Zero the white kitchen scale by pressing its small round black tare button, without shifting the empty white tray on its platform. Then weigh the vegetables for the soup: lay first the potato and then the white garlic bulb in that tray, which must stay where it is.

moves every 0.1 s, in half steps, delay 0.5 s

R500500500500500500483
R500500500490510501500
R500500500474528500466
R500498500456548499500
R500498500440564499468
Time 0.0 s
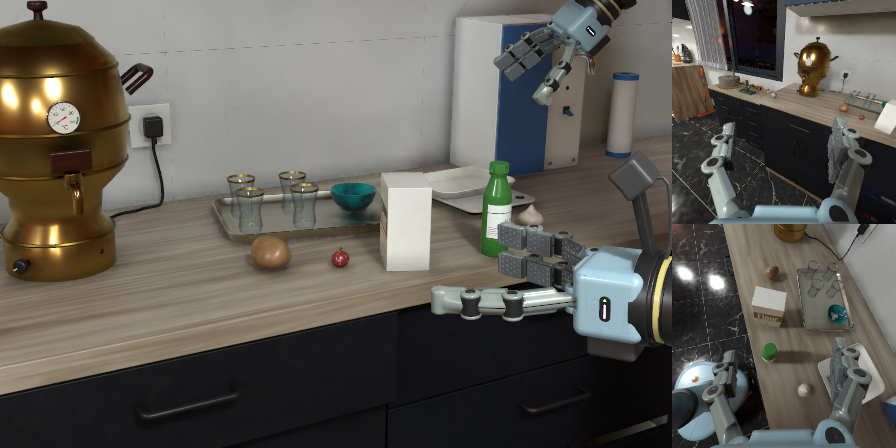C518 R568555579432573498479483596104e651471631 L528566421416507555555498584104e645524387

R500500500432574499500
R500500500428578499476
R502498500428578499500
R502498500428576499471
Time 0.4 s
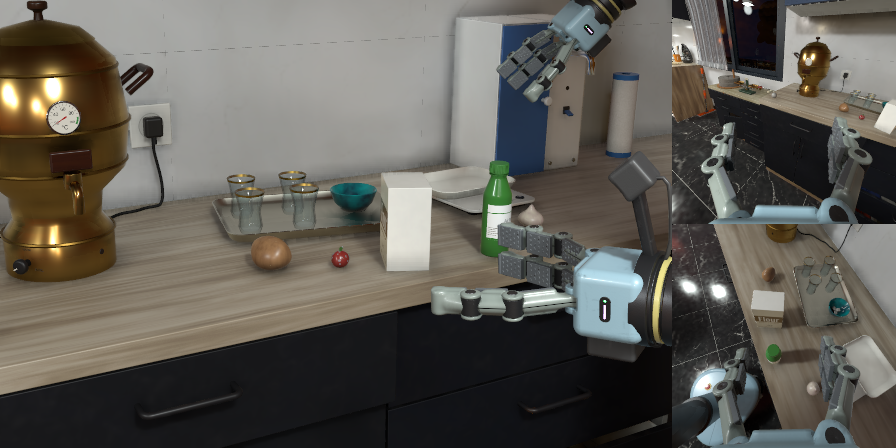C518 R568555579432573498497500600071e651471631 L528566421416507555555498584104e644524387

R498500500428578499500
R500500500428578497475
R502500500428578499500
R500500500428578499500
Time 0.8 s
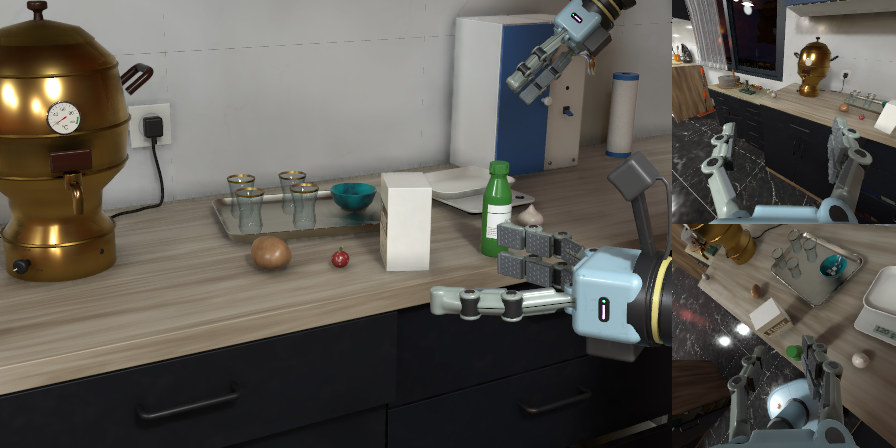C518 R568555579432573498548546575035e651471631 L528566421416506555555498584104e644524387

R500500500436570499500
R500498500448554500500
R501506510466542497500
R504518526481532491500
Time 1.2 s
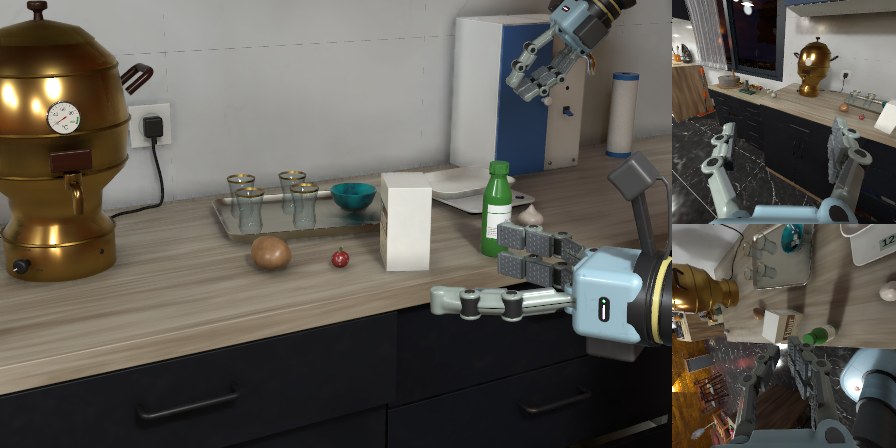C518 R568555579432573498573568508000e651471631 L528566421416507555555498584104e645524387

R509528537491528487500
R511534545495530482500
R512536549493534483500
R512536549493534484500
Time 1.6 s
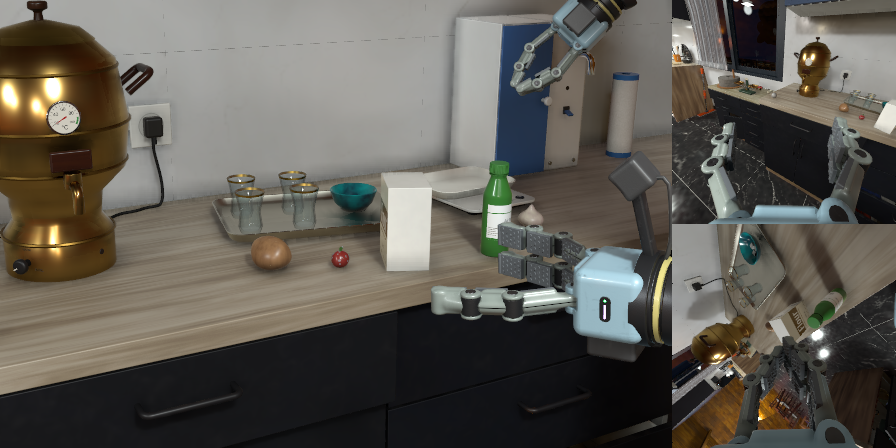C518 R568556580433574499566559453000e651471631 L527566421416507555555498584104e645524387

R512536551495534484500
R512536551495534484500
R514534551495536484500
R514534551495536486500
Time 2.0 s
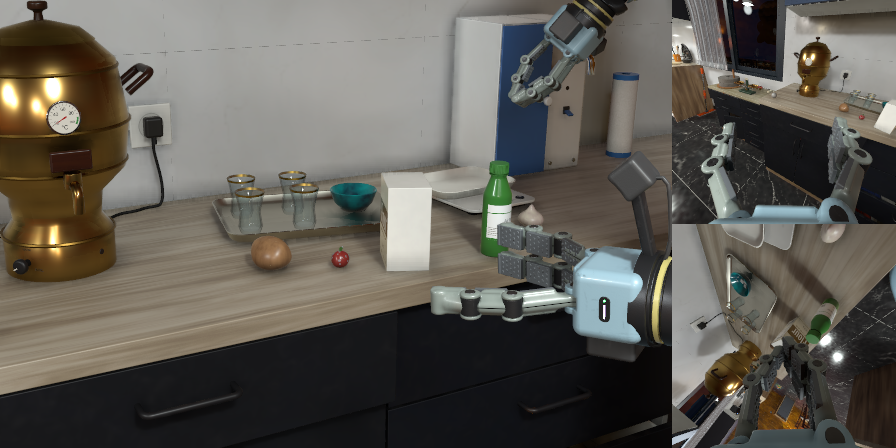C518 R570562588442581508559549435000e653475629 L528566421416507555555498584104e644524387

R512534549497536488500
R512534551497536488500
R514534551499536488500
R514532551499536488500
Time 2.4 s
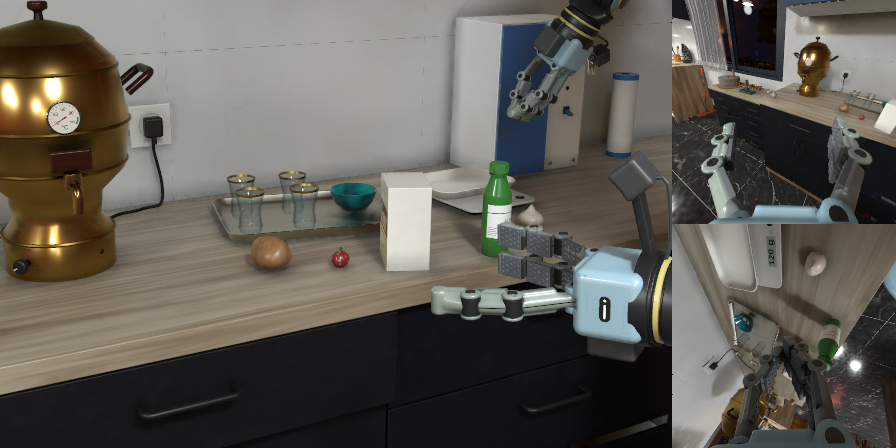C518 R573570599455588518546540420000e656481626 L528566421416507555555498584104e645524387

R512534551499536488500
R512534551501536488500
R514534551503538488500
R514532551503538488500
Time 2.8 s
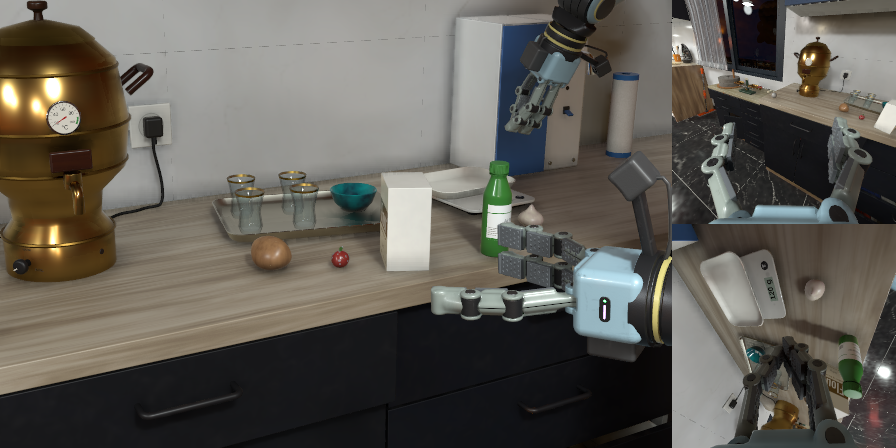C518 R575578610469591526527534410000e658489622 L528566421416507555555498584104e645524387

R514532551505536490500
R512532551505536490500
R512532551507534489500
R512528547507532489500
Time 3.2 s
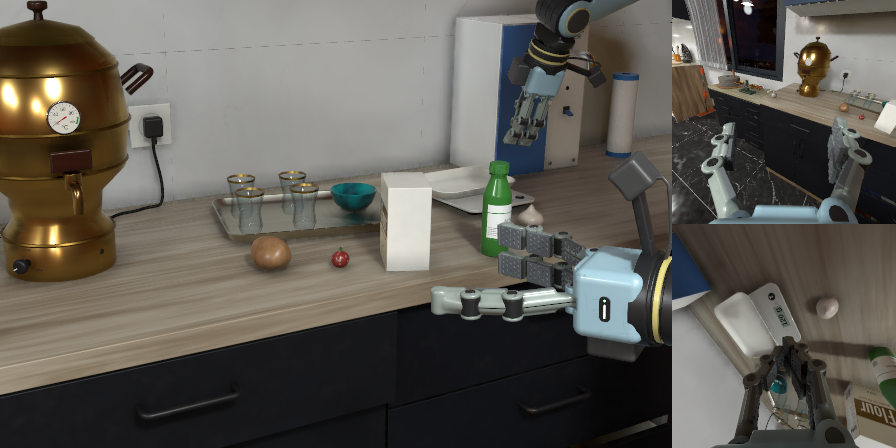C518 R578585621485593532505533406000e657499617 L528566421416507555555498584104e644524387

R511524539507526491500
R508516527506520494500
R505508516504512496500
hold
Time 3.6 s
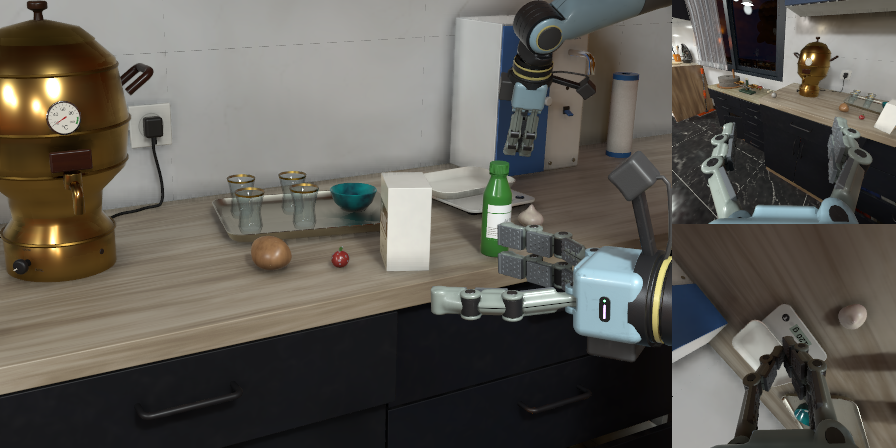C518 R580592631502593537483537408000e652508611 L528566421416507555555498584104e645524387

hold
R502502500
R508514499
R512528499502498500500
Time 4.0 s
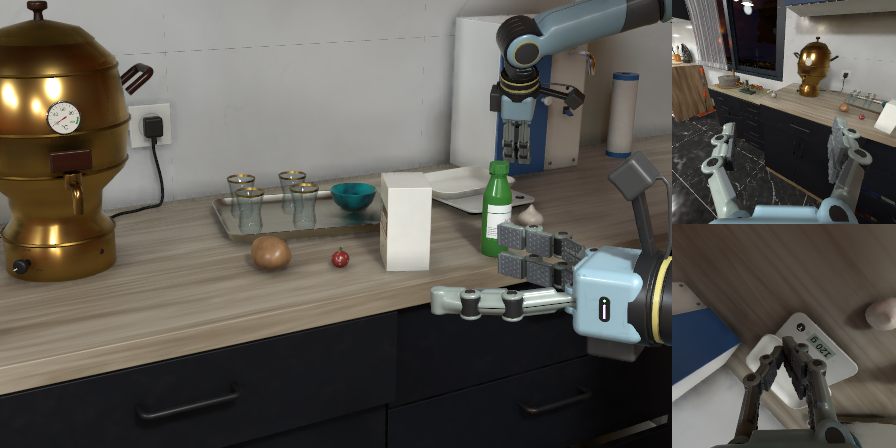C518 R582596638513591539472541413000e647513608 L527566421416507555555498584104e645524387

R514542499
R512548497
R508538497
R502524500
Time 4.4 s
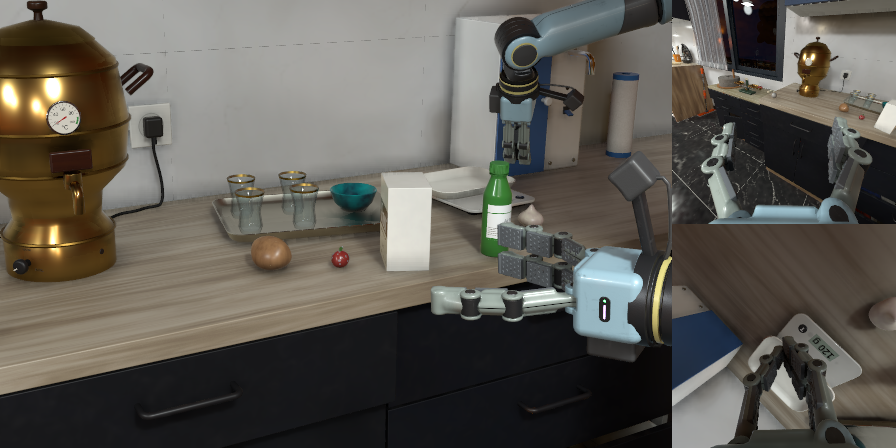C518 R582598638513591539472541413000e647514607 L527566421416507555555498584104e644524387

R500518500
R500518500
R500518500
R500516500
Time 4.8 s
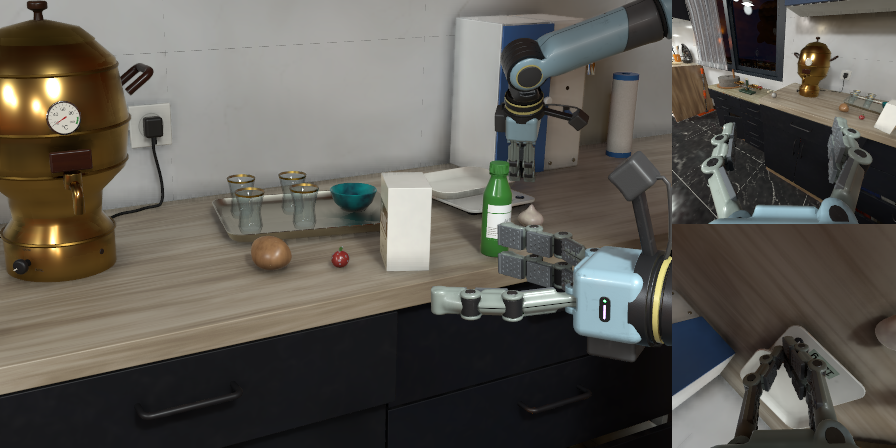C518 R585606637513591540472542414000e647519602 L528566421416507555555498584104e644524387

R500516500
R500514500
R500510500
hold
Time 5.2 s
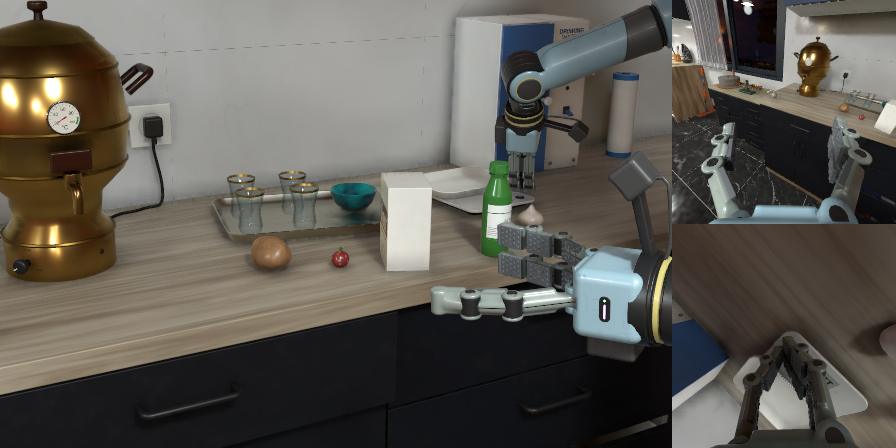C518 R585610638513591540472542414000e645521599 L528566421416507555555498584104e644524387

hold
R500514500
R500518498498502502500
R500520500496502502500
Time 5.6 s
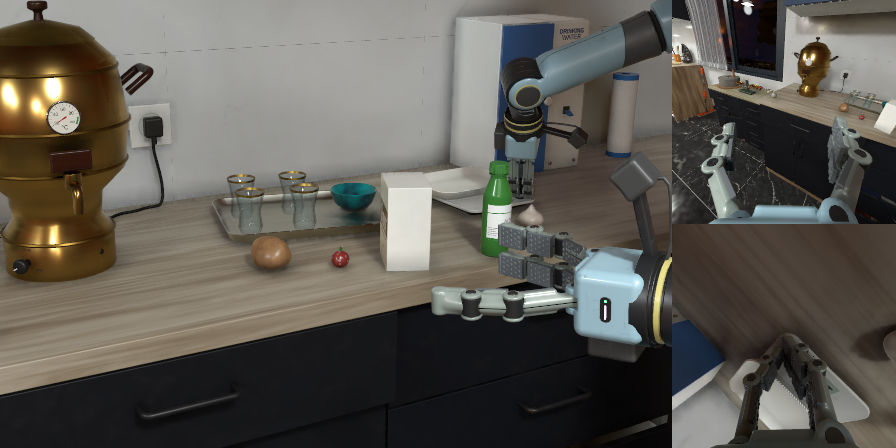C518 R585612638513590541473543414000e644522598 L528566421416506555555498584104e644524387

hold
hold
R500490500
R500464500498504502500
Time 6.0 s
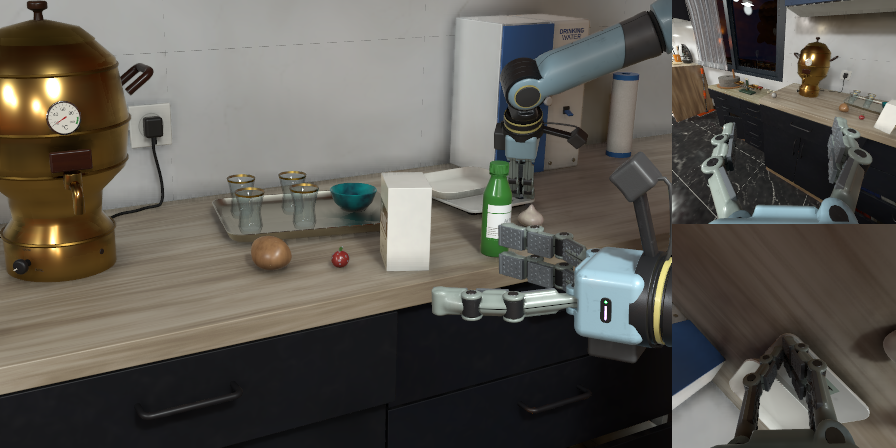C518 R585612638513590541473543414000e644522598 L528566421416506555555498584104e644524387

R494452498496512506500
R487454493493520513515
R477462490489528517500
R469466488489532517530
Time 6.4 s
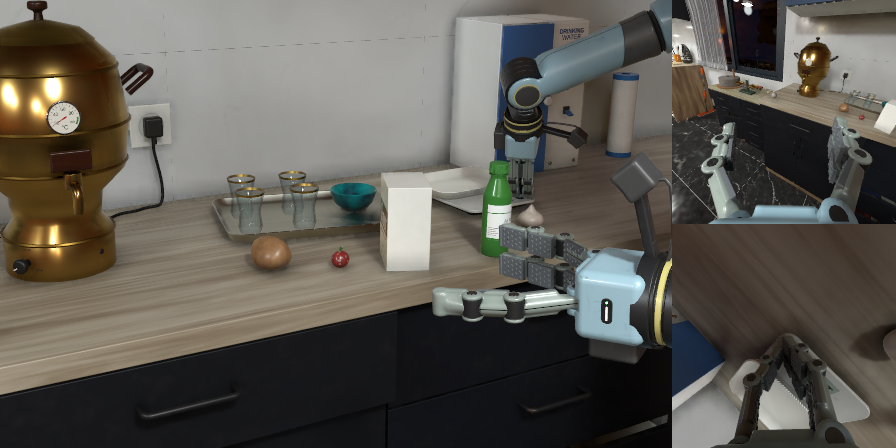C518 R585611637513591539472541413000e645522599 L528567421416506555555498584104e645524387

R461470485489532517500
R454474481489532517527
R450476482491534517500
R448480480491534517521
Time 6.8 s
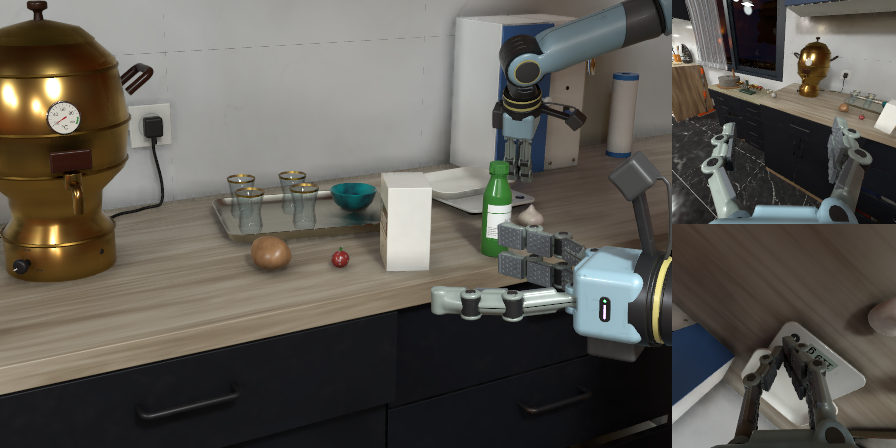C518 R582602636511594534458535416005e647515606 L528566421416506555555498584104e644524387

R444482478491534517500
R440484476491534517524
R436484477491534517500
R436486475491532517524
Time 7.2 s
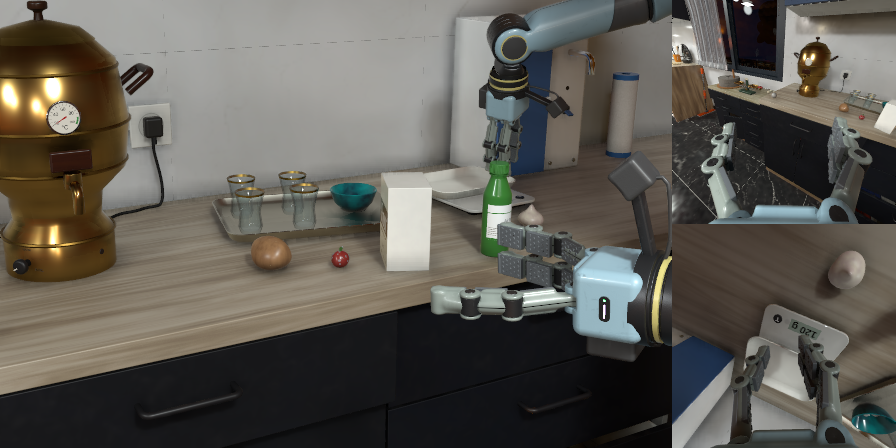C518 R573597633506597525435523427044e643514609 L528566421416507555555498584104e644524387

R434488473491532515500
R432490473491534515500
R432490473491534515500
R432490471489534515500
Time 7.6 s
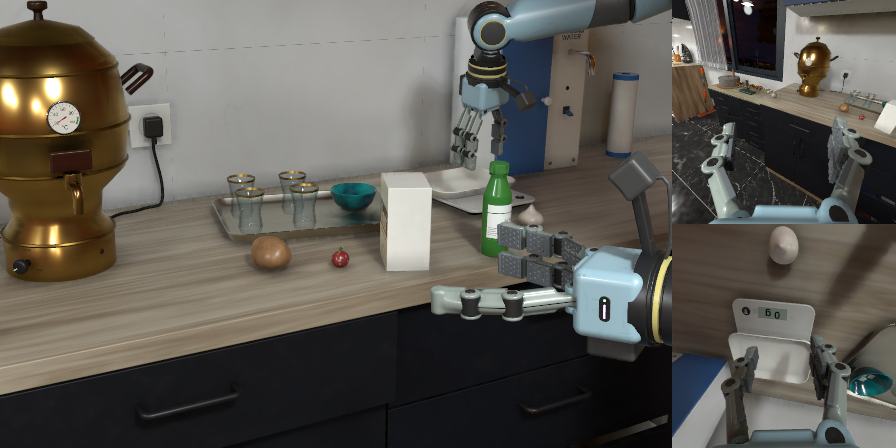C518 R561593628500598518417510445075e636516607 L528566422416507555555498584104e645524387

R430490471489534515500
R429492469491534515500
R429492467491534515500
R431492467489534513500
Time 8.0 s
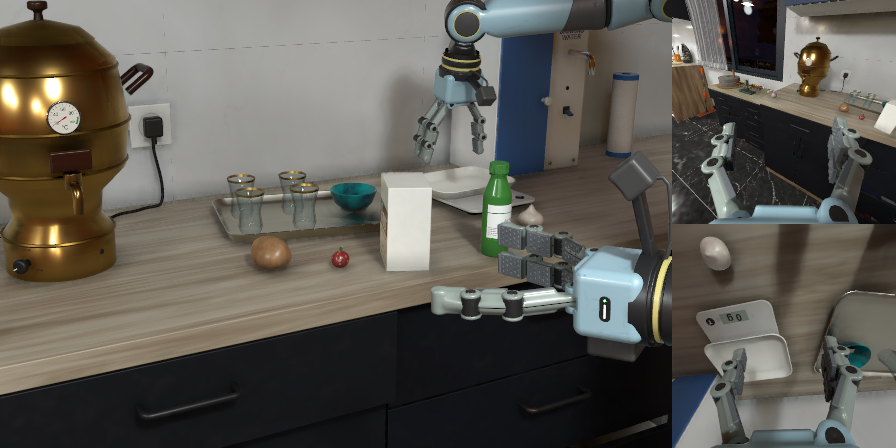C518 R546591622493599512406498467089e627521602 L527566421416507555555498584104e645524387

R431492467489534513500
R433494467489534513500
R433496465489534513500
R435496465489532513500
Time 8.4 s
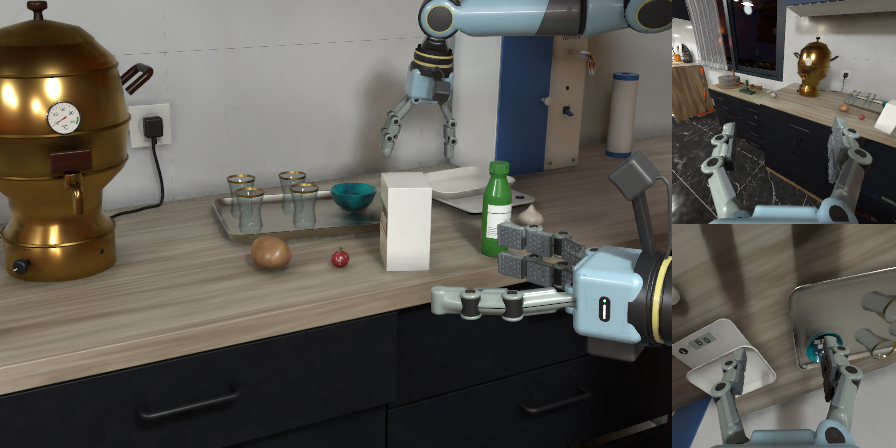C518 R532590616486599508401487492089e617524596 L527566421416507555555498584104e645524387

R437496463489532513500
R441498460487534513500
R443498460487534511500
R447500458487534511500
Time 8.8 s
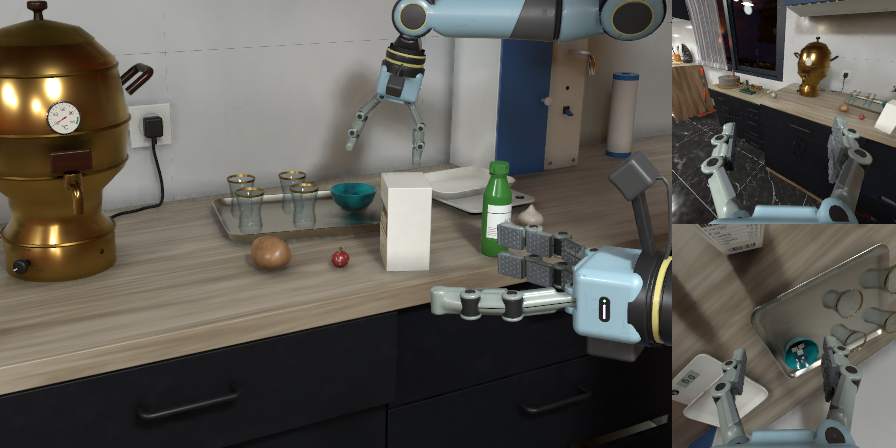C518 R517588608479598504404479518089e606525589 L527566421416507555555498584104e645524387

R449500456487534511500
R454504453485534513500
R460504451485532513500
R468508446485532511500
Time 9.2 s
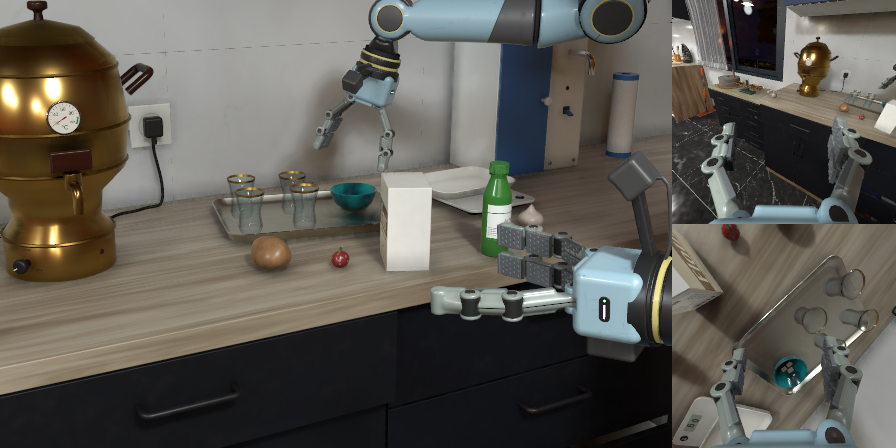C518 R504588600472596501414474543089e598526583 L527566421416507555555498584104e645524387

R472510444485532511500
R476512444485532511500
R482516441483532513500
R485516439481532513500
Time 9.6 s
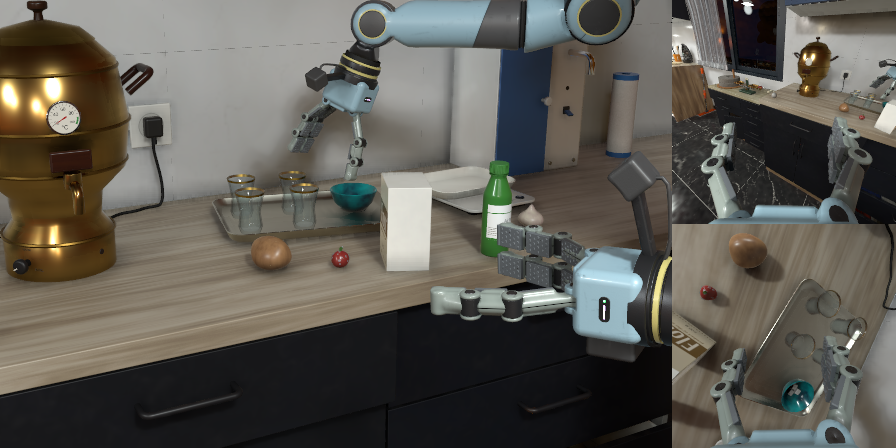C518 R495589590464593499429473566089e592526576 L527566421416507555555498584104e644524387

R489518439481530513500
R491518440481530511500
R494520442481528511500
R496520446483526511500
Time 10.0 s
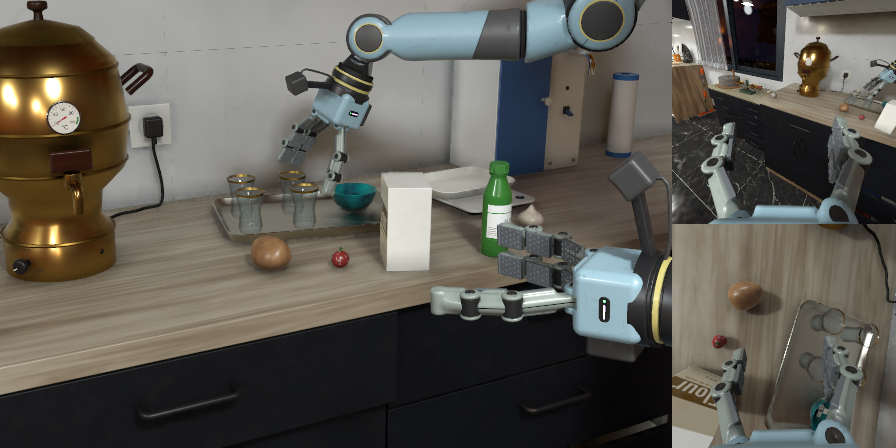C518 R489592578456590498449477583089e592528568 L527566421416507555555498584104e645524387

R499516460487520509500
R500510474490512507500
R501506486494506502500
hold
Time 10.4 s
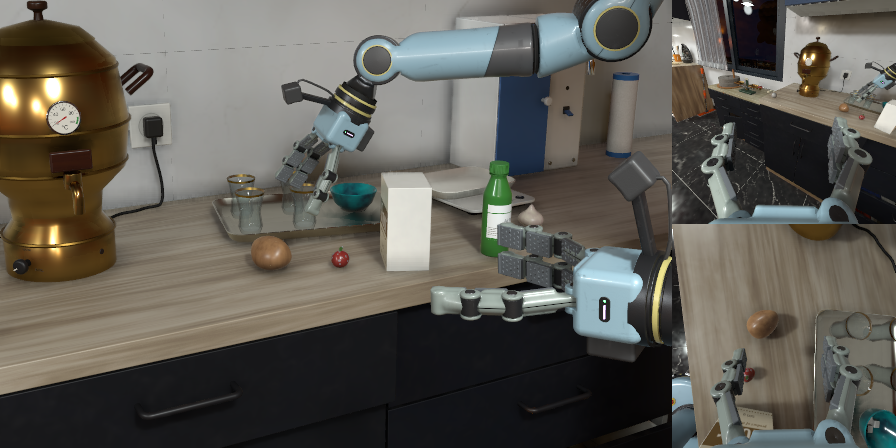C518 R487596566448585496471487595089e594531560 L527566421416507555555498584104e644524387

R500498500500500500500
hold
R500502502
R494512498502500500500
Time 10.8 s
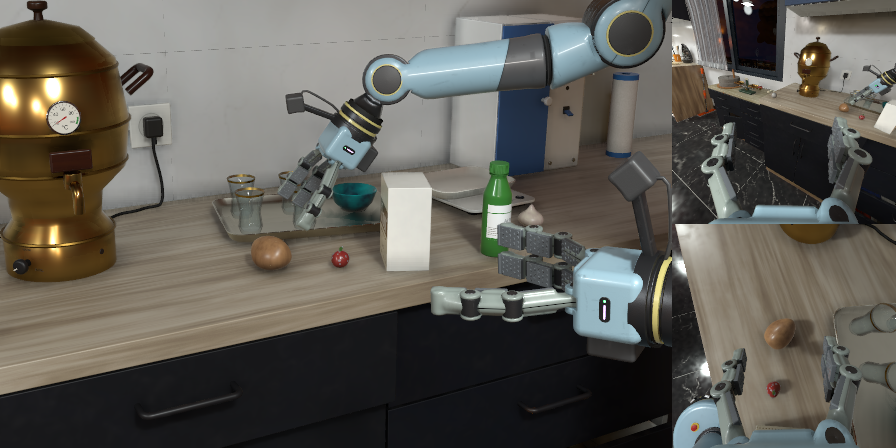C518 R487598559444582495481493598089e596532556 L527566421416507555555498584104e644524387

R486524497
R475538494504502502500
R471546494
R473542494
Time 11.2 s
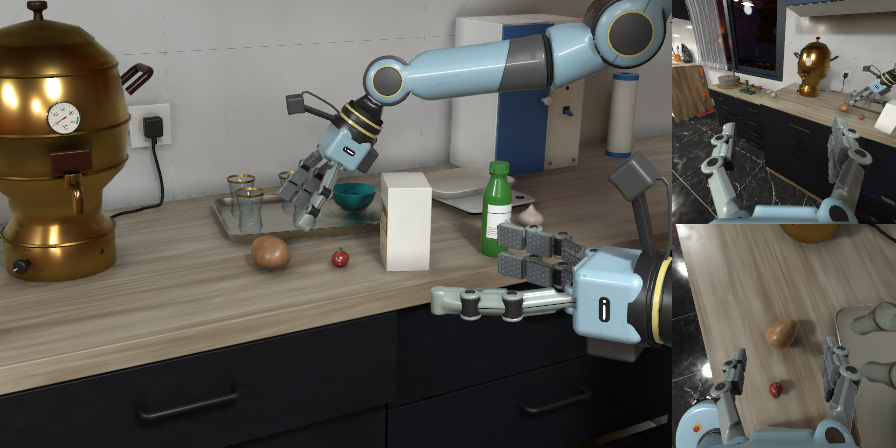C518 R487598559444582495481493598089e596532556 L528566421416507555555498584104e644524387

R478532498
R480526500
R486520501502500500486
R490512501
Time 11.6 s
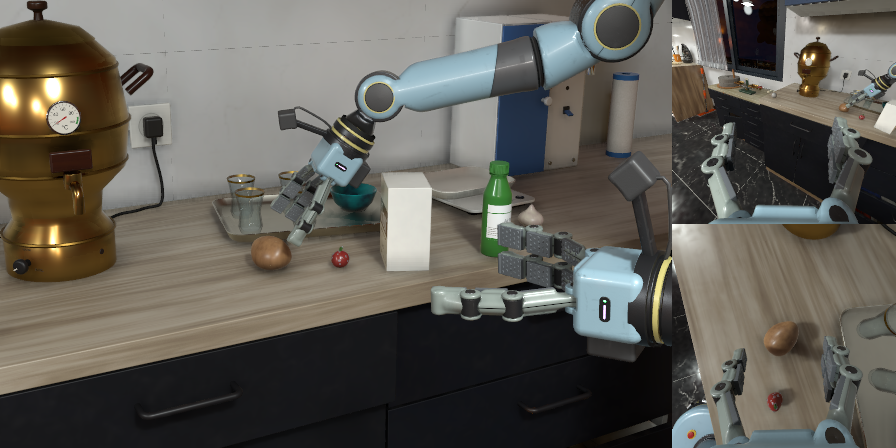C518 R483606558443582498482491598089e588528554 L527566421416507555555498584104e645524387

R496508500
hold
hold
hold
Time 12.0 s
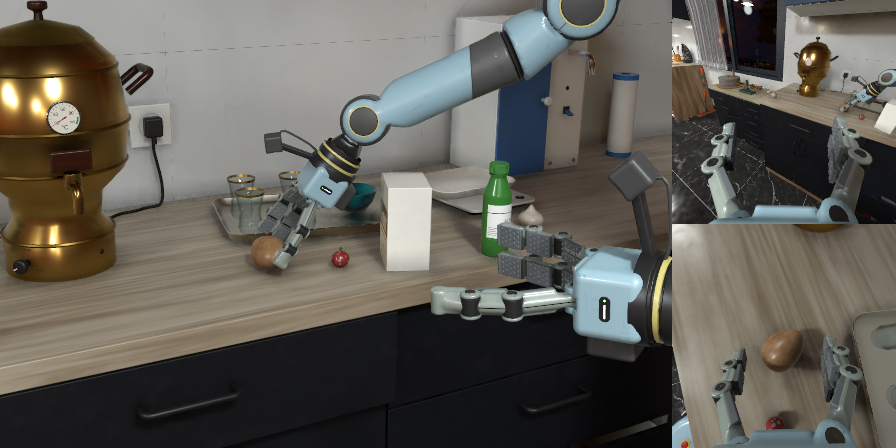C518 R478612558443582498482490598087e577521554 L527566421416507555555498584104e645524387

R500500500500500500467
hold
hold
R500498500
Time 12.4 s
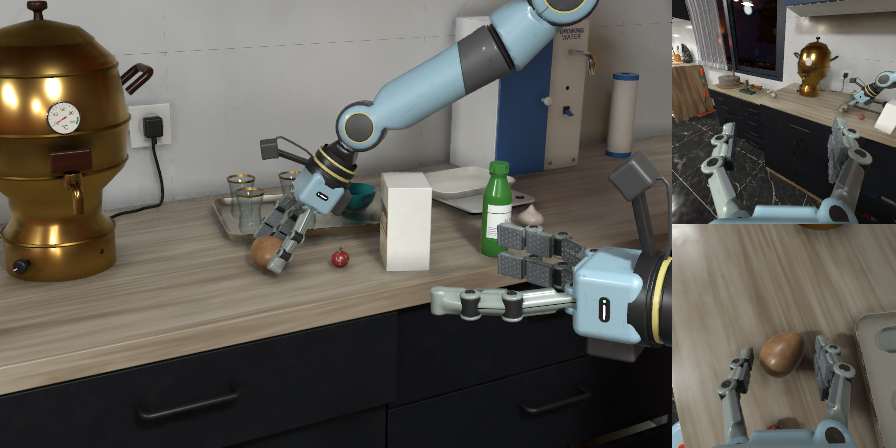C518 R478613558443582498482490598075e574518554 L527566421416507555555498584104e644524387

hold
hold
hold
hold
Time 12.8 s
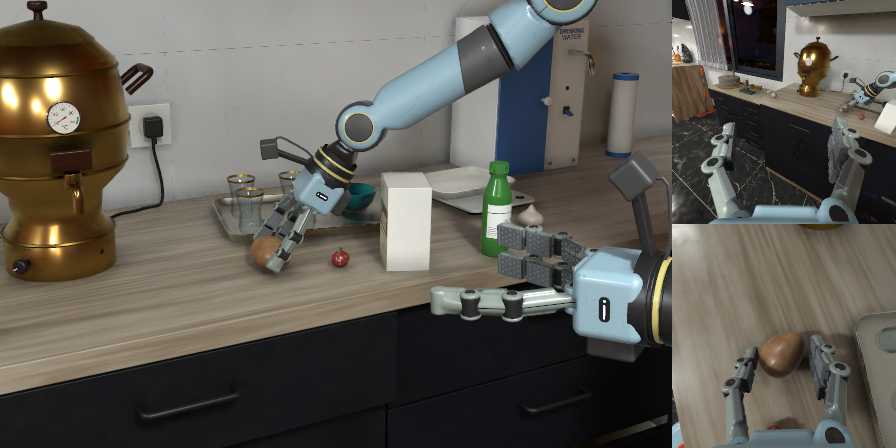C518 R478613558443582498482490598053e573518554 L527566421416507555555498584104e644524387

hold
hold
R500492500
R500482500
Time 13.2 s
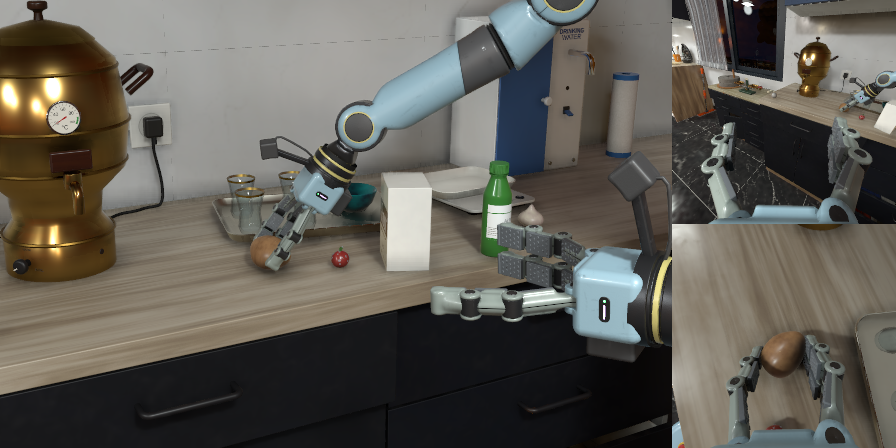C518 R478613558443582498482490598051e573518554 L527566421416507555555498584104e644524387

R500462502496498500500
R507446510492498501500
R522434530484494499500
R540432551478490500500
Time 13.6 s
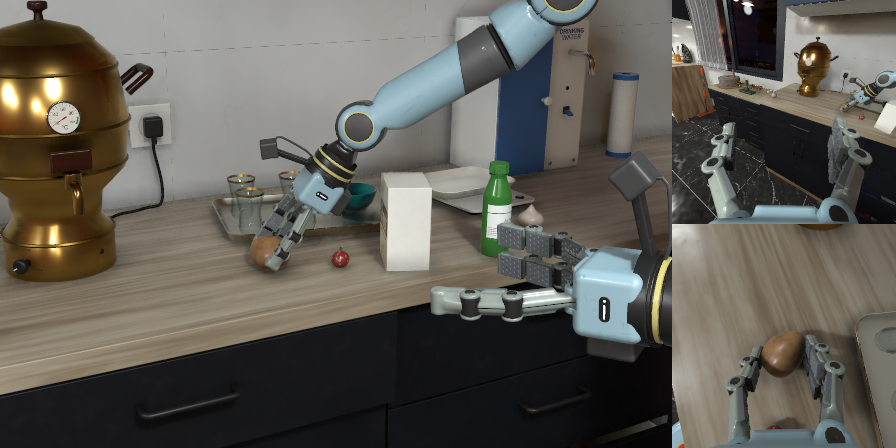C518 R478613558443582498482490598051e574519554 L527566421416507555555498584104e644524387

R553434568480490500500
R562444574484494499500
R566452577490496499500
R568460581494498498500
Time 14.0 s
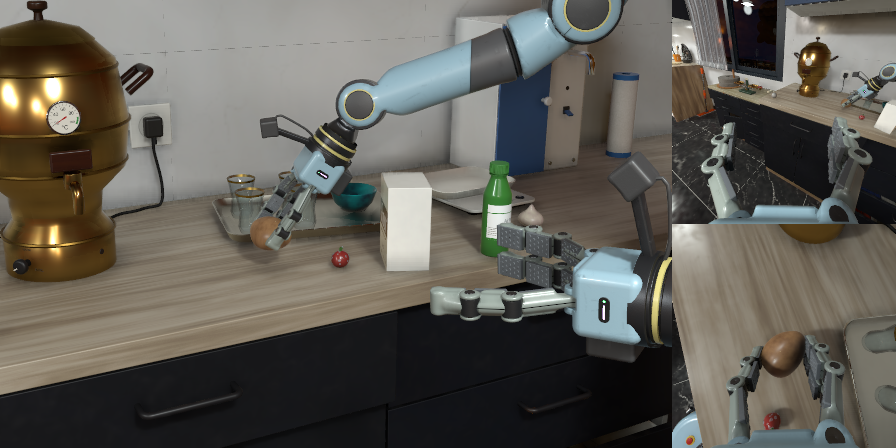C518 R479603561444582493481495598051e585526557 L527566421417507555555498584104e644524387

R571468585
R573476587
R575482589500502498500
R575488589502504498500
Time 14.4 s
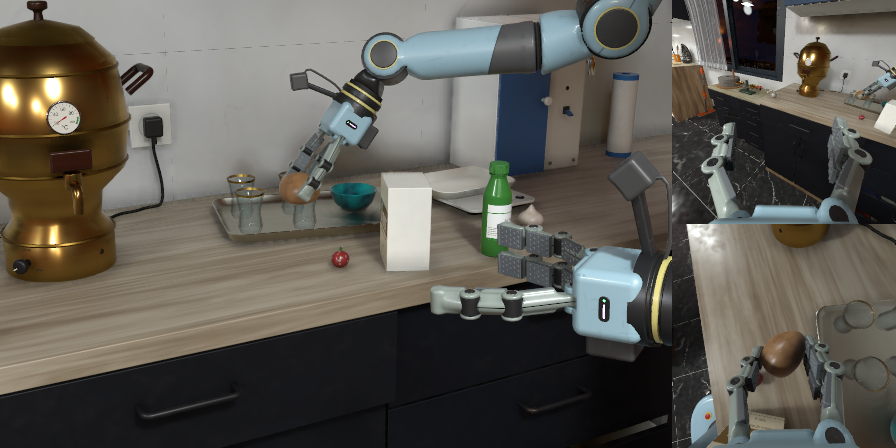C518 R492591576445581481476507597051e600530573 L527566421417506555555498584104e644524387

R575494589502504498500
R575498587504504498500
R577500588506504496500
R575504587506504496500
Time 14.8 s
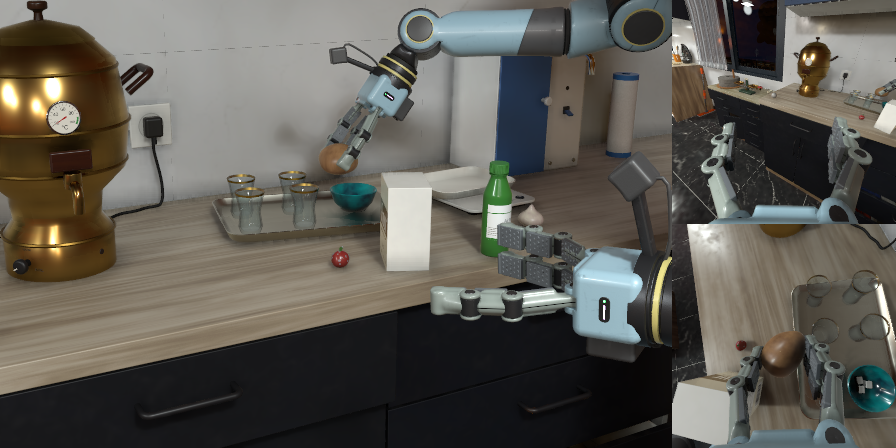C518 R506585593446582480476508597051e614527590 L527566422417507555555498584104e644524387

R575508587506504496500
R575514589508504495500
R573518589508506495500
R573524585508508495500
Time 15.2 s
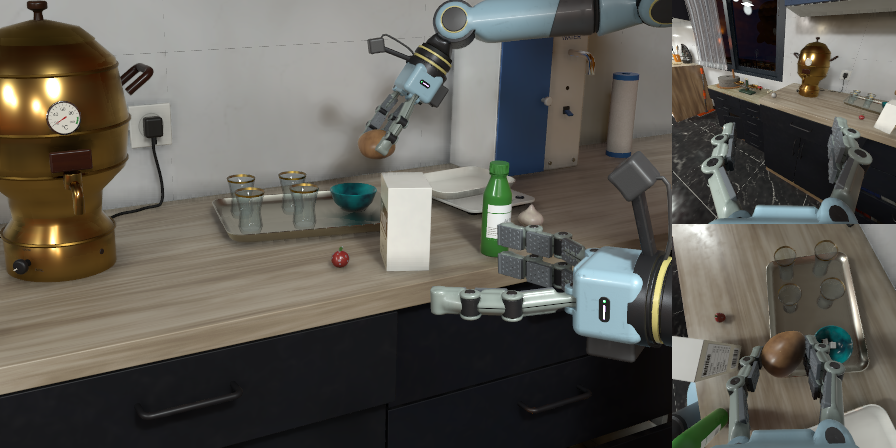C518 R522585612447583484479506598051e628519605 L527566422417506555555498584104e644524387

R568532579508508493500
R559540570510508495500
R542540549508506495500
R526536526506506498500
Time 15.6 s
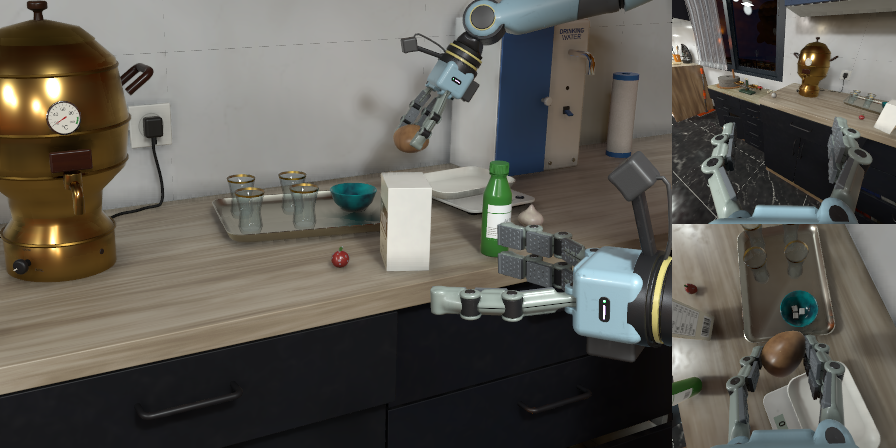C518 R537587630449585489482502598051e637509615 L528566422417506555555498584104e644524387

R511520509
hold
R500498500
hold
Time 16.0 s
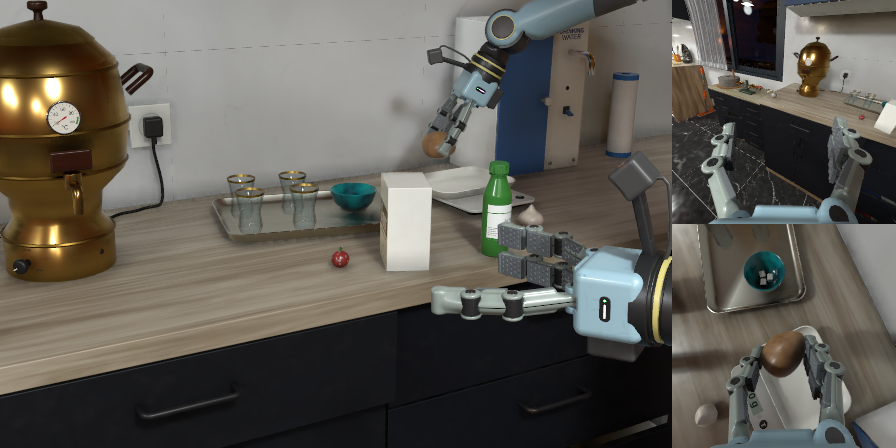C518 R549595645451587496487497599051e639506616 L528566422417507555555498584104e644524387

R498500502
R496508506502506500500
R495516512502512500500
R497524510502516500500
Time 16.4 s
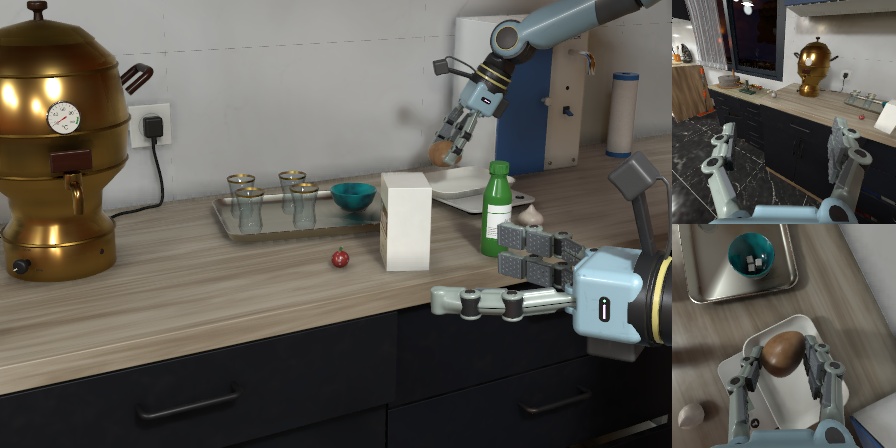C518 R551598646452588498489496599051e639508615 L528566421416507555555498584104e644524387

R499530510502516500500
R498530504502512500500
R498524502502506500500
R500520500
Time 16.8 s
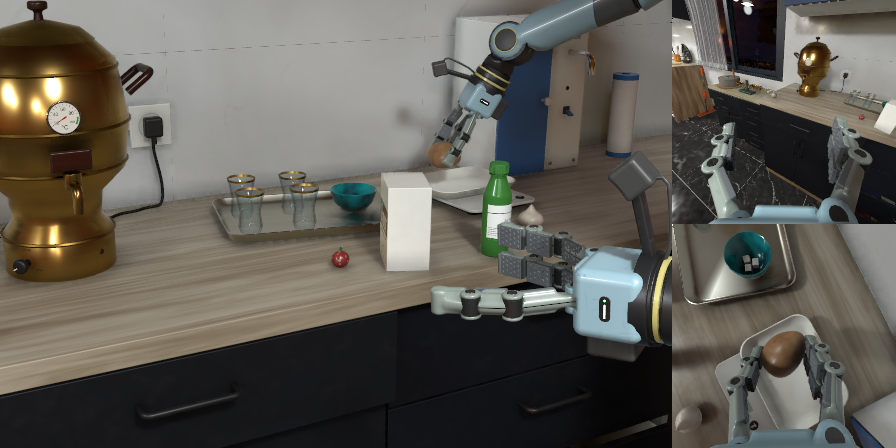C518 R550600647452588501493495600051e638509614 L528566422416507555555498584104e644524387

R502516500502502500516
R502508500
R502502500500500500500
hold
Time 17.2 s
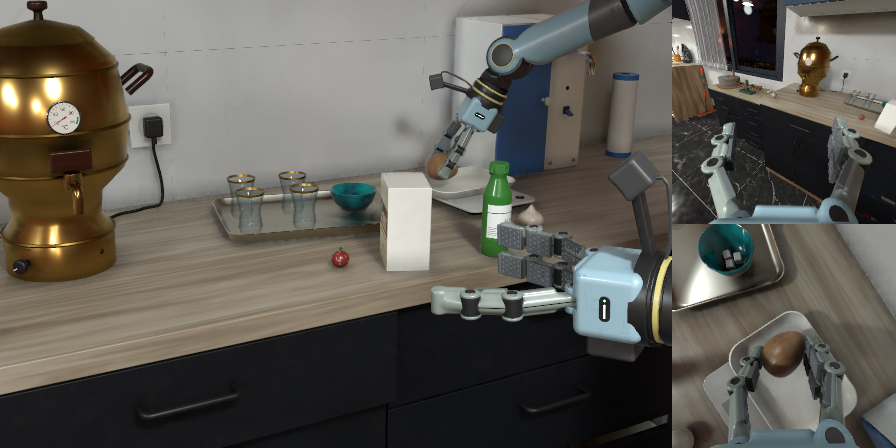C518 R550606649452588506501494600051e634514610 L527566422416507555555498584104e644524387

R500500500
hold
hold
R504482500
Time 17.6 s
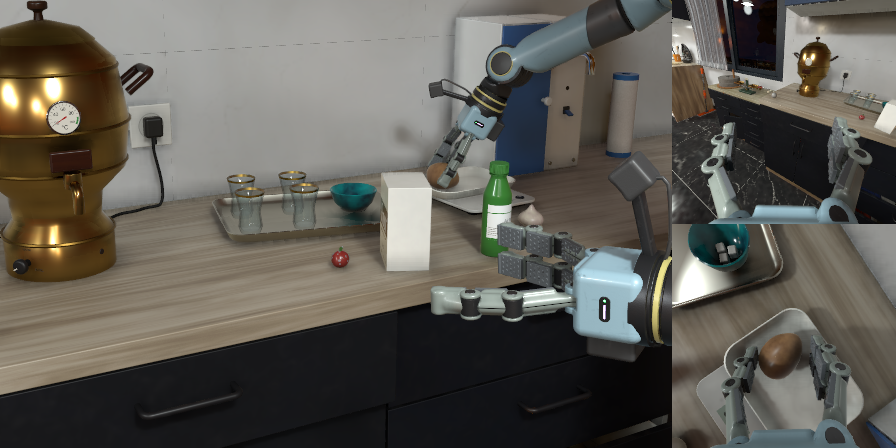C518 R550608649452588507502493600067e633515609 L528566421416507555555498584104e644524387

R506464500
R510450499
R512448497502496498503
R512456493508486493500
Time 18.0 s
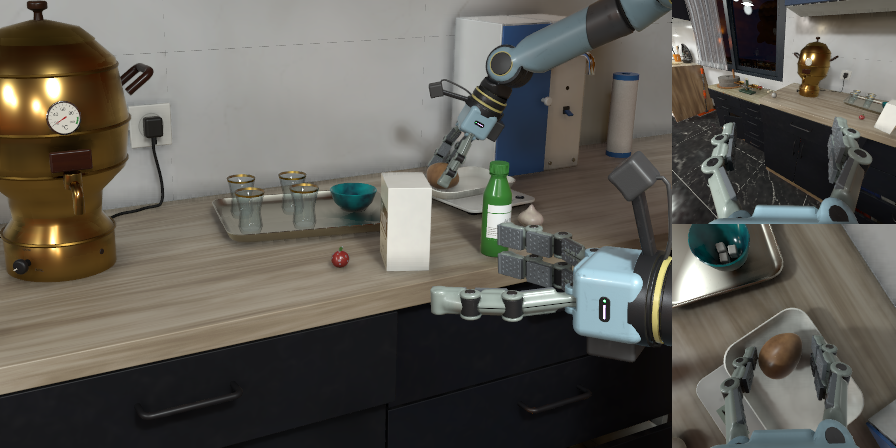C518 R550608649452588507502494600067e633515609 L527566421416507555555498584104e644524387

R511470489513478489500
R513478485517474487500
R515482481519472487500
R518486477517470485500
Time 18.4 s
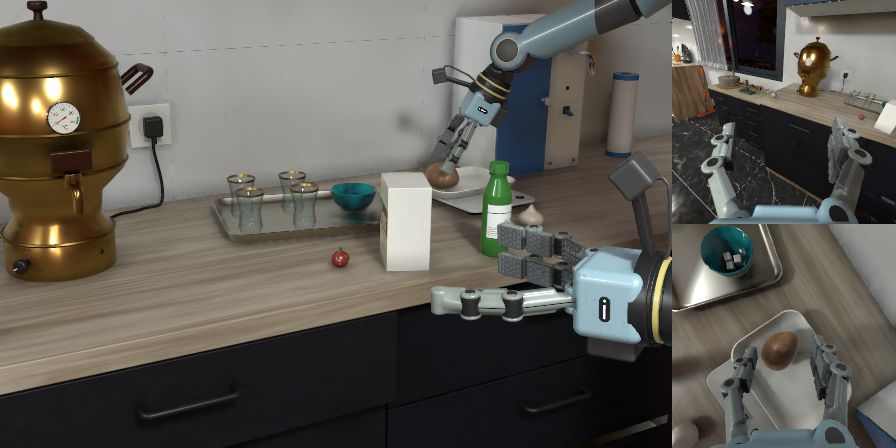C518 R552599649453588507501493600070e640508614 L528566422416506555555498584104e644524387

R520490474517470485500
R520492472515470485500
R520494470515470485500
R520496468515470485500
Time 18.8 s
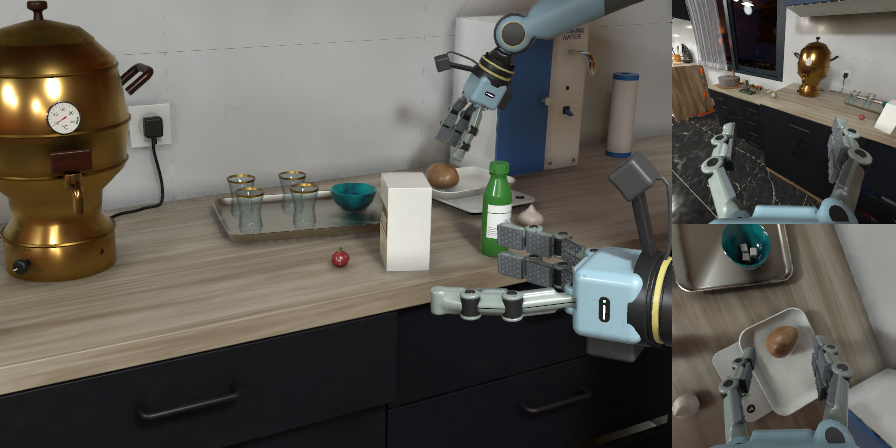C518 R554594646459591510483482597070e643503618 L527566421416507555555498584104e644524387

R522500466515470485500
R523500464515470485500
R523502464513470485500
R523502462513470485500
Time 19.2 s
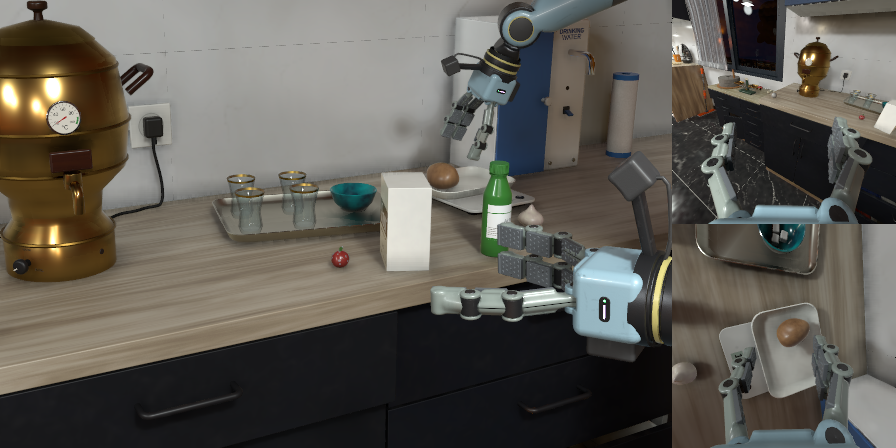C518 R559592640467593513460474588070e646500619 L527566422416507555555498584104e644524387

R523504462513470485500
R525504460515468485500
R525506460513468485500
R525506460513470483500
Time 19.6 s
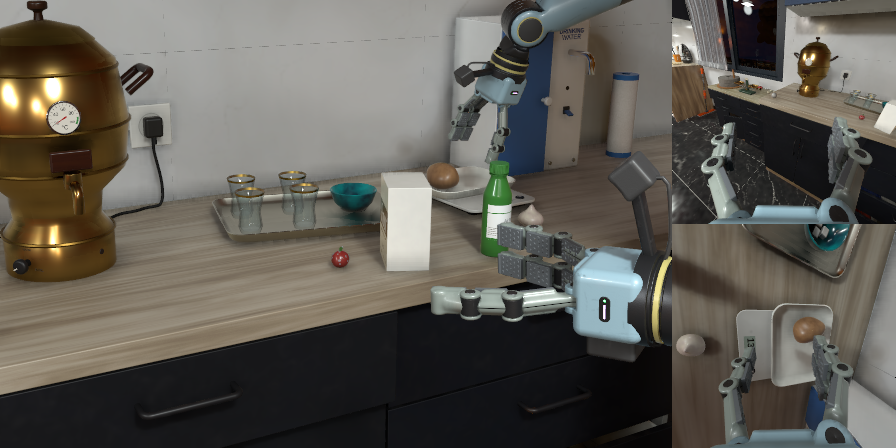C518 R564592633473595517439470573070e649501618 L528566421416507555555498584104e644524387

R525506460513470483500
R525508458515470485500
R525510458515470485500
R525510456515470483500
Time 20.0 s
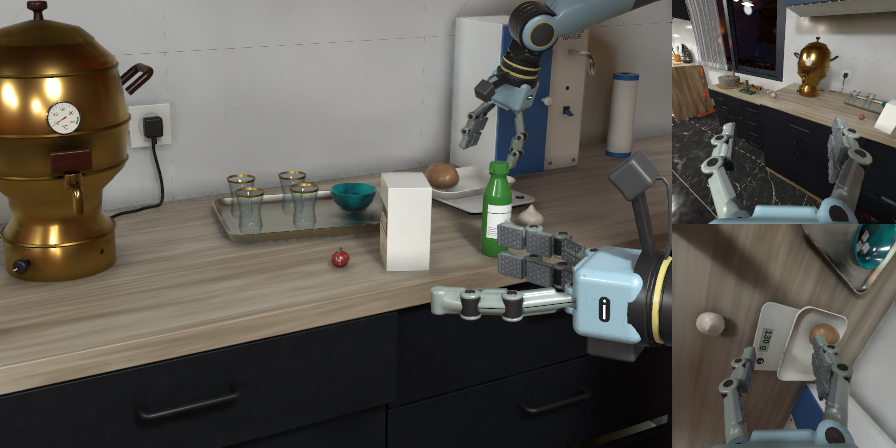C518 R569593625479596521421471554070e653504614 L528566421416507555555498584104e644524387

R525510456513472483500
R525512454515472481500
R525512454515472481500
R523512454515474481500
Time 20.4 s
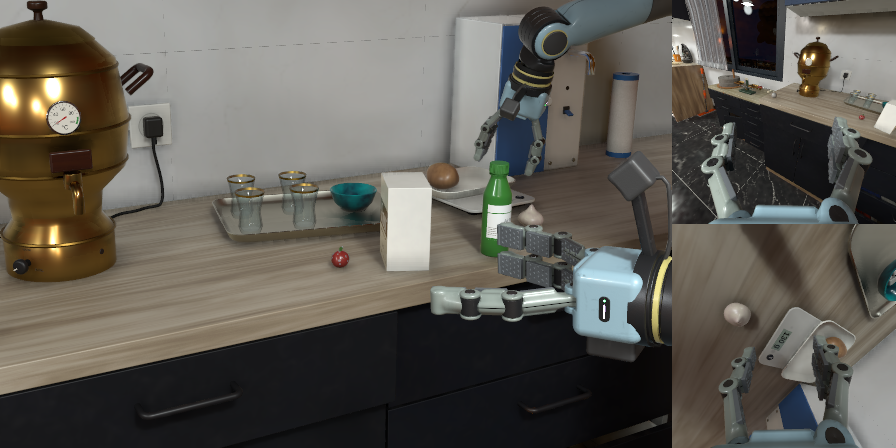C518 R574594616484595527408476532070e657511606 L527566422416507555555498584104e644524387

R521512458513478483500
R514508467509484485500
R508506477507490489500
R505504490
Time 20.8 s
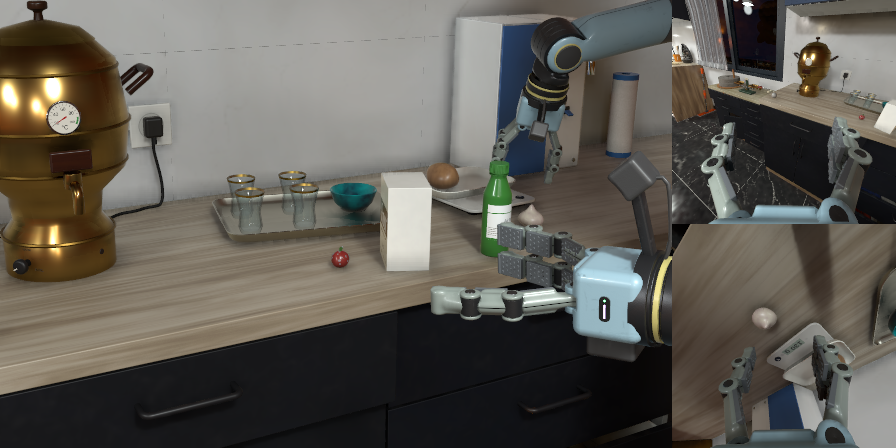C518 R579596607490593535401486510070e660520593 L528566422416507555555498584104e644524387

hold
hold
hold
R500508504500494500500
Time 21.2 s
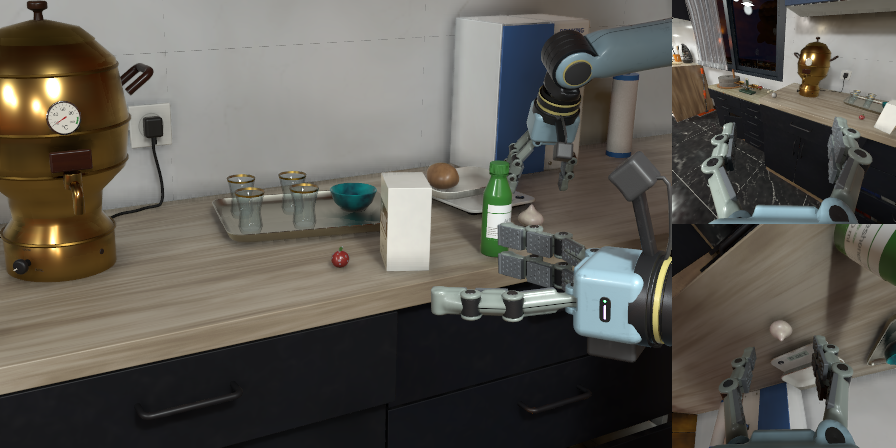C518 R582598600495591541400496496070e662526580 L528566421416507555555498584104e645524387

R501518508500488500500
R503528514500482498500
R503534518500480498500
R501536518500480498500
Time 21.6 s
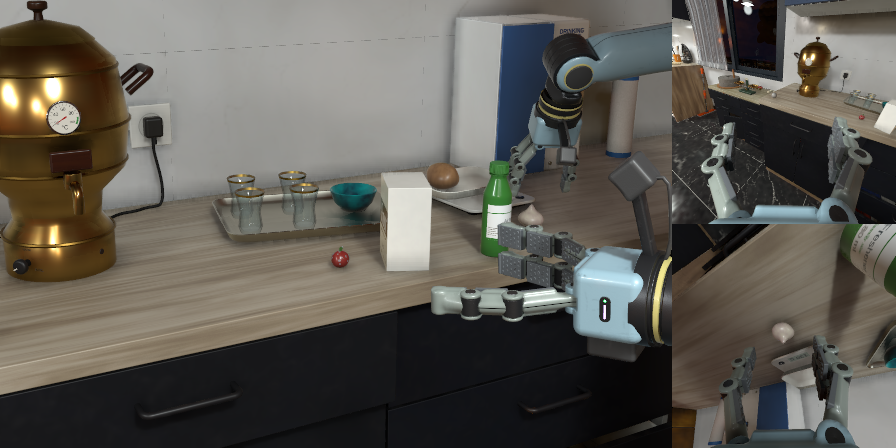C518 R583598600495591541400497496070e662527579 L528566421416507555555498584104e644524387

R499536516500484500500
R497532514
R497528514500498500486
R497524512
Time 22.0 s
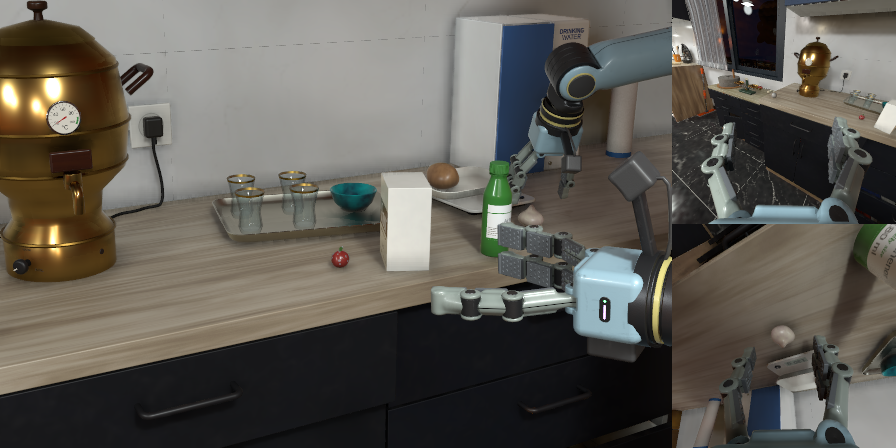C518 R583604602492591540401498485070e663526580 L528566421416507555555498584104e644524387

R497520510
R500512504
hold
hold
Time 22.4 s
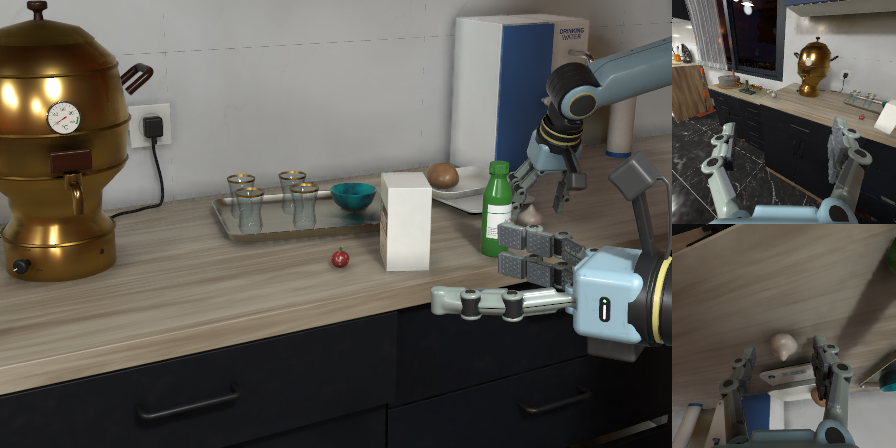C518 R583611606489591540403498478069e661527580 L528566421416507555555498584104e644524387

R500498500500500500467
hold
hold
hold
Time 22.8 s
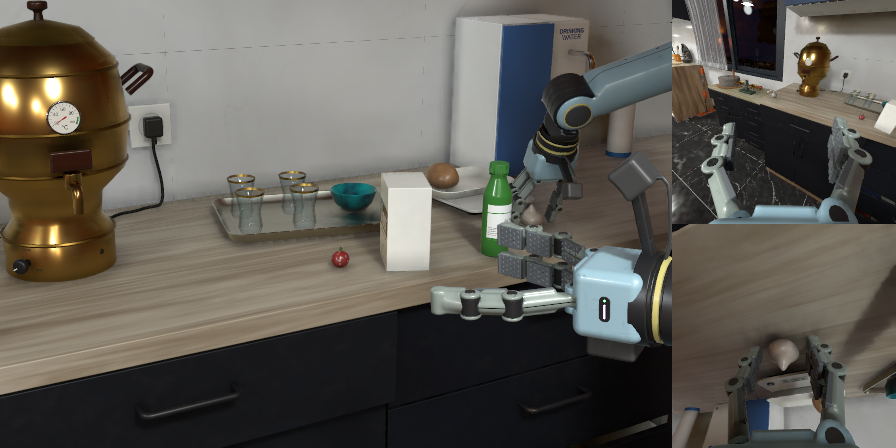C518 R583614607489591540403498478056e660527580 L528566421416507555555498584104e644524387

hold
hold
hold
hold
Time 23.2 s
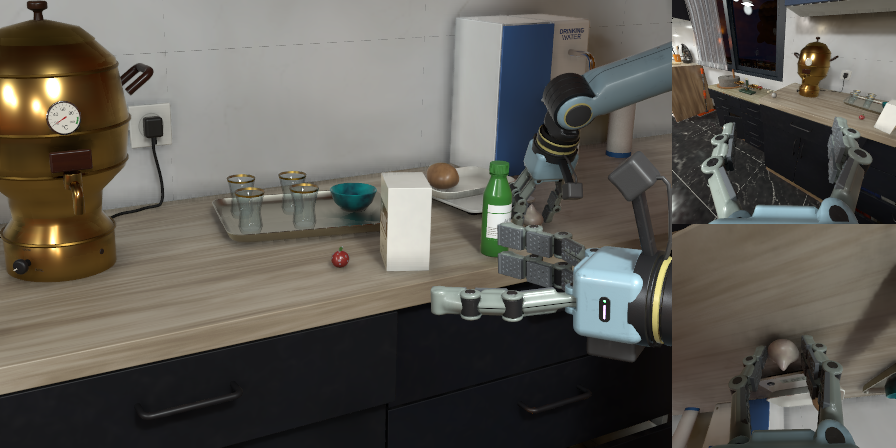C518 R583614607489591540403498478038e660527580 L528566421416507555555498584104e644524387

R500482500
R500464502
R499452510500508500500
R498452522500518500500
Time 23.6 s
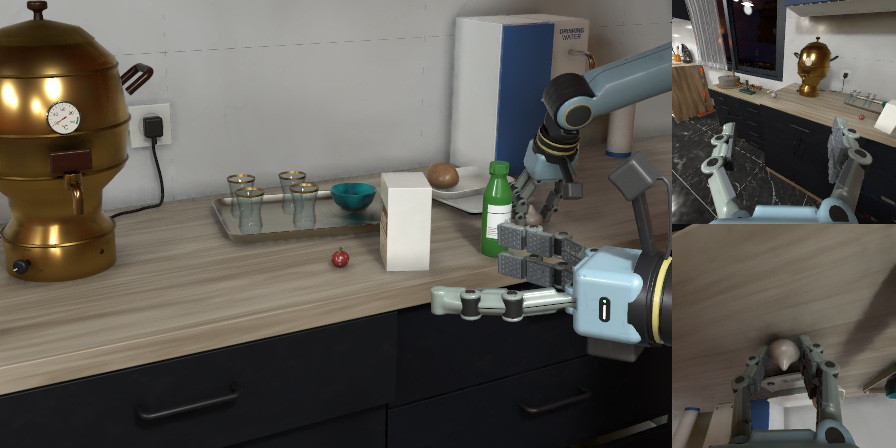C518 R583614607489591540403498478037e660527580 L528566421416507555555498584104e644524387

R492454549500528500500
R485460573502534500500
R481464592502538500500
R481468600502538502500
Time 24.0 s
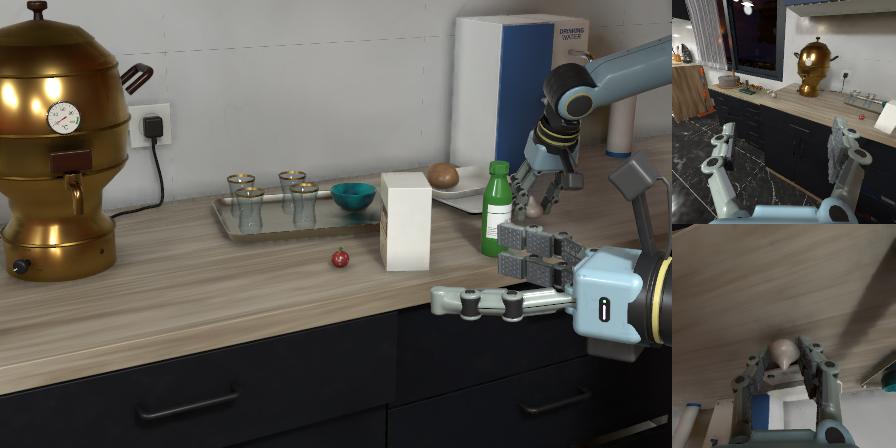C518 R583608607490591540402498479037e661525584 L528566421416506555555498584104e644524387

R482470604502536502500
R480474604502536502500
R478478604502536502500
R474484602502534502500
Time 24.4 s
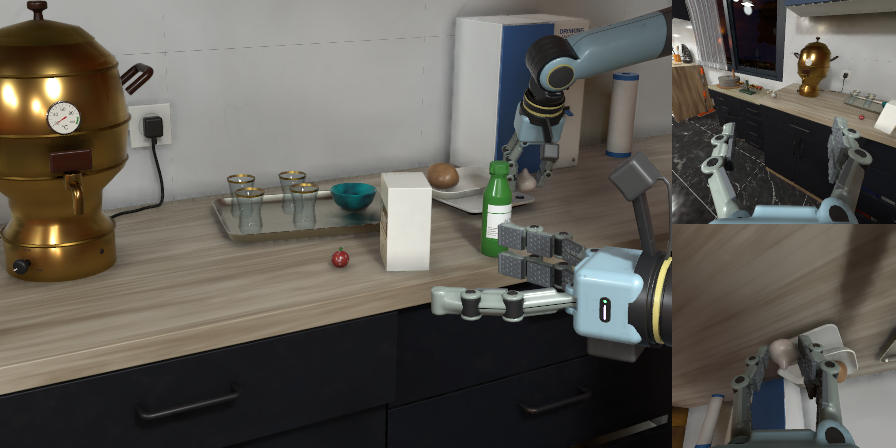C518 R580599621499591542400498502037e654520597 L528566421416507555555498584104e644524387

R469496593500532502500
R468510575500528502500
R471522542498520500500
R479524516498510500500
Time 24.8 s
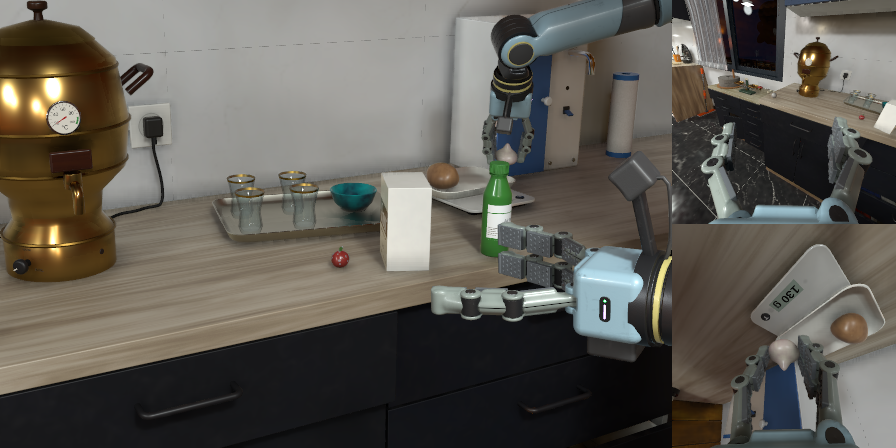C518 R575594643510591541404497529037e643514608 L528566421416507555555498584104e644524387

R490516501
R498506498
hold
hold
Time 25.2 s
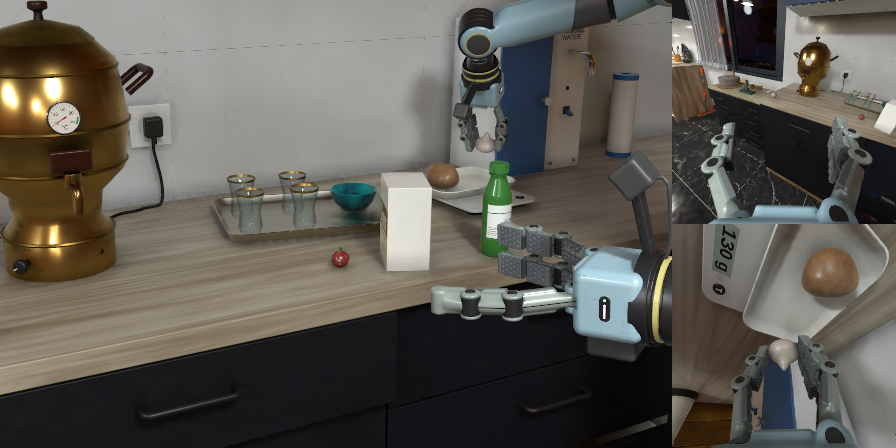C518 R569596659518591537412497548037e627515609 L527566422416507555555498584104e645524387

R496512496500494500500
R492522497500488500500
R494530496500486500500
R496532498500486500500
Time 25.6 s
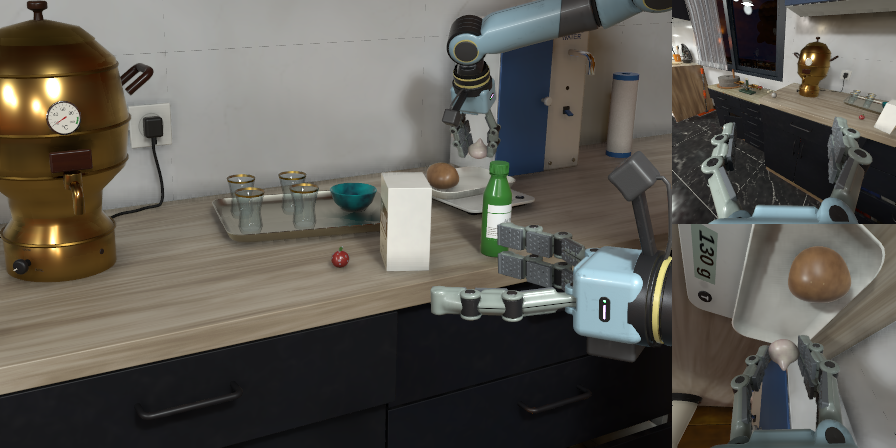C518 R568598659518591537413497549037e624516607 L528566421416507555555498584104e645524387

R498530498500490500500
R498524498500494500500
R500518500
R502516500500500500517
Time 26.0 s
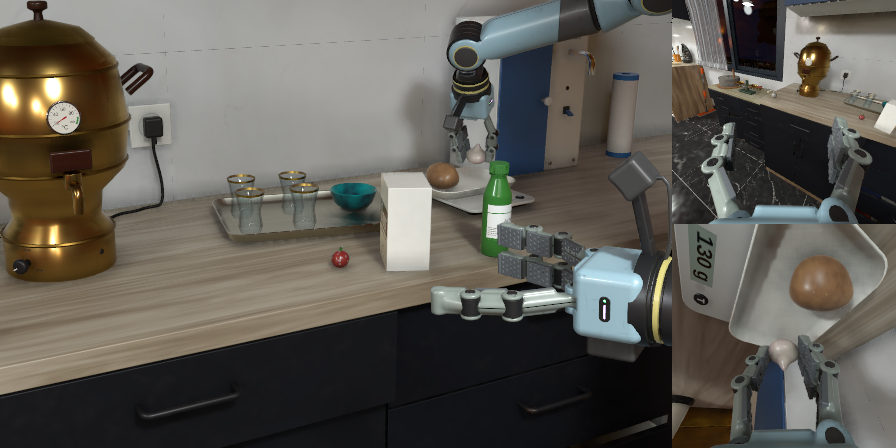C518 R566602659515591538410497543037e623518605 L527566421416507555555498584104e644524387

hold
hold
hold
R500500500
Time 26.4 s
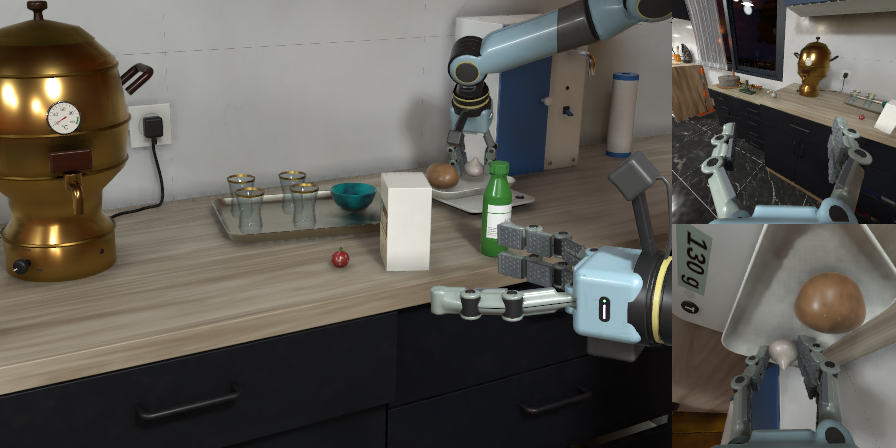C518 R566608659514591539408498538037e620520603 L527566421416507555555498584104e644524387

hold
hold
hold
hold
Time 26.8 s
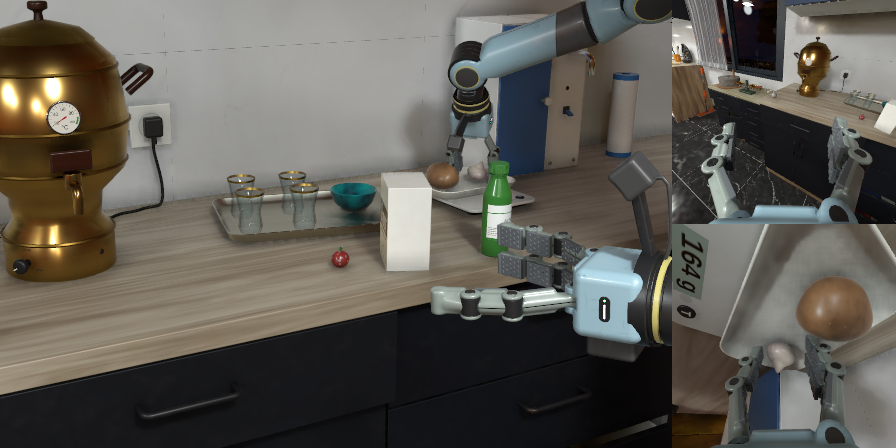C518 R566609658514591538408498539054e620520602 L528566421416507555555498584104e644524387

hold
R500482498
R498464494
R497450492
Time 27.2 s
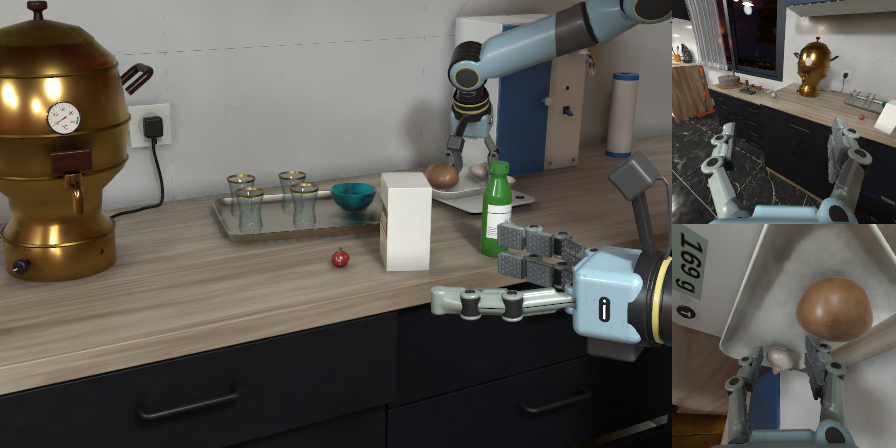C518 R566609658514591538408498539054e620520602 L527566421416507555555498584104e644524387

R497442490500500500516
R493428483500500498500
R488418473500500496533
R485416465
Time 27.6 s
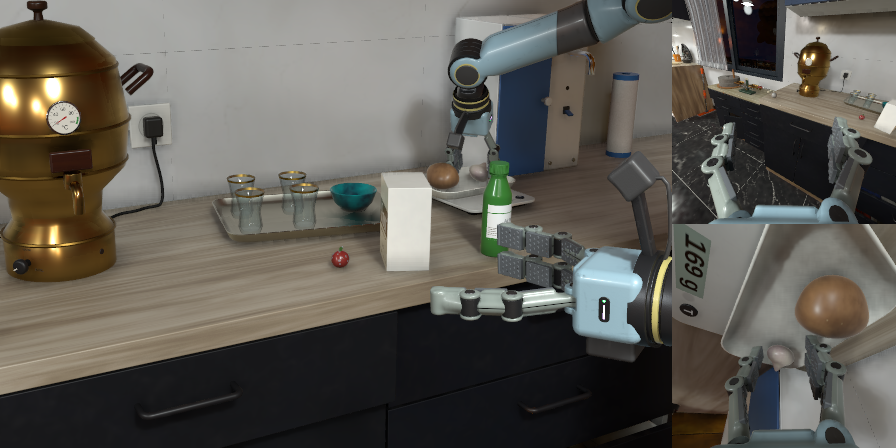C518 R566605658514591539408497539054e622519603 L527566422416507555555498584104e644524387

R487422465500502498531
R490440473
R493460483
R495480490500500498500
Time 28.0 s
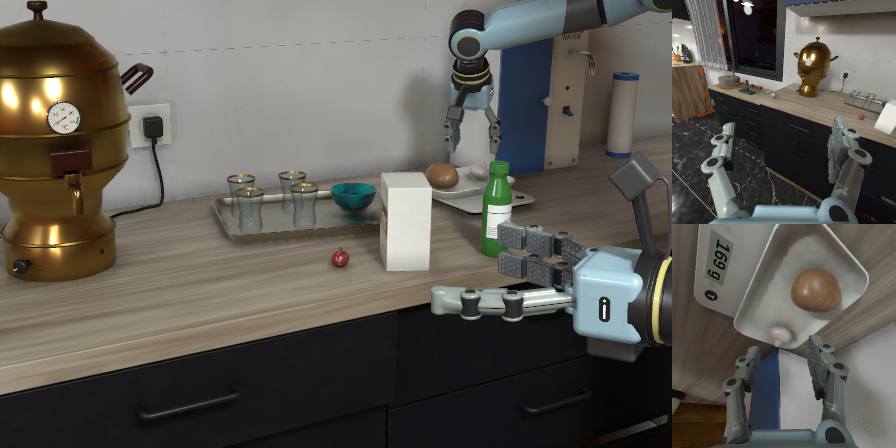C518 R564591654514591539408498538073e628515609 L528566422416506555555498584104e644524387

hold
hold
hold
hold
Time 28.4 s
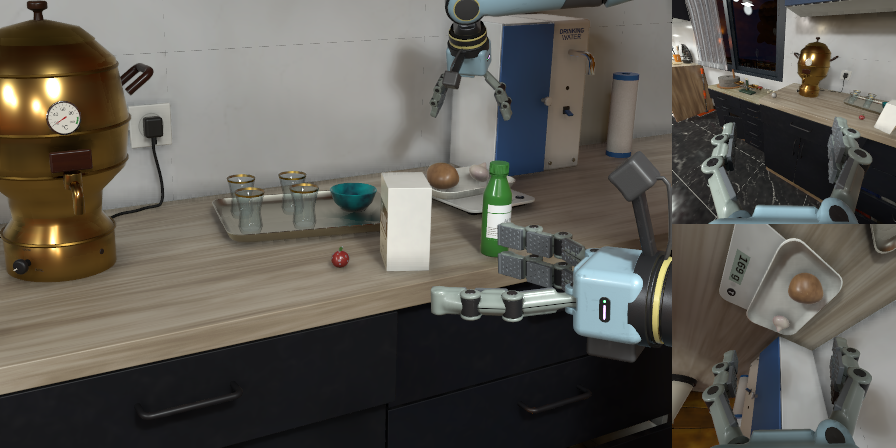C518 R562578648515591539408498539104e630512612 L528566421416506555555498584104e644524387

hold
hold
hold
hold
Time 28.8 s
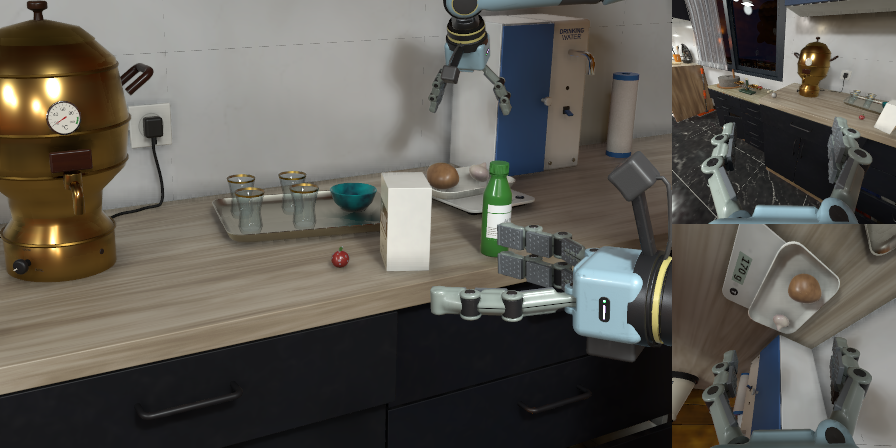C518 R562577648515591539408499539104e630512612 L527566421416507555555498584104e644524387

hold
hold
hold
hold
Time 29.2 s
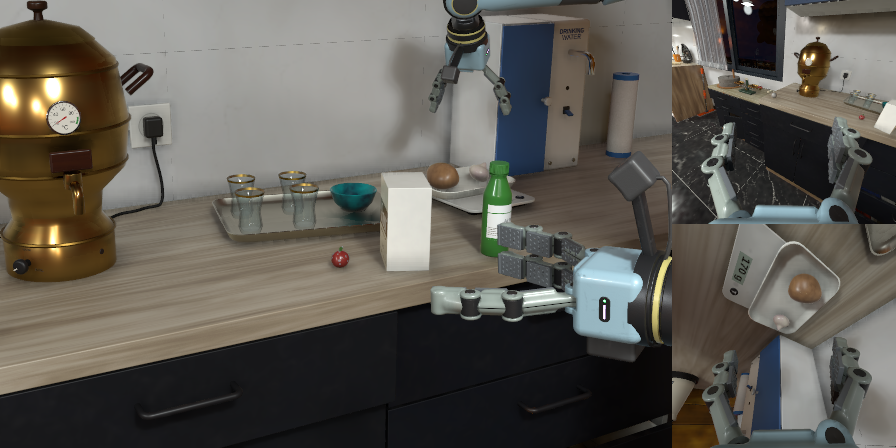C518 R562577648515591539408499539104e630512612 L527566421416507555555498584104e644524387

hold
hold
hold
hold
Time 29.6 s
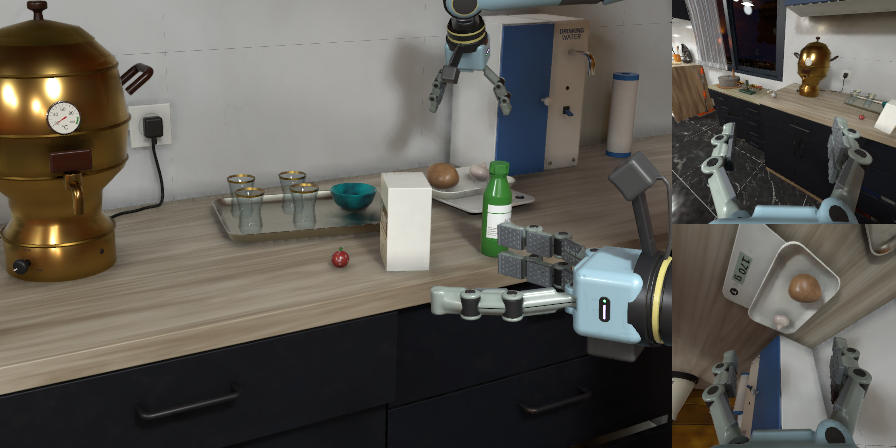C518 R562577648515591539408499539104e630512612 L527566421416507555555498584104e644524387

hold
hold
hold
hold
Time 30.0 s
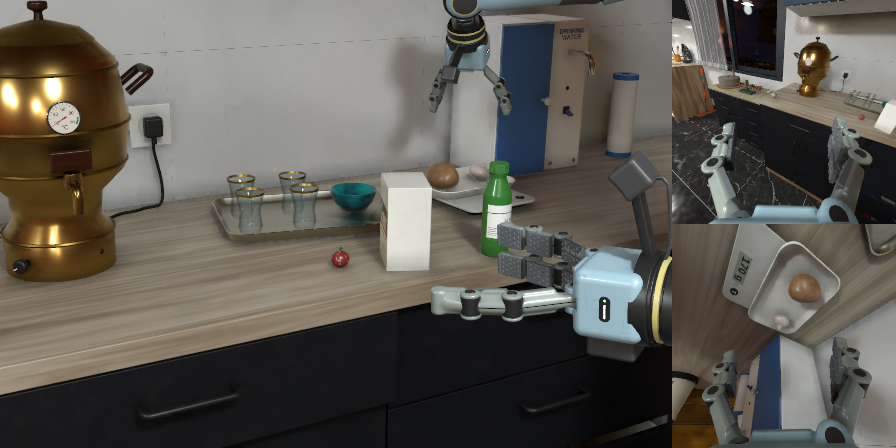C518 R562577648515591539408499539104e630512612 L527566421416507555555498584104e644524387

done
